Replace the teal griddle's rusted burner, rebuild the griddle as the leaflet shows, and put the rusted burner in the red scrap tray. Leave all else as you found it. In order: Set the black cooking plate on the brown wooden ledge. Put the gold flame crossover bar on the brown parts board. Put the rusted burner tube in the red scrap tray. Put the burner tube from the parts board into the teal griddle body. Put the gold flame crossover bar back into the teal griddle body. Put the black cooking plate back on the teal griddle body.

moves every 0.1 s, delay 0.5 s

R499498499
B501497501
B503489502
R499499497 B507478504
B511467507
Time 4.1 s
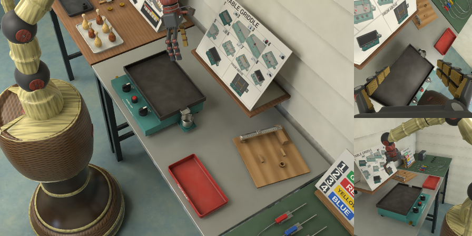C553 R508788552522590463472469409132e406684532

B514457509
B516449510
B518443511
B519438513
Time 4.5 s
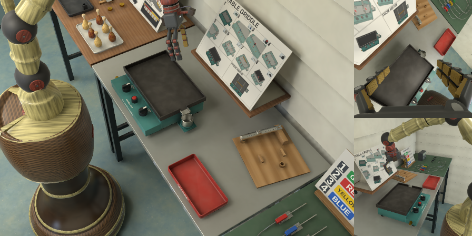C553 R509788549523590462472469409132e408684528

B520436513
B520436513
B520438512
B518443512
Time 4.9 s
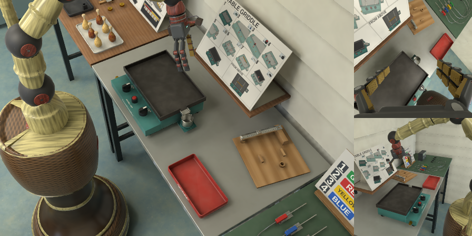C553 R517788532524590463475469408132e417684509

B516449510
B514457509
B511466507
B507477504
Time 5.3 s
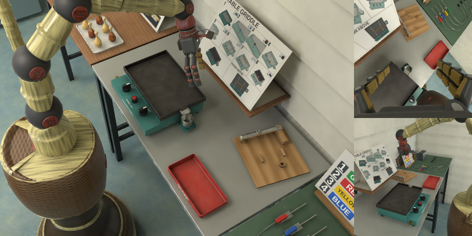C553 R528788513525590464479469407132e428684486

B503489502
hold
hold
hold
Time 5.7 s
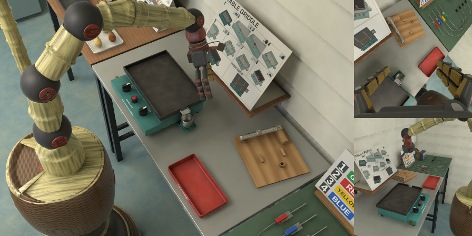C553 R536788499526590465481469407132e436684470

hold
hold
hold
hold
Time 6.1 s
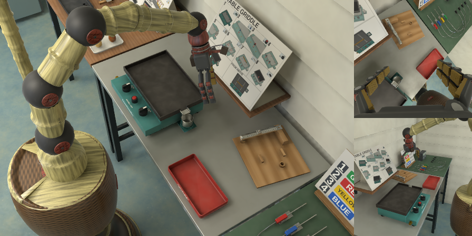C553 R536788498526590465482469407132e438684467

hold
R497501505501502500460
R494504513503505501460
R490508524505509501460
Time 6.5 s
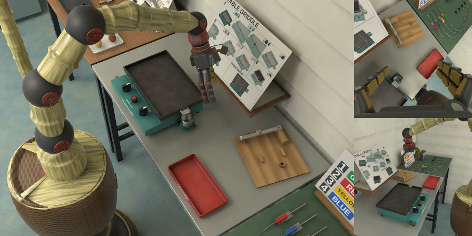C553 R537788497526590465482469407132e438684467

R487511535507512501500
R483516546509516502460
R480520554510519502460
R478521559512521502460
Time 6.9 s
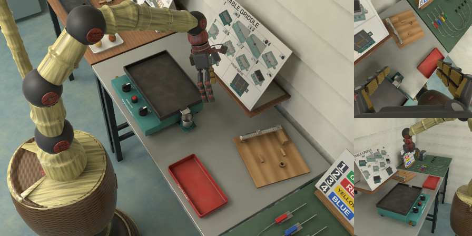C553 R535789500524591466478471407132e439684469

R476521561513522503460
R476521562513522503460
R477522561513521502460
R478522560513521502460
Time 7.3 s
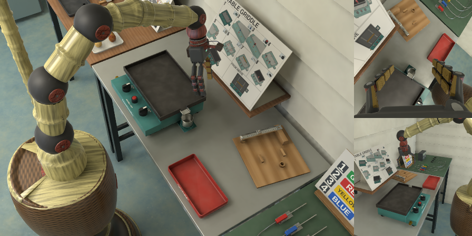C553 R529796519515595472458480412103e443689477

R479520557512520503460
R482518548510517502460
R487516536508513501500
R492514520506507501500
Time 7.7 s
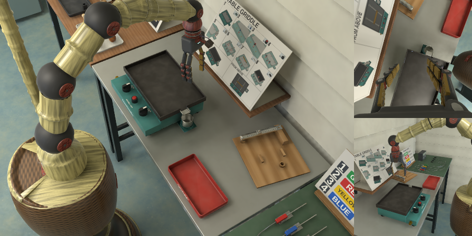C553 R520806546505599485431493428077e446696488

R496511507
R499506500502501500500
R499501498
hold
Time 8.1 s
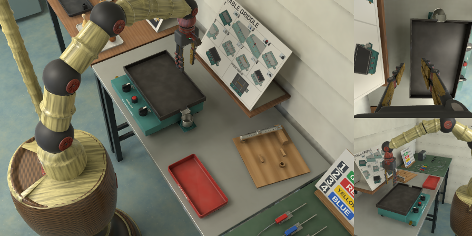C553 R512815567501600497415499447041e448702497

hold
hold
hold
hold
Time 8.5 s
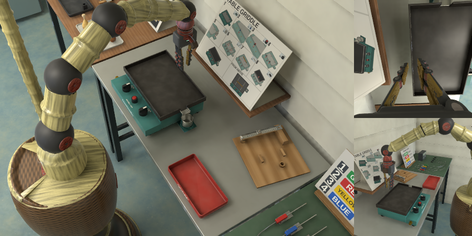C553 R512819569500600500414500449028e448703498

hold
hold
R499497498
R499496497
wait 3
R500504500
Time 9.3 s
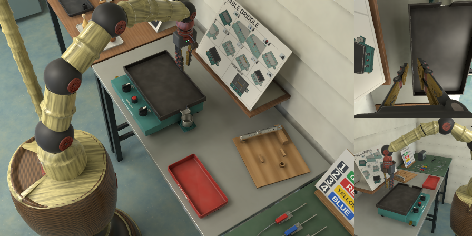C553 R511819569500600500414500449028e448703497

R500510500
R501518501
R502522501
R501522500
R500518499
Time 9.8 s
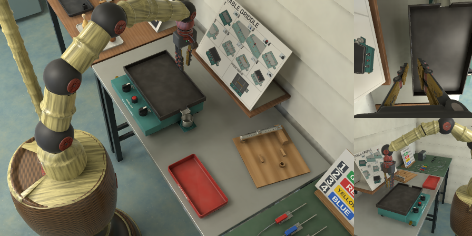C553 R512818569500600500414500449028e448703497

R499514499
R499510498
R499505499
hold
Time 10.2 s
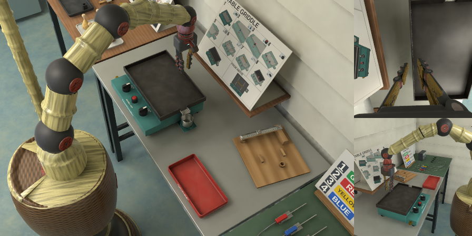C553 R512827570500600500414499449028e451708500

R499500499500500500472
hold
hold
hold
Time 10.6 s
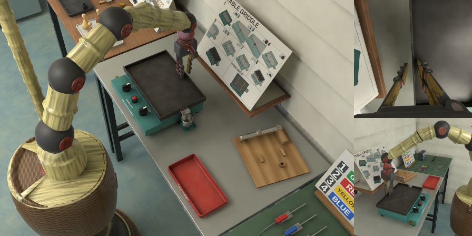C553 R513833570500600500414500449028e452710501

hold
hold
hold
R499498498
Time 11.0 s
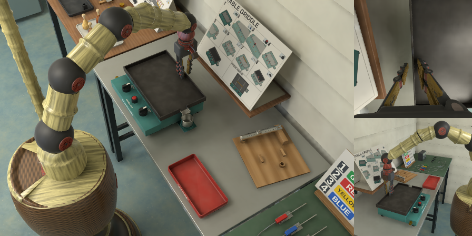C553 R513833570500600500414500449028e452710502

hold
hold
R499497498501500499500
R498493498502500497500
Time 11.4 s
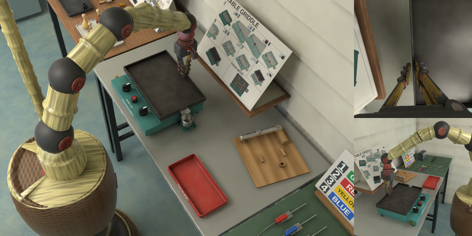C553 R512834570500600499414499449005e452711502

R497487497503500495500
R495476496505500491500
R492467495508500488500
R489462493509499486500
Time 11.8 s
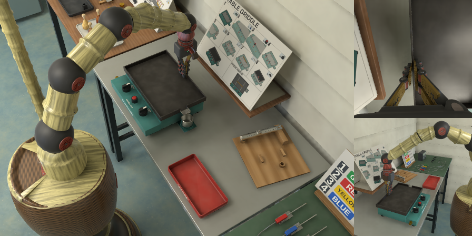C553 R512834570500600500414500449004e452710501

R488462492509500485500
R486463490508500485500
R484465489508500485500
R482466487508500485500
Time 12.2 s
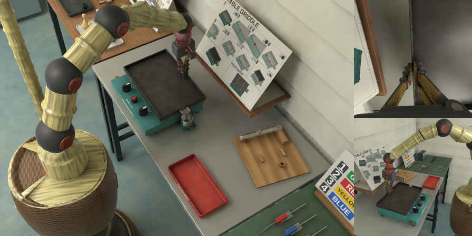C553 R512829569509599505414511450005e444701495

R480466486508500485500
R478467484508501485500
R476469484509500485500
R475470484509500485500e469503463
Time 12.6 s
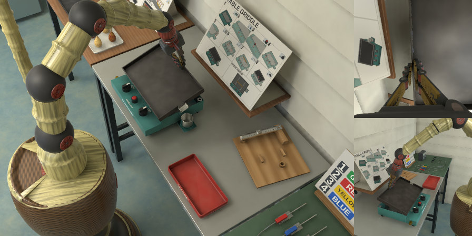C553 R507814567533592520421538453005e429690481

R475470483508500485500
R474472484508500485500e476506464
R473473483509500485500
R472473483509500485500e483507466
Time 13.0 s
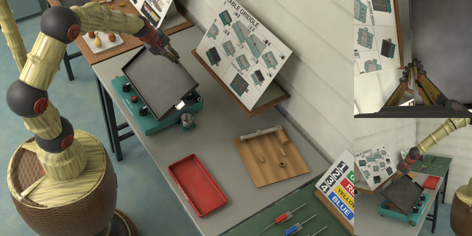C553 R499801562553579531432562460004e413689463

R472473483509500485500
R477474486508500486500
R484475490507500488500
R504480502505500492500
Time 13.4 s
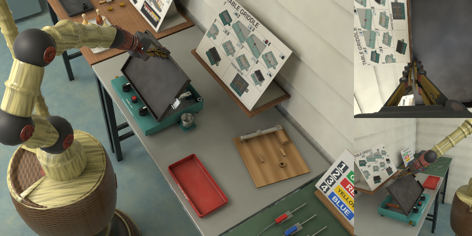C553 R488790555569559541449581470004e401693444

R526486515503500496500
R540491523501500498500
R543492524500501498500
R542491522501501498500e517500537
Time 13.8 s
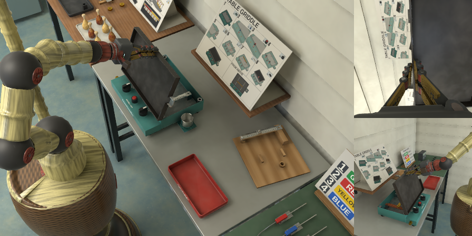C553 R477782549581536547470593481005e397699432

R541489522501500498500e519500537
R541489522501500498500e521503536
R541491522501501498500
R539491521501501498500
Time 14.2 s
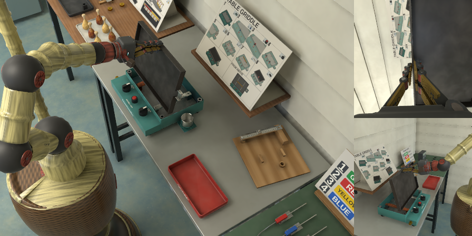C553 R489779556582529549475596485005e400702442

R535490519
R526490513500500498500
R517490507
R508490502
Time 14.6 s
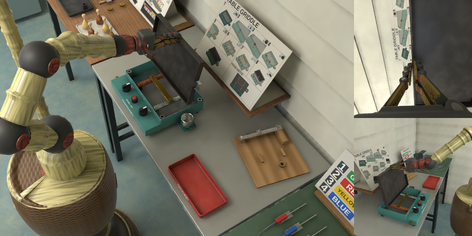C553 R507778567583526550478597487004e408704456

R502491499
hold
hold
hold
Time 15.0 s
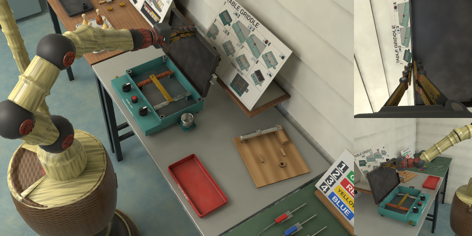C553 R521777575584524550480597488004e414707464

hold
hold
hold
R499494498
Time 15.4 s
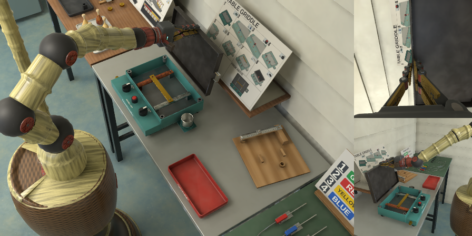C553 R522776576584524549480597488004e414706464

hold
hold
hold
R504498501
R510501505
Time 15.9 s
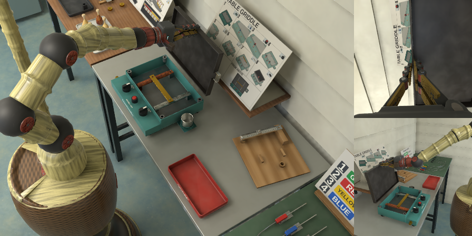C553 R522776576584524549480597488004e414706465

R517506509
R520510511
R514517507
R506522502
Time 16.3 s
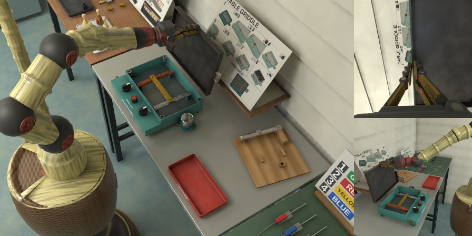C553 R523776576584524549480597488004e415707465

R499526498
R497527497
R497527497
R499527498499500501500
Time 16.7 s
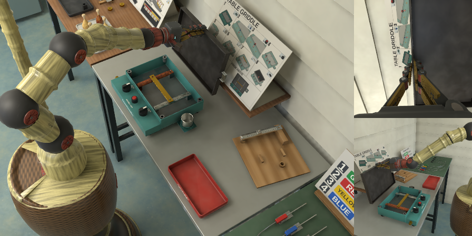C553 R531783581584523550480597488004e421712472

R501519500
R502511500499500501500
R501503499499500501500
hold
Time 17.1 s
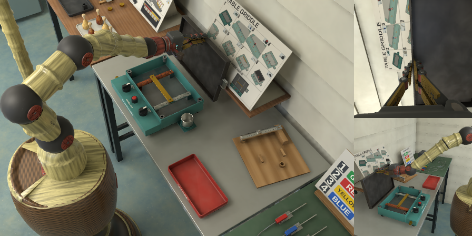C553 R531796581584523550480597488004e423719476

hold
hold
R500497499
R499500499
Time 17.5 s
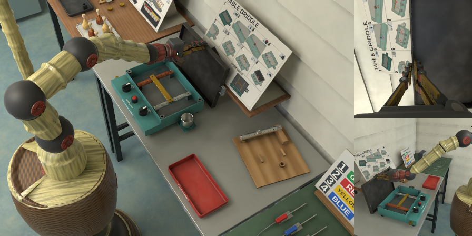C553 R532804581583526549477596487004e425722478

R499502499
R499502499
R499503498
R499496498
hold
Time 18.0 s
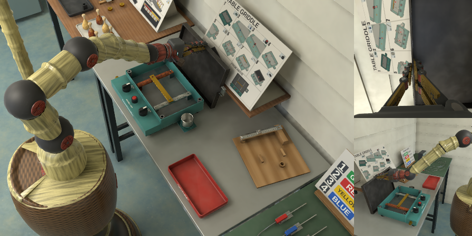C553 R532804581583526549477596486004e426722479

hold
hold
hold
hold
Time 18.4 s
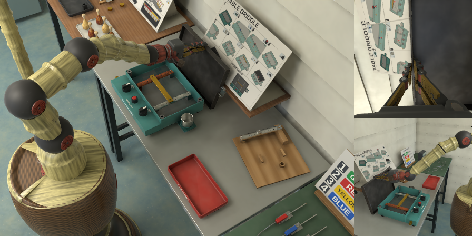C553 R532805582583526549478597487004e426723479

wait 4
R499498499500500500520
hold
hold
hold
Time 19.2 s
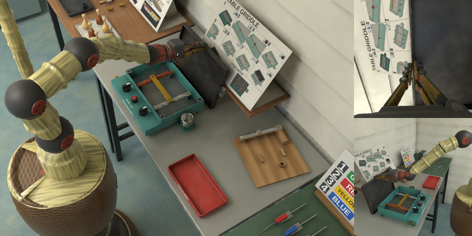C553 R532805581583526549478597486004e426722479

hold
hold
hold
hold
R498499497
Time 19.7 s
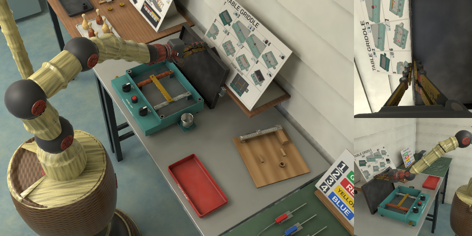C553 R532805582583526549477596486007e426722479

R493497494
R485494489
R476491484500500499500
R472490482498498499510
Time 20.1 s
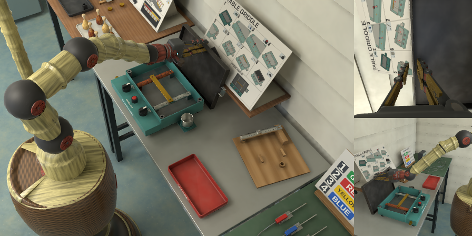C553 R532804581583526549478597486025e426722479

R474494484493495500500
R480499487486490500500
R485503491480486499500
R488505492475483499500
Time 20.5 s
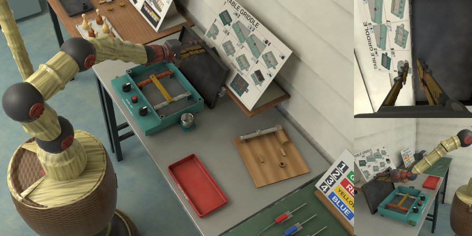C553 R526803578583526549478597486026e422720475

R489506492473481500500
R488506492474480500500
R488506491474480499500
R488506491475479498500
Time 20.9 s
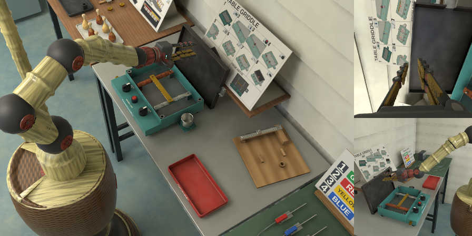C553 R517802573576535554482592466036e417713467

R488506491477478498500
R487507491478477497500
R488506491480475496500e510486505
R488507491482474497500e509494503
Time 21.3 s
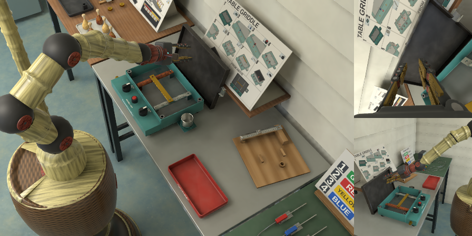C553 R512806570561556557498572431036e418703465

R487506491484473497500e507499502
R487505491485472496500
R487506491487471495500
R488506491489470495500
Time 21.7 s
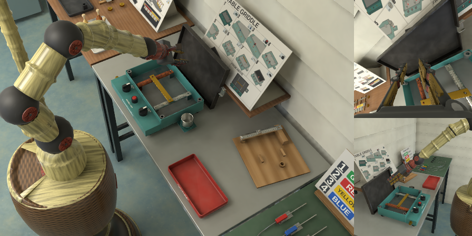C553 R507809567545571554528546416036e421695466

R487506491491470496500
R487505491494470496500
R487505492496470495500
R488505492498469495500
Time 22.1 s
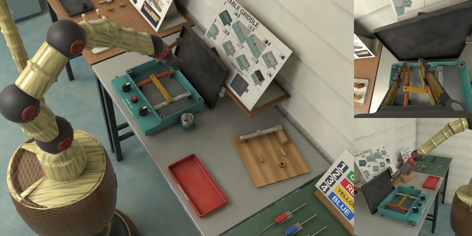C553 R502812563527581552563526427036e423696465

R487505492500469495500
R487506491503469495500
R487506491504468496500
R487505491505468496500
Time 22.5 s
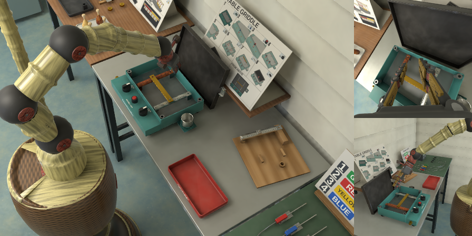C553 R496816560509585552591514460036e424700464

R488505492506469496500
R489506492505473497500
R490507493504478498500
R493509495503485499500
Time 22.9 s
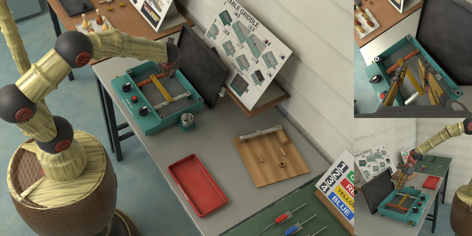C553 R491819557490584554600508506036e428705464

R496510497502492499500
R498508498
R498503498500499500500
hold
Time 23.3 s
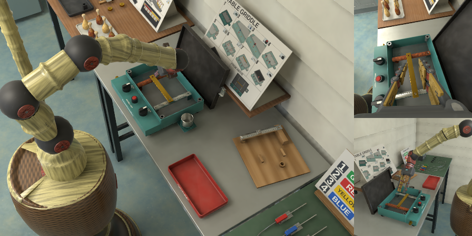C553 R487822554472580553589501545036e433709466

hold
hold
hold
hold
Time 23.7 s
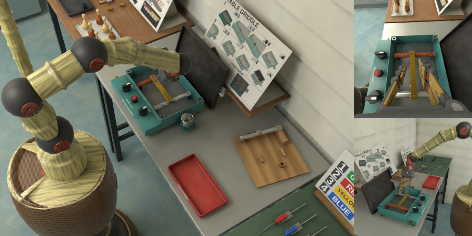C553 R486826554469580552586500551036e436711467

hold
hold
hold
R499499500
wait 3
R499504498
R499509497
R498515497
R499518497
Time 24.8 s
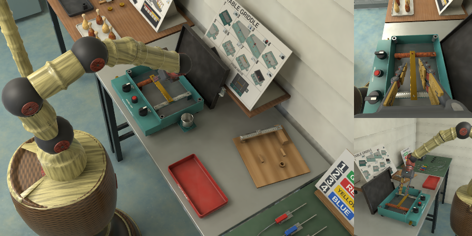C553 R486826554469580552586500551036e436711467

R498520497
R499517498
R499513499
R499510499500500499464
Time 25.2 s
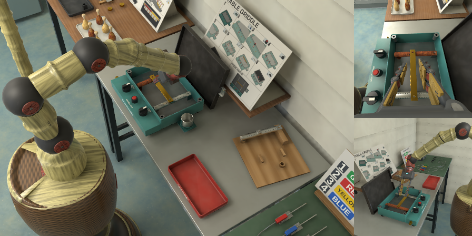C553 R485830554469580552586500551036e437713468

R499505499
hold
hold
hold
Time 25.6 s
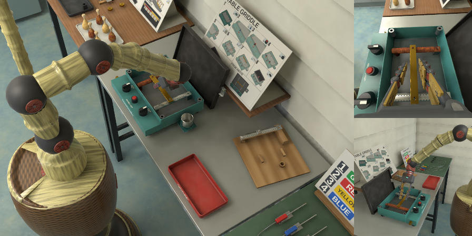C553 R485838553469580552586501551036e440717470

hold
hold
hold
R499497499
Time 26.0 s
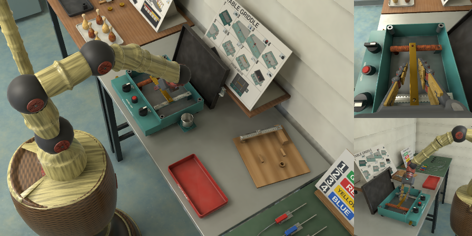C553 R485840553469580551586500552026e440717470

R499491499
R499482498
R500472497
R503466494500502500500
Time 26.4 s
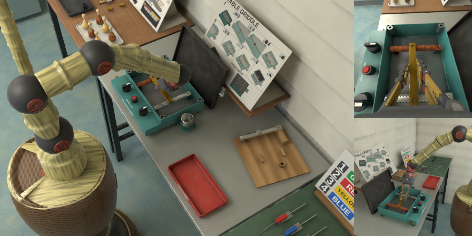C553 R485840553469580551586500552021e440717470

R515472483500508500500
R527484470500515501500
R539493459501522501500
R546498452500526500500
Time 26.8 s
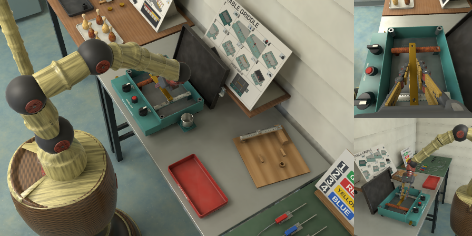C553 R485834553469580552586500551021e438714469

R548499449499527500500
R548500449499527500500
R550501451499527499500
R551502453499527499500
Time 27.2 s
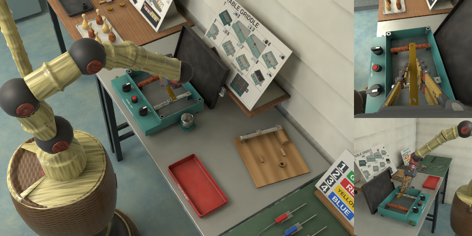C553 R496826542480579557595500532021e435709461

R553502455499526499500
R555503457499526499500
R557504460499526499500
R558506462500526499500
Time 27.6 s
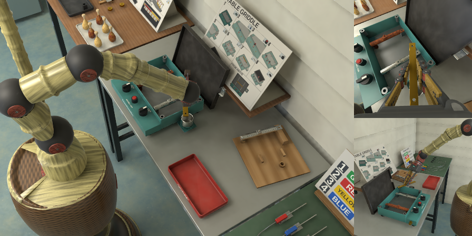C553 R517827521503579561600501493021e435707453

R560506465500525499500
R561507466499524499500
R563507468499524499500
R563507470500524499500
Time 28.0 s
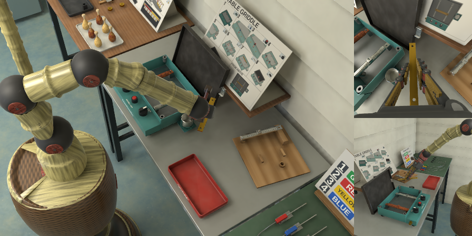C553 R540829503525580555590501457021e442708449

R563507470500524499500
R561507471499523499500
R556508474499521498500
R547510478500518498500
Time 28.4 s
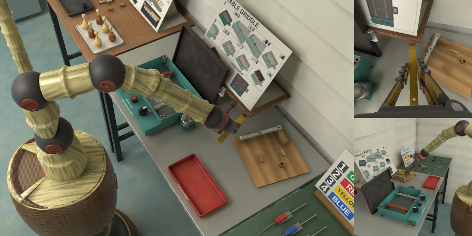C553 R567832488542580542570501429021e455712448

R531515485500513498500
R517519491499508499500
R506518497
R501514500500501499500
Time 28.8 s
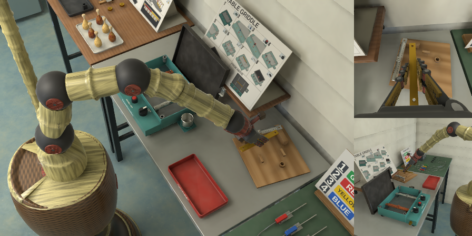C553 R593837476553581526543501410021e473716449

R499508500
R499502500
hold
hold
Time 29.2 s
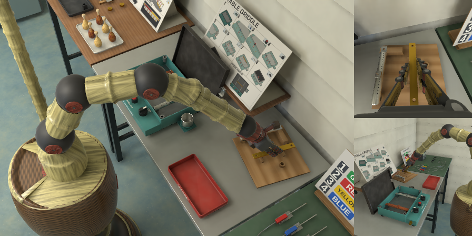C553 R603844471557580519531500405021e482721450

hold
hold
hold
R499499500
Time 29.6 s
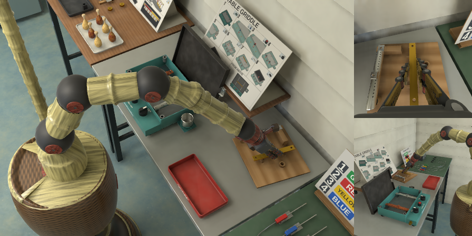C553 R603847472557580519531500405021e482724450

R499501501
R499502502500499500500
R499503502
R499503501
R498504500
R498504500
R498504499
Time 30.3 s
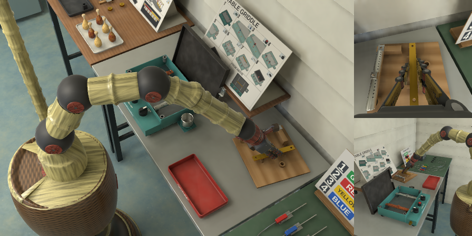C553 R603848472557580519531500405021e483725450

R499504499
R499504499
R498504499
R498498499
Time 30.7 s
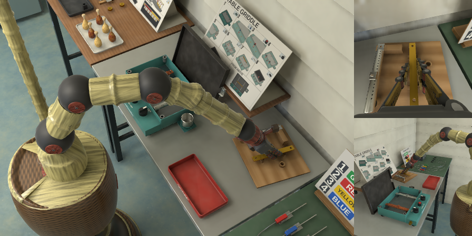C553 R603850473557580519532500405021e483726451

hold
hold
hold
hold
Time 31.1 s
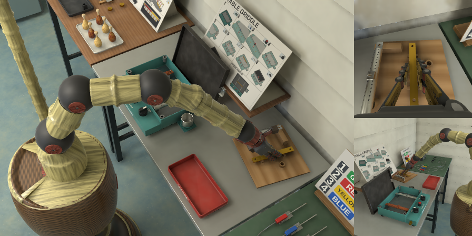C553 R603852473557580519532500405021e483728451

hold
R498499500500500500513
hold
hold
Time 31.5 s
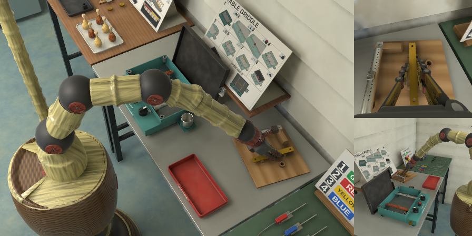C553 R603852473557580519532500405021e483728451

hold
hold
R499499498
hold
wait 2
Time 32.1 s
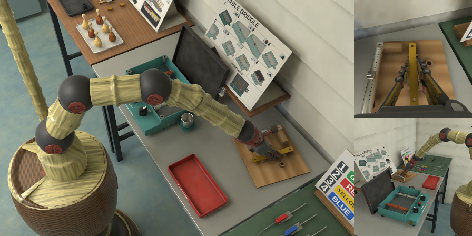C553 R603852473557580519532500405027e483727451

R499492499
R498484500
R497472501
R492467503500500500506
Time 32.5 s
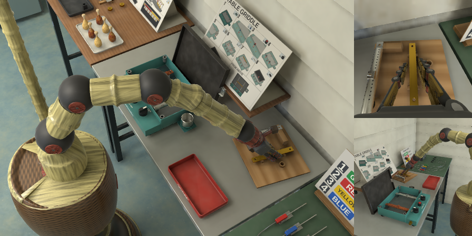C553 R603852473557580519532500405034e483727451

R481469509500499499500
R467478516
R453485523501498499500
R445489529501497499500
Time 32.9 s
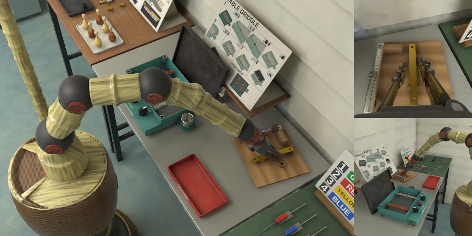C553 R603848473557580519532500405034e482723451

R439492531
R439492532500497500500
R439493532501497500500
R440493532501497500500
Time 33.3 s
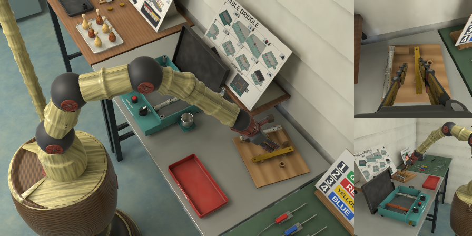C553 R593837478558579520533500406037e470712453

R441492532501497500500
R442492534501497500500
R443493536501497500500
R444494538501497500500
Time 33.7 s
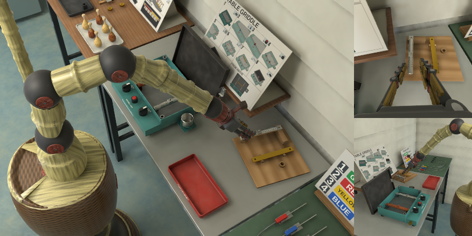C553 R568833492558578522536499407040e450707456

R446495540501497500500
R447496542500497500500
R449496544501497500500
R450497545501496500500
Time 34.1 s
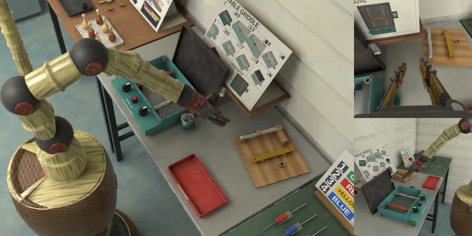C553 R543830506558577525540500408040e433702458

R451497547501496500500
R452497549501497500500
R453498551501497500500
R453499551501496500500
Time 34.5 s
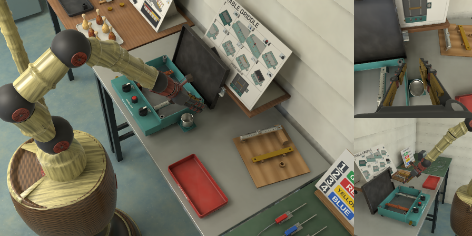C553 R520829524558576527543499410040e424697462

R455499550502496500500
R458498547502497499500
R465500538501497500500
R473503528501497500500
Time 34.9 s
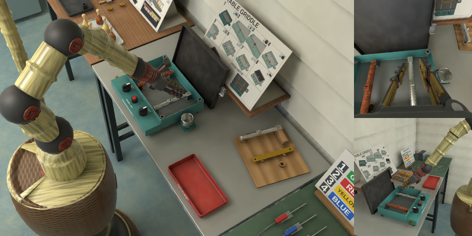C553 R499828544558576530546499411040e420694471

R485507515
R494508505
R498505501
hold
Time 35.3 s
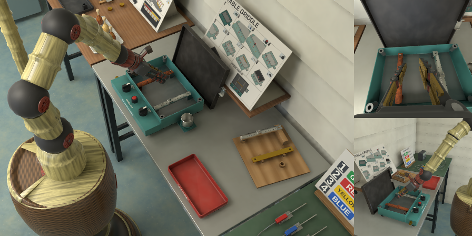C553 R481829565558574533550499413040e415695482

R499498499
hold
hold
hold
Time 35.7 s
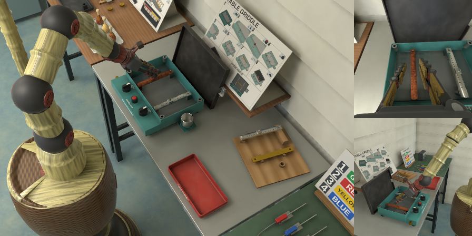C553 R476832571557574534551500414040e415698486

hold
R500503499
R500509499
R500515499
R500518499
R500519498500500500500
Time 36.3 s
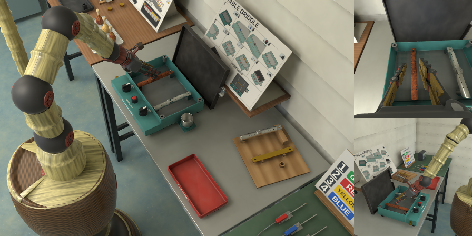C553 R476833571557574535552500414040e415698485

R499517498
R499513499
R499509499500500500460
R499504499
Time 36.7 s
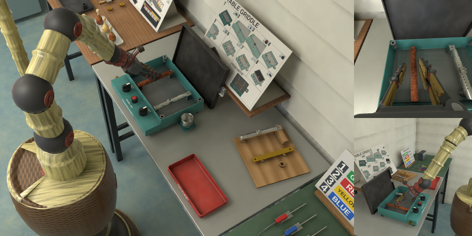C553 R476839571557575534552500414040e416702488

R499501498
hold
hold
hold
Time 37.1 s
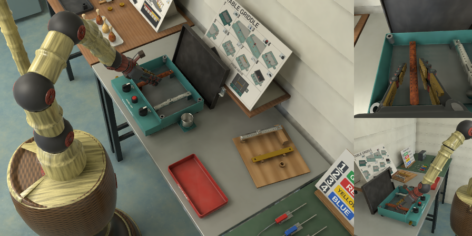C553 R476846571557575534552500414040e417707491

hold
hold
R499497499
R499491499
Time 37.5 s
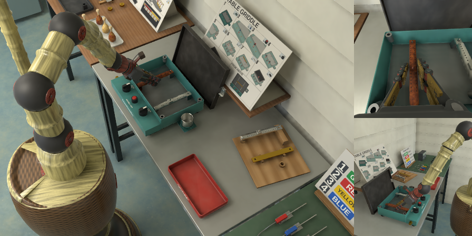C553 R476846571557575534552500414021e417708491

R499482499
R499470499
R500461498
R501456497
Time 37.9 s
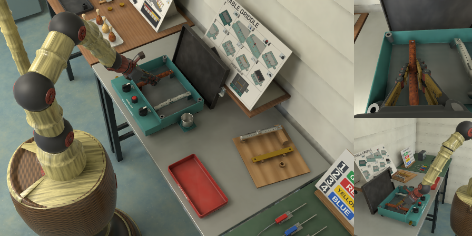C553 R476846571557575534552500414020e417707491

R502458493500502500500
R505466484500505500500
R510475472500509501500
R516487454500513502500
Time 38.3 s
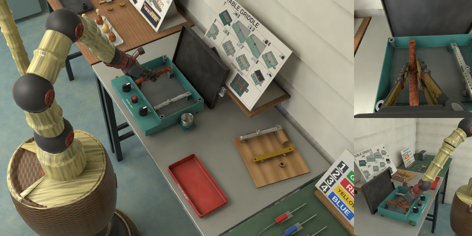C553 R476836571557575535552500414020e415700487

R521496440500517502500
R524501432500520501500
R524502431499521501500
R523503432499521502500
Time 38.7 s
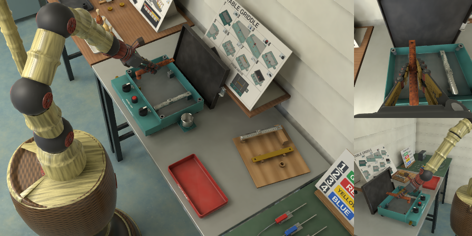C553 R478822564558575531546501411020e413690478

R524503432500520502500
R524504432500520502500
R523505431499520502500
R523506431499521501500
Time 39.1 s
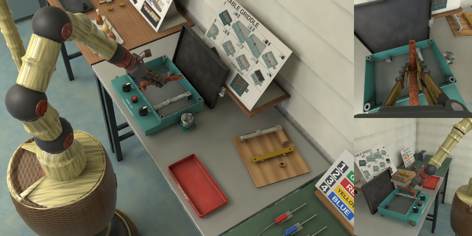C553 R488822538562577516521503402020e414687469

R523507432499521501500
R522508432499520502500
R522509432499520502500
R523510432499520501500
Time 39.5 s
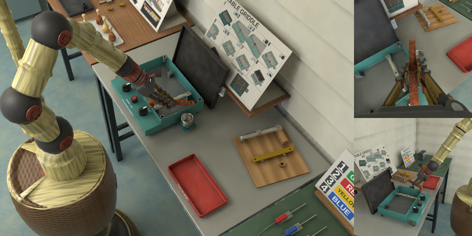C553 R498824509561579498493503400020e416685462

R522511432499520501500
R522511432499520501500
R521511434500520501500
R518513442500517501500
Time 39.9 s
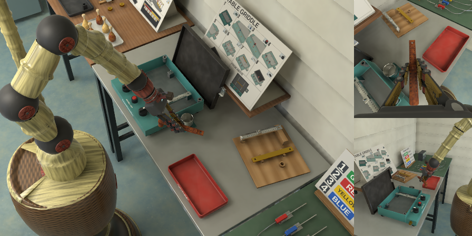C553 R508828481555581481465502406020e422686458

R515516454499513501500
R509522470498509500500e532517500
R504526484499505500500e530518503
R501524494
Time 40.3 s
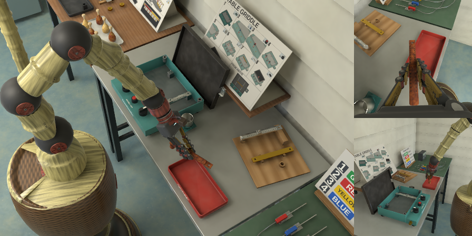C553 R517834453545583467440501420020e432688455

R500517498
R498508499
hold
hold
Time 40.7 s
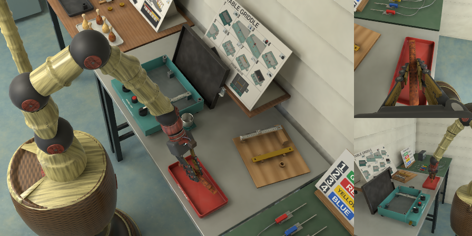C553 R522843439539583461429500430020e445694453

hold
hold
hold
hold
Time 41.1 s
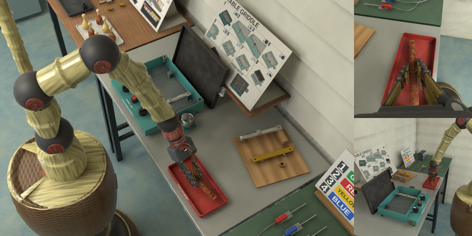C553 R522848439539583460429500430020e447698454

R499500499
R499502499
R499504499
R499504499
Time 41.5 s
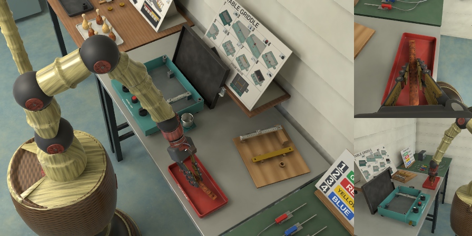C553 R522848439539583461429500430020e447698454

R499504499
R499504499
R499504499
R500504499
R500504499
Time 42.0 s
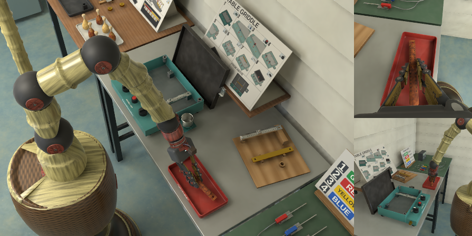C553 R522850439539583460429500430020e448699454

R499498499
hold
hold
hold
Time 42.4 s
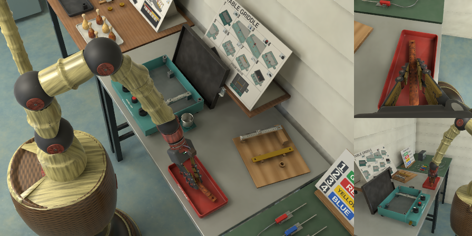C553 R522852439539583460429500430020e449701455

hold
hold
R499499499500500500519
hold
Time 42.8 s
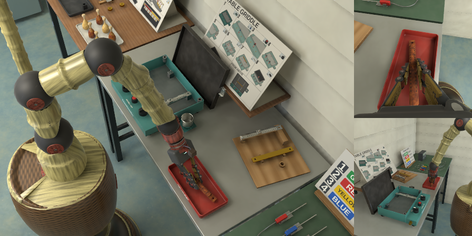C553 R522853439539583461429500430020e449701454

hold
hold
hold
hold
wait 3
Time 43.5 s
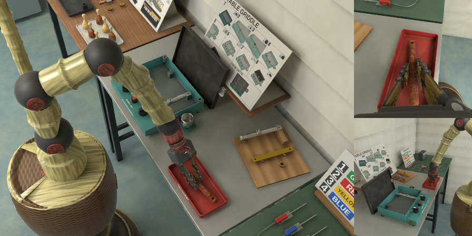C553 R522852439539583460429500430024e449701455

hold
R499493499
R499485499
R500475499
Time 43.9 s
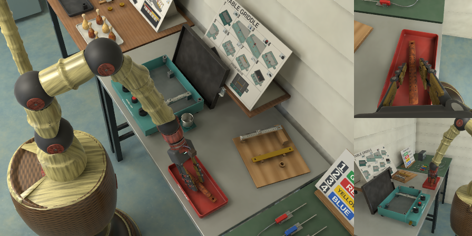C553 R522852439539583460429500430039e449701455

R501469501500499499496
R508469508500495499500
R516474516500490499500
R528482529499482498500
R538489540499475496500
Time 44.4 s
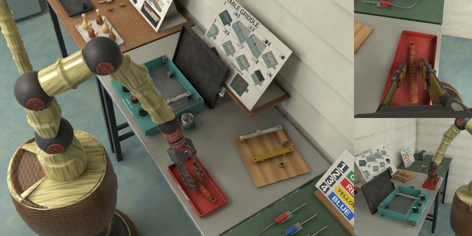C553 R522849439539583461429500429039e446697454

R542492546499471495500
R542491547500470496500
R543490547500469496500
R543490547500469495500
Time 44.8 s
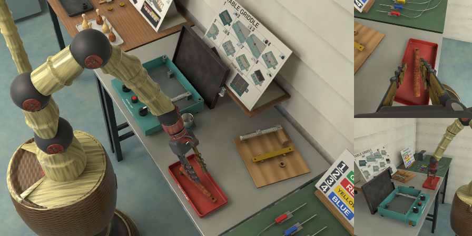C553 R527837444544582465437501422038e442692454

R542491547500469495500
R540492546500471496500
R536497538501476496500
R532502529501482497500
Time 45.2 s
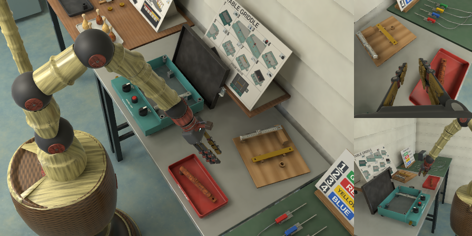C553 R545834464559579485474501403035e445695456

R527508519501488498500
R523511513501493498500
R516512508
R510508504
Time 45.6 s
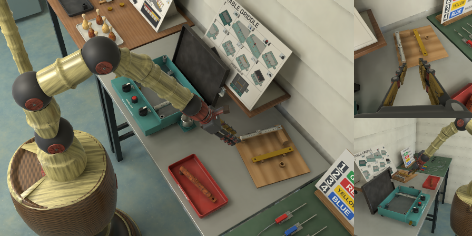C553 R564832484564576511516500401035e449705456

R504503501
hold
hold
hold
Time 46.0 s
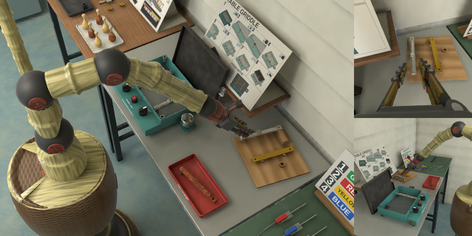C553 R575837492563575521531500405035e455716457

hold
hold
hold
hold
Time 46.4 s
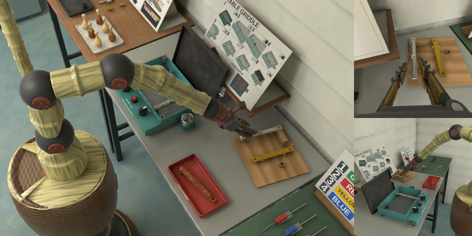C553 R577838493564574521531500405035e455718457

R503503499
R508508501
R514515502
R517518504500499500500
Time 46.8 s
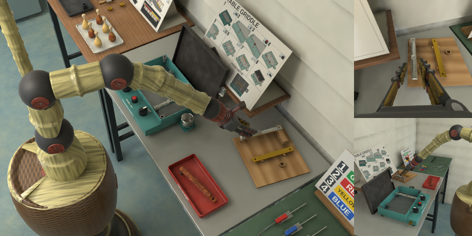C553 R577838493564574521531500405036e455718457

R516518503
R514513503
R510510502
R507507502500500500464
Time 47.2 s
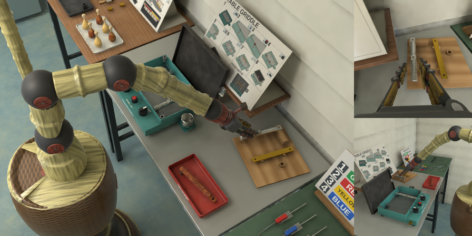C553 R581842494564574521531500405035e460722458

R503504501
hold
hold
hold
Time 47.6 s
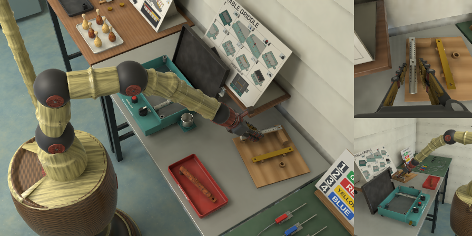C553 R587850496563575522532500405035e466729460

hold
hold
hold
hold
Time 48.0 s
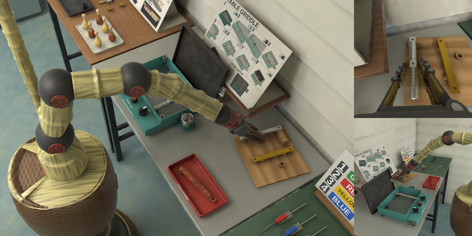C553 R588851496563575521532500405031e467730460

hold
R499498498
R499494498502500500500
R499489497504500500500
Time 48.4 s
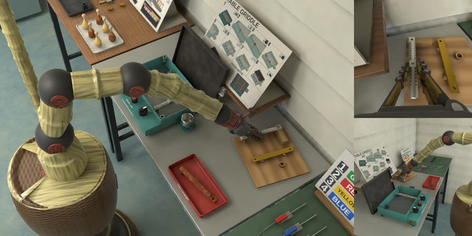C553 R588851496563575521532500405021e467730460

R499486497505500500500
R498487496505500500500
R496488491504500500500
R491489486502500501500
R485488480
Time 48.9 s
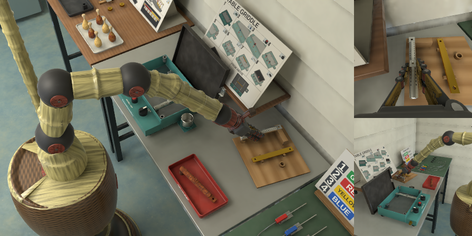C553 R588850496563574523532502405020e466730459

R478487476500500502500
R466486476498500503500
R456485478497500504500
R448484479497500504500
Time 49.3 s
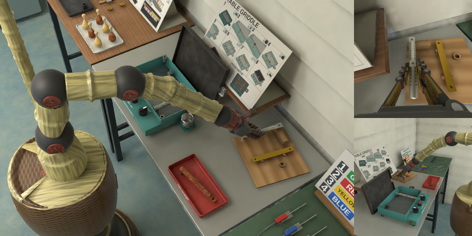C553 R587845494563573527532508405020e461730456

R445484481496499504500
R445485489496499504500
R448485500497499504500
R450486514498498503500
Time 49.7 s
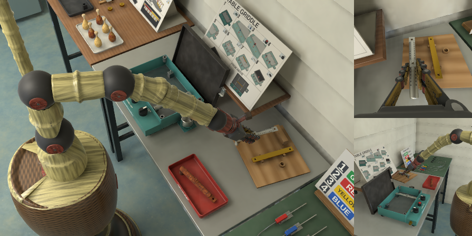C553 R576840485561575526531508405020e451721451

R452487527498497501500
R454487540499496500500
R456487548500496499500
R457488552501496499500
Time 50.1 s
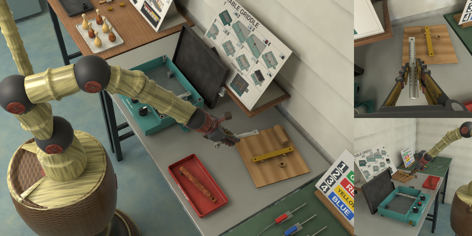C553 R553834479557579523532505405020e435707449

R457489553501496499500
R457490553501496499500
R457491554501495499500
R457492554501495499500
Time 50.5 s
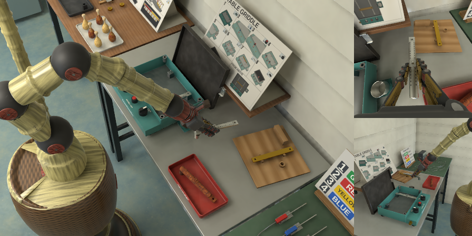C553 R534828492556579523535502406020e424698451

R457493554501496499500
R456495554501496499500
R456496554501495499500
R456497554501495499500
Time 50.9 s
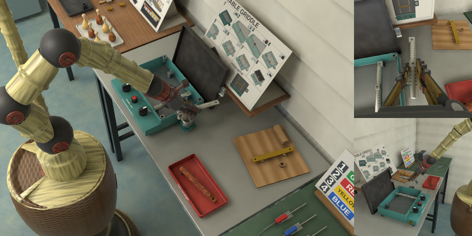C553 R516825514557578526540501408020e419691457

R457498553501495499500
R459498550501496499500
R463499545501496499500
R471504533501497499500
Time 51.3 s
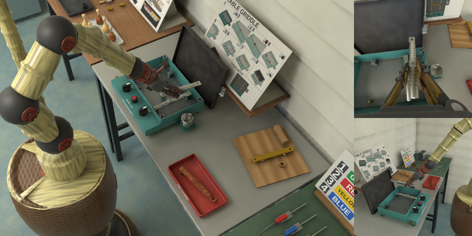C553 R498823537558576529545500410020e417688466

R481510521
R489516511501498500500
R494519506
R497523502
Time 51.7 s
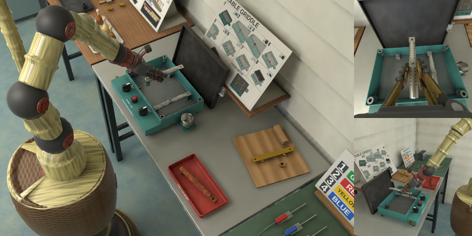C553 R481823559557575532549500413020e414689478

R498525500
R499522499
R499515499
R499506498
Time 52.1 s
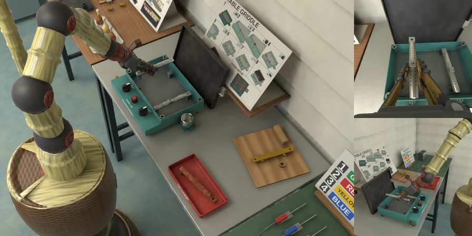C553 R474829568557575534552500414020e414694484

hold
hold
hold
hold
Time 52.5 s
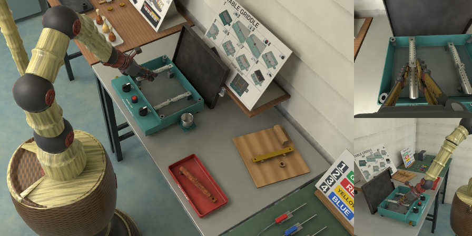C553 R473839569557575534552500415020e415701489

Re503497513
hold
hold
hold
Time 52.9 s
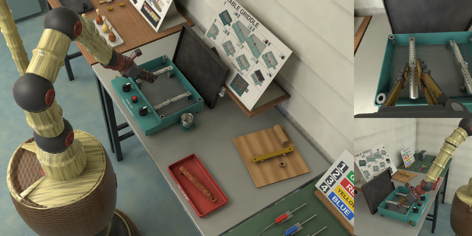C553 R473840569557575535552500415020e415701489

hold
R499499499
R500502500500501500500
R500504500500502500500
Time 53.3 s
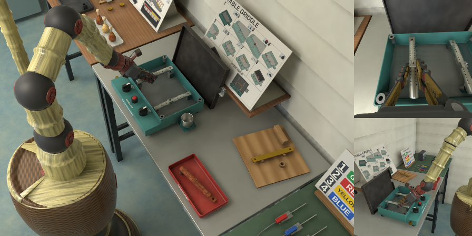C553 R473840569557575534552500415020e415701490

R500504500
R499504499
R499503498
R499503498
R499504498
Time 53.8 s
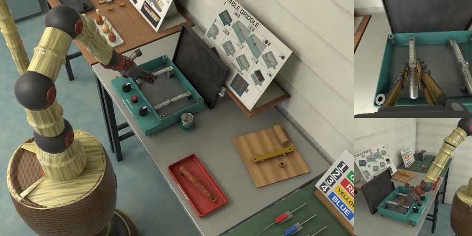C553 R473842569557575534551500414020e416702491

R499504499
R499504499
R499503499
R499504498
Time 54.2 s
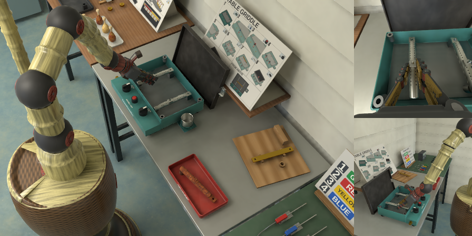C553 R473844569558575533550500414020e416703492

R499502498
R499498499
hold
hold
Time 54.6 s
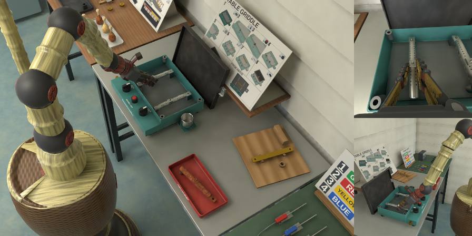C553 R473847569558575533550500414020e416705493

hold
hold
hold
R499498498500500500515
hold
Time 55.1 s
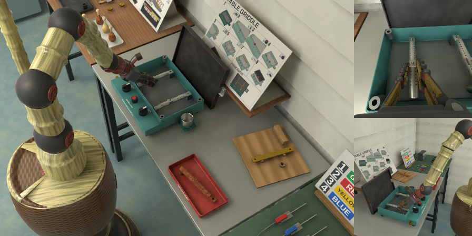C553 R473847569558574534551500414020e416705494

hold
hold
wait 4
R500497499
R500492499
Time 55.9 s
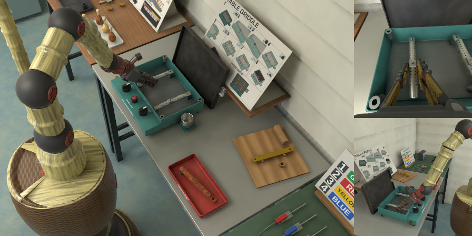C553 R473847569558575534551500414031e416705493

R499484498
R499473498
R501465497
R507466490500501500500
R514471481
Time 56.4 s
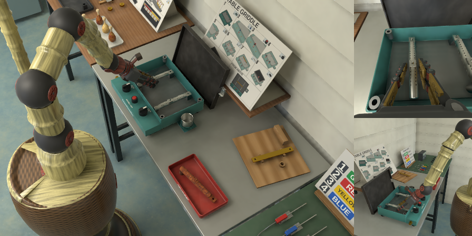C553 R473846569558575533551500414035e416705493

R525479466500502501500
R534485454500502501500
R538487447499503501500
R539488446499503500500
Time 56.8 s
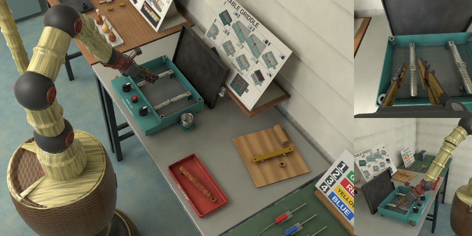C553 R474835568558574534551500414035e415696486

R540488448499503500500
R540489448499504500500
R542490450499504500500
R544493452499503500500
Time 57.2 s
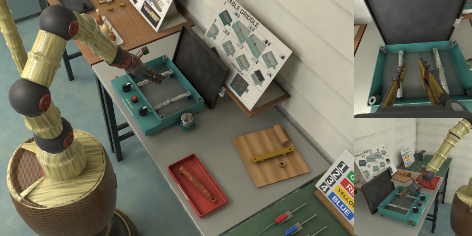C553 R486827553557575533549501413035e417690473

R546495454499503500500
R547496457499503500500
R549499460499503500500
R551501462499503500500
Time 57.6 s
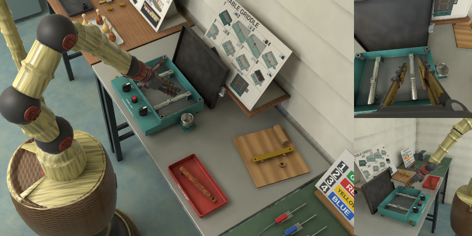C553 R503823531557576530545501411035e418689460

R554504464499503500500
R555506466499503500500
R557508469499503500500
R559509472499503500500
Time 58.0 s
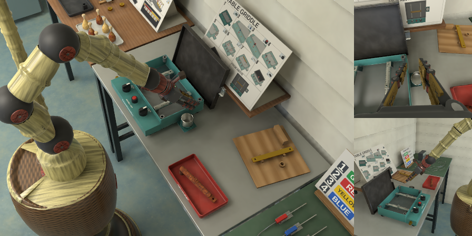C553 R523822512557577527542501409035e423692455

R560510473500503500500
R560511474500503500500
R559510473499503499500
R559510474499503499500
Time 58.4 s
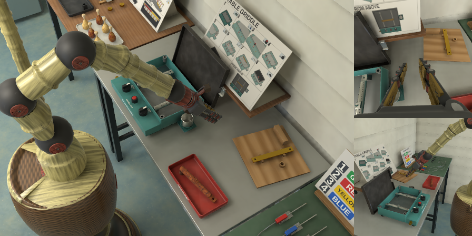C553 R546824497557578525539501408035e438698454

R558510475
R554510477500502500500e545527495
R543510481500502500500
R532510487500502499500
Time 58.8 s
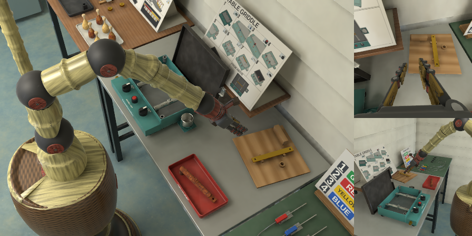C553 R572830486556580522536501407035e459704454

R517511493
R506510499
R500505501
hold
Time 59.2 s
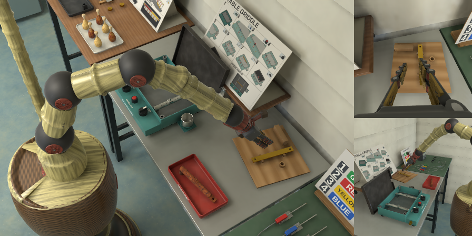C553 R596835475556580520533501406035e477713451

hold
R499500500
hold
hold
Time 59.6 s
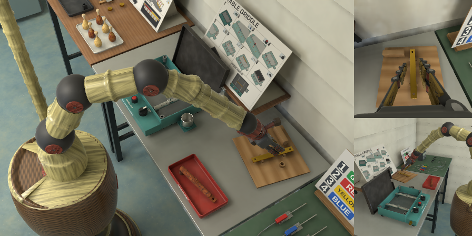C553 R602840472556580519532501405035e481718450

hold
hold
hold
hold
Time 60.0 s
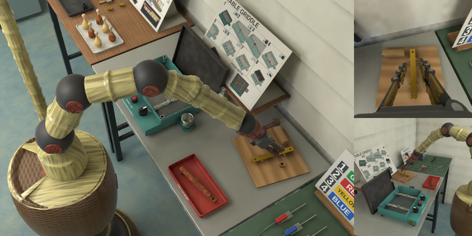C553 R602840473557580519532500405035e481718450

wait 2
R498505500
R498512500
R498518500
R500518500
R499517499
R499512499500500499464
R498506499
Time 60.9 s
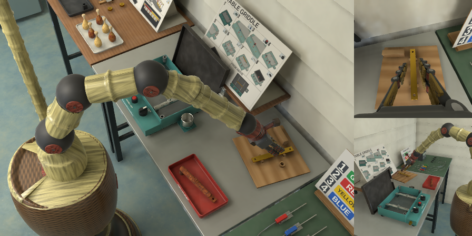C553 R602842473557580519532500405035e482720451

hold
hold
hold
hold
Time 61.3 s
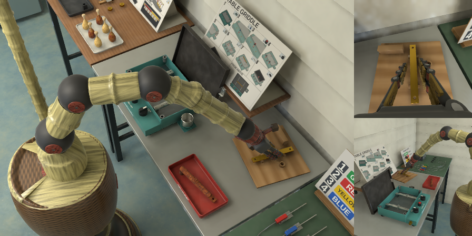C553 R602850473557580519532500405035e483726451

hold
hold
R499498499
R499492499
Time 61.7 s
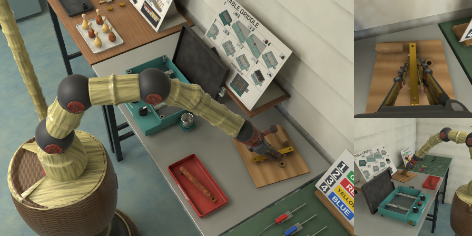C553 R602851473557580519532500405021e483727451

R498484500
R497473500500499500500
R492467502500497500500
R478471509500492500500
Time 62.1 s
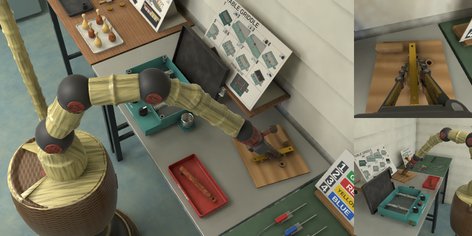C553 R602851473557580519532500405021e483727451

R461480516500487501500
R448486523500482501500
R441487527500479500500
R438489528500477500500
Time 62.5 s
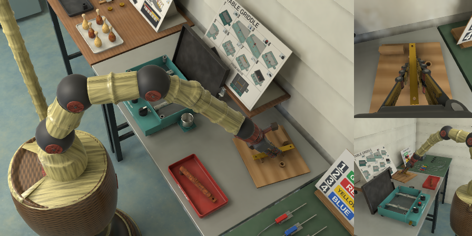C553 R602844473557580520532500405021e480719450

R438490528501477501500
R438490528501476502500
R438490529500476501500
R439491531500476501500
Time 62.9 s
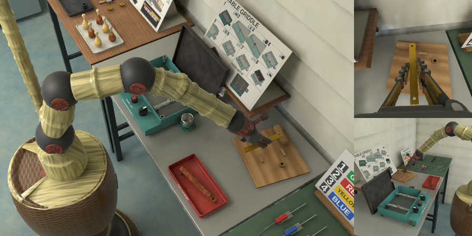C553 R585836481552580531551499414021e464713450

R440492533500476501500
R442492536500475501500
R444492538501474501500
R446494540501474501500e492499509
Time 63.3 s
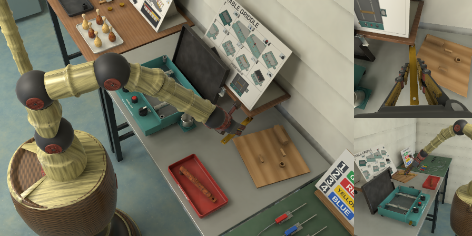C553 R559831493539580546576499436021e449708449

R447495541500474501500e495501511
R448496544500473501500e499502514
R449495547501473501500e504503518
R450497548501472501500e506505521
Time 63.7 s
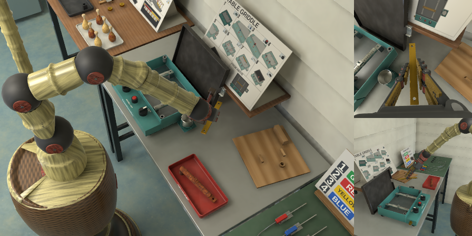C553 R534828508522580556594499466021e440704451

R452497547501473501500e507506523
R457497543501476501500e508508523
R463498536501479501500e507508522
R473503525501485500500e508510519
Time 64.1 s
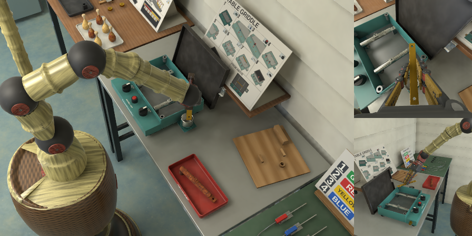C553 R512827527499580560600499503021e437704457

R483507516501491500500
R491511508501495500500
R495513504500497500500
R497514501
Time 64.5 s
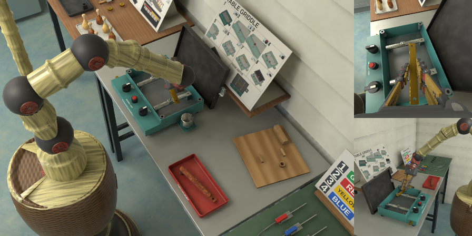C553 R493826546477580555592500539021e438706466

R498512500
R498507499501500500500
hold
hold
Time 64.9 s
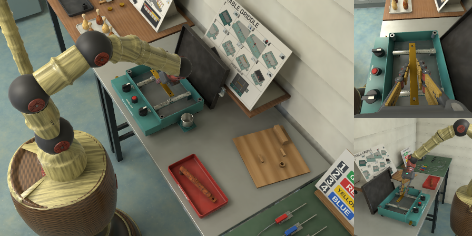C553 R486831553470580552586500550021e441709470

hold
hold
hold
hold
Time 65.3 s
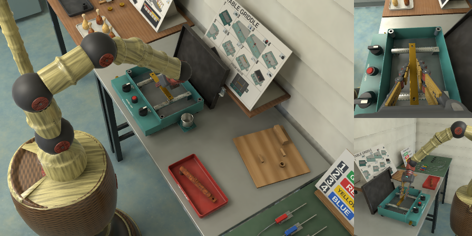C553 R486835553469580552586500551021e442711471

hold
hold
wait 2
R500498498
hold
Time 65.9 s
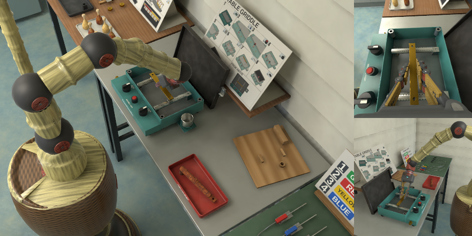C553 R486835553469580552586500551021e442711471

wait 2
R499499499
R499502498
R498504498
R498504498
R499503499
R499504499
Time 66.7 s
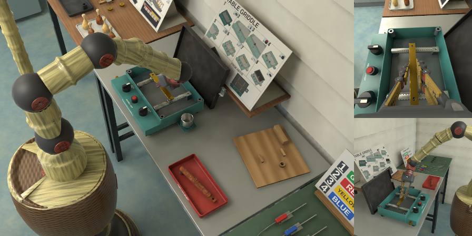C553 R486835553469580552586500551021e442711471

R499504499
R499502498
R499501498
hold
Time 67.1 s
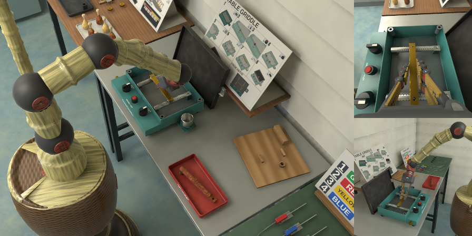C553 R486838553469580552586500551021e443712472

R499498499
hold
hold
hold
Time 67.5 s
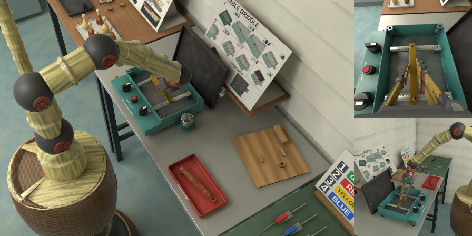C553 R486839553469579552586500551021e444713472

hold
hold
R499498498500500500513
hold
hold
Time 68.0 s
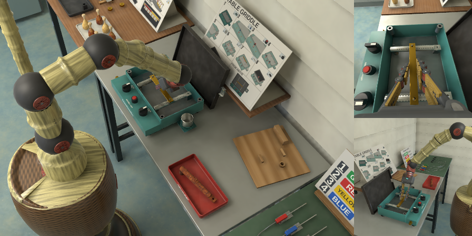C553 R486839553469580552586500551021e443713472

hold
hold
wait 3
R499495499
R499489499
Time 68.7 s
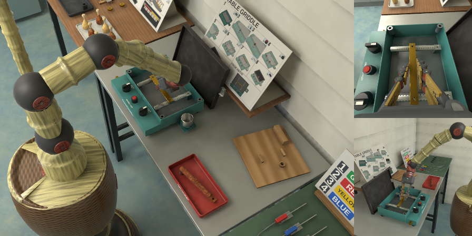C553 R486839553469580552586500551028e443713472

R500480499
R500471499500501500500
R501468500499505501494
R503473501497512501500
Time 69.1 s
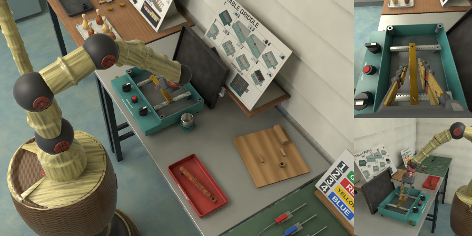C553 R486839553469580552586500551034e443712472

R506480503496519502500
R508485505495526503500
R509488506495530504500
R510489506495531504500
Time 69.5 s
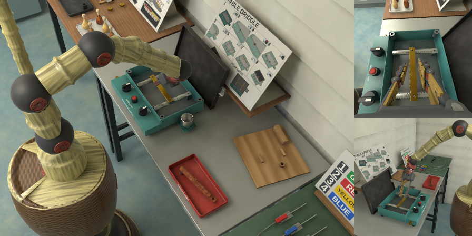C553 R486828553470580553588501548034e439707469

R510489506496531504500
R510489506497531504500
R510489505499531504500
R510489505501531505500
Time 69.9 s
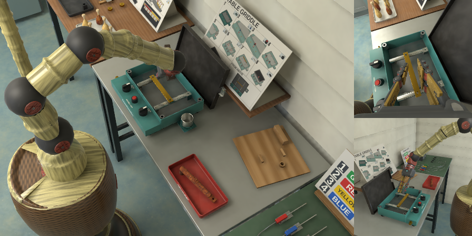C553 R490822555486583554599507514028e433700467

R510489505503531505500
R509489506506530505500
R509489506508530505500e494495502
R510488505510530504500
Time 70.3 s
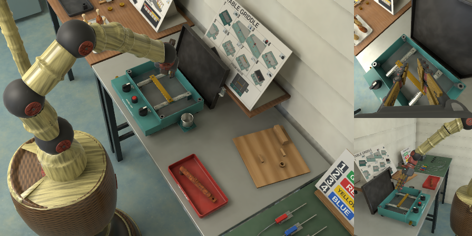C553 R494818558506585552594513468028e428694467

R510488505512529504500
R509489505514529504500
R509490505516528504500
R510488506517526503500
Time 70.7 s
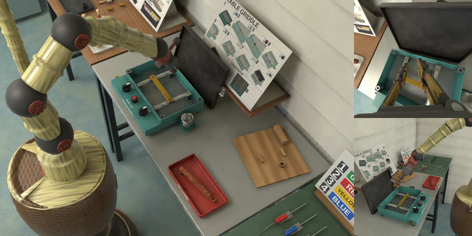C553 R499815561523582552569524432028e426690468

R509488505518524503500
R509488505520523503500
R508490504521521503500
R507490504520518502500
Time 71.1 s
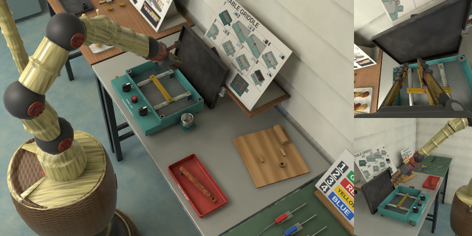C553 R504810564541574554534542416028e422692466

R507491504520516501500e493529495
R508491504521516500500e500512504
R508490506523516500500e503507510
R507490506524517500500e505507512
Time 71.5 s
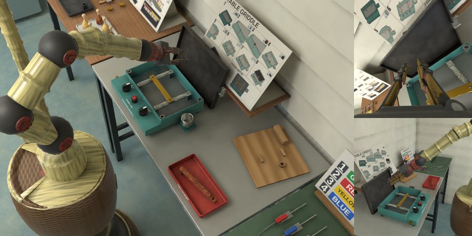C553 R508807567557561556503566425028e414706460

R507489504525517500500
R508490504523515500500
R510493505517512500500
R511497506511508500500
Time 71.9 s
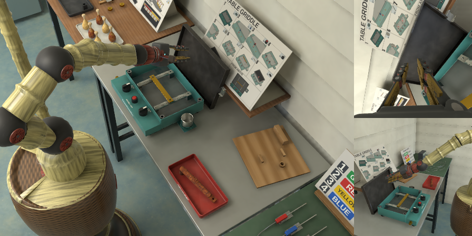C553 R512803569569545556487585449028e413714460

R511500505506504500500
R508500503
R503499501
hold
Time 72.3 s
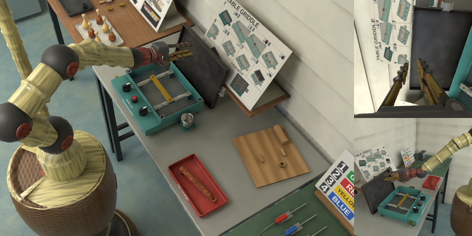C553 R516800572581528551478596481028e415717466

hold
hold
hold
hold
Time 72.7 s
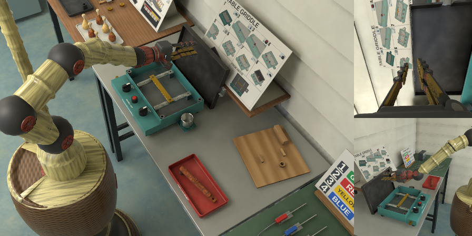C553 R520801574583526549478597487028e417719469

hold
R504499501
R510501504
R516504508
R519505510
R517504510
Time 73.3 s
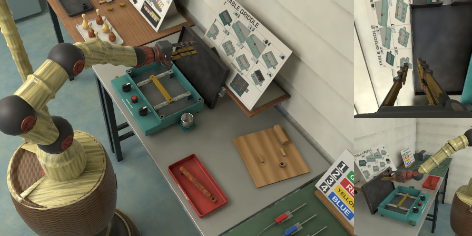C553 R520801574583526549478597487028e417719469

R514502508
R511501506
R509500504
R505500502
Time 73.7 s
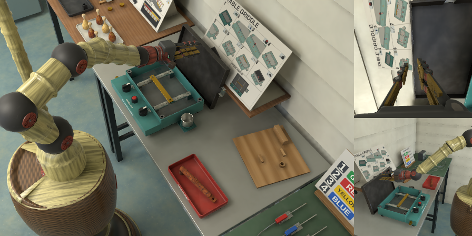C553 R525803577583526549478597487028e421722474

hold
hold
R499497498500500500472
hold
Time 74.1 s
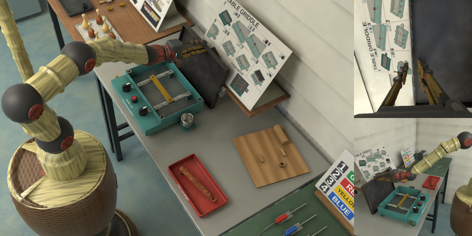C553 R531805581583526549478597487028e425725477

hold
hold
hold
hold
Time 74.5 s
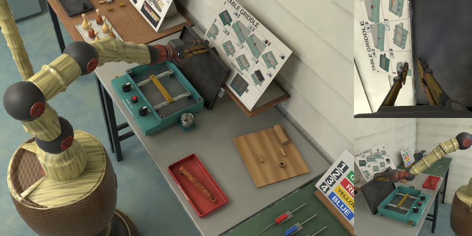C553 R532805582583526549478597487028e425725478

hold
Re514476521
hold
hold
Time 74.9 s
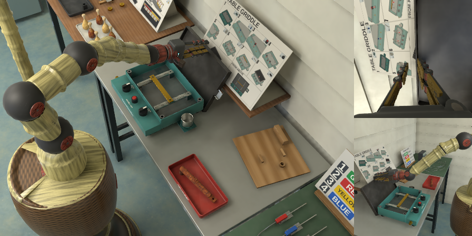C553 R532806581583527549477596487025e425725478

R501491500
R499485499502501497500
R497478498
R497467498502500497500
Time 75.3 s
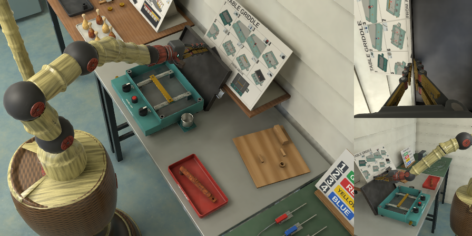C553 R532807581583528549476596486005e425725477

R499460499
R500454500
R501455500
R499457499
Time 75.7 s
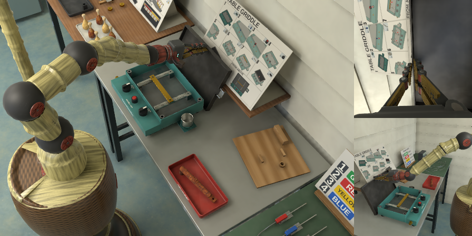C553 R531805581583527549477596486005e424724476

R496460497
R488467493
R481473488
R473483483
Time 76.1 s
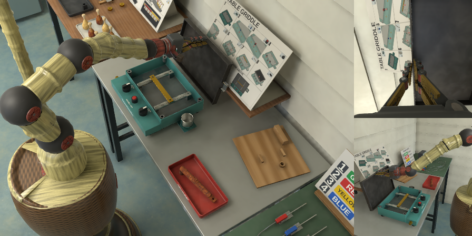C553 R531793581583526549478597487005e421717473

R468487480
R462491477
R459493475
R457494474
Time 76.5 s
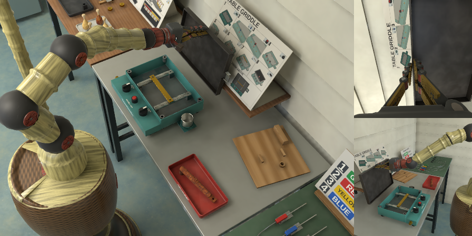C553 R528780579583525549478597487005e417710467

R457494473501500500500
R457494474
R457494474500500500500
R457494474
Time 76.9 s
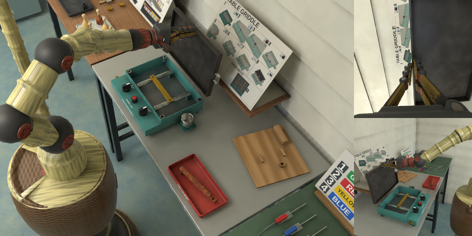C553 R514776570583525549479597487005e408706456

R458494475
R461494476
R465495479
R474495484500500500500
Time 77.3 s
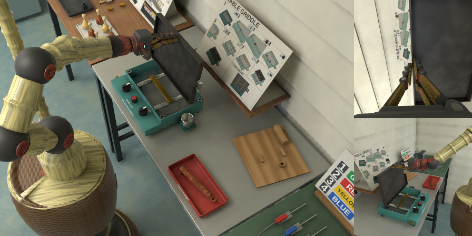C553 R495776559583525549478597487005e400703442

R483496490
R492495496
R497496498
hold
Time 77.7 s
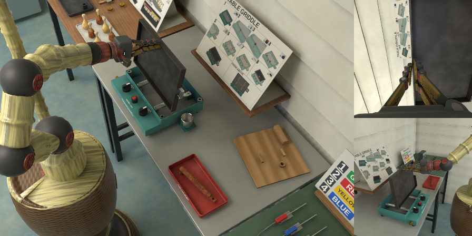C553 R478775549583526549478597487005e396701428

R498496498
hold
hold
R502500500500499500500
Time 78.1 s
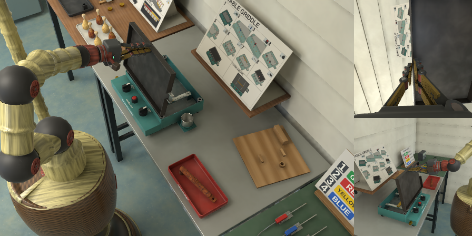C553 R472775546583527549477596486004e396700425

R506506503498499503500
R512512506496500506500
R517514510494501509500
R521516512493501512500
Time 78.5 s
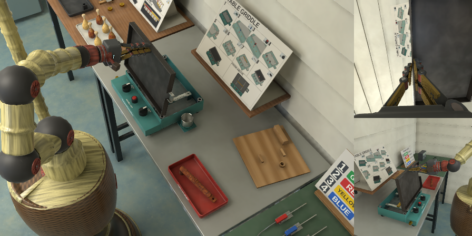C553 R472775546583527549477596487004e396700425

R524515513492500514500
R524518513491500515500
R522525511491500515500
R521531510491500515500
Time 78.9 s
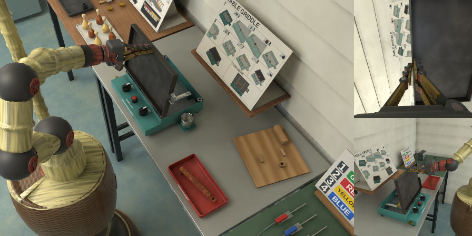C553 R476780548580535548470594482005e397698432

R521531510491501515500e528496545
R520527511490500515500
R518527509491500515500e534501545
R520524510492501514500
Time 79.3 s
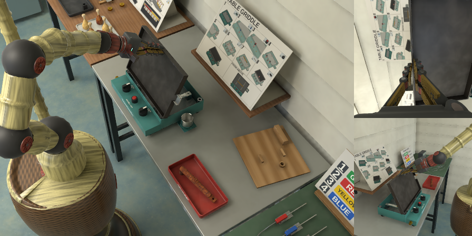C553 R488785555571557542451582471005e403688448

R518524509492500514500e537511542
R517527508492500514500
R515527507492500514500
R513528506492500514500
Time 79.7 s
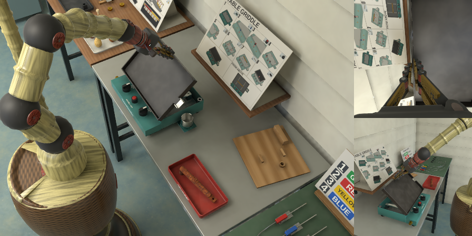C553 R497799561555577532434564460005e416685467

R511528505492500513500
R509528504492500513500
R507526503493500512500
R505522502494500510500
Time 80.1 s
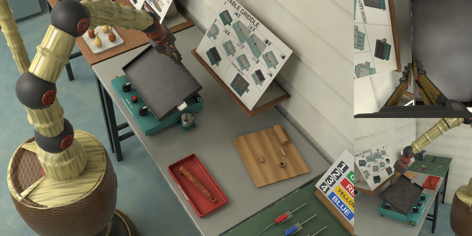C553 R506811566535591521421541453005e431689483

R502517501495500507500
R501513499496500506500
R500511499497500505500
R500510498
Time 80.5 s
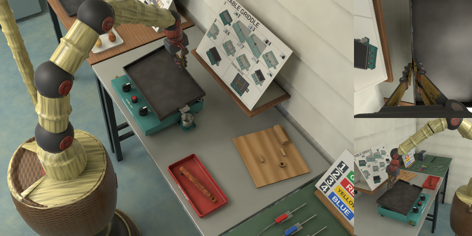C553 R511824569514599508415516450005e445700495

hold
R499510498
hold
R499514498499500501522
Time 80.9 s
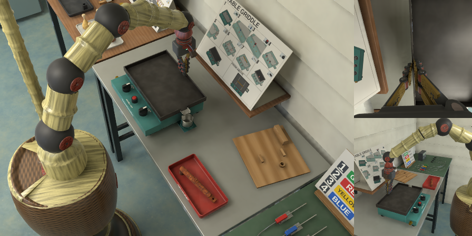C553 R513830570502600501414502449004e452707501

R499511498
R499507498
R499504498
R499501498
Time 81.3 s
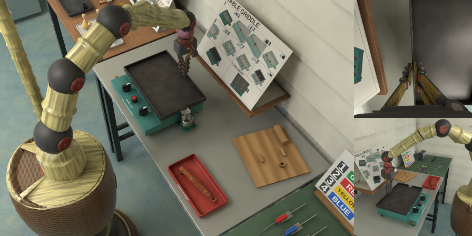C553 R513830570501600501414501449004e452708502

hold
R496496496
R496490496
R497484497
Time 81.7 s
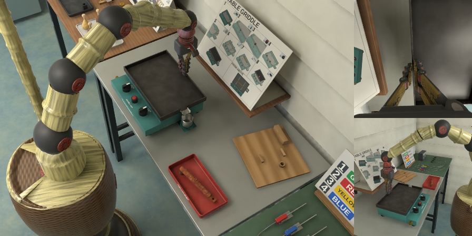C553 R513830570499600500414499449005e453709502

R497477497501500499500
R496471496501500498540
R489466490503500495540
R481466484505500491540
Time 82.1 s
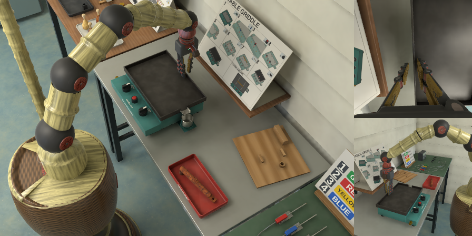C553 R513830570500600500414499449028e452707501

R474466477508500487540
R469468473509500484540
R466468470510500483540
R465467469510501482540
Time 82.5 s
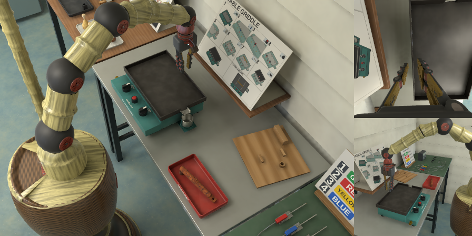C553 R512820569502600501414503449028e446700496

R466467470510501482540
R468470473509500484540
R472474476508500486540
R476478479507500488540
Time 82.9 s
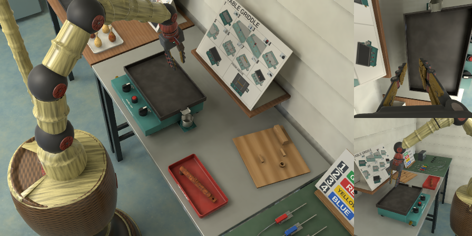C553 R500807559523596514417527451045e426684475

R481481483506500491540
R487486488504500494538
R492491492502500496500
R496496497
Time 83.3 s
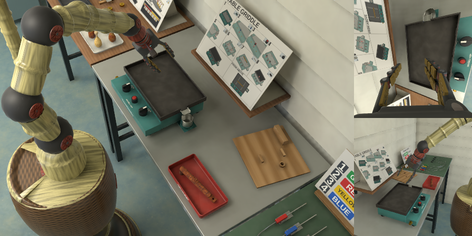C553 R486794547547584527428554457081e405679451

R498498499
hold
hold
hold
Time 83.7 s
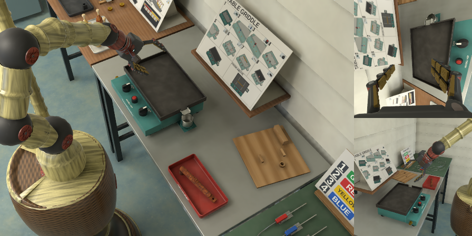C553 R479787541557575534436566462116e398682438

hold
hold
hold
hold
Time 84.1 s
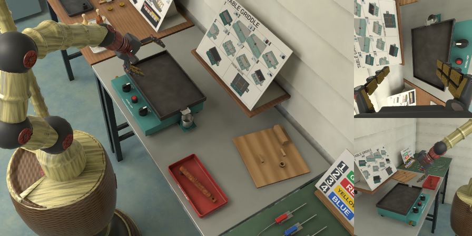C553 R479787541557574534436567462132e398682437

hold
hold
hold
hold
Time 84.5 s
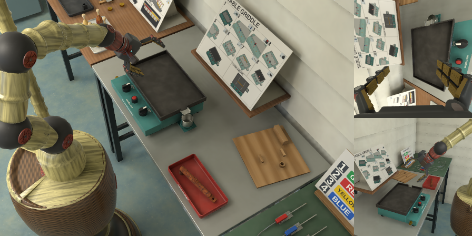C553 R479787541557574534436567462132e397682437

hold
hold
hold
hold
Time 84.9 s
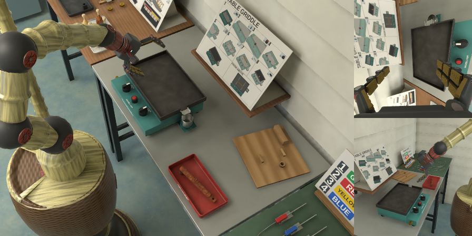C553 R479787541557574534436567462132e397682437

hold
hold
hold
hold
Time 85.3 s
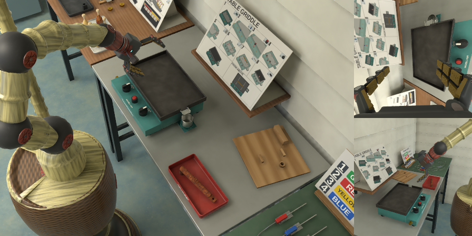C553 R479787541557574534436567462132e397682437

done
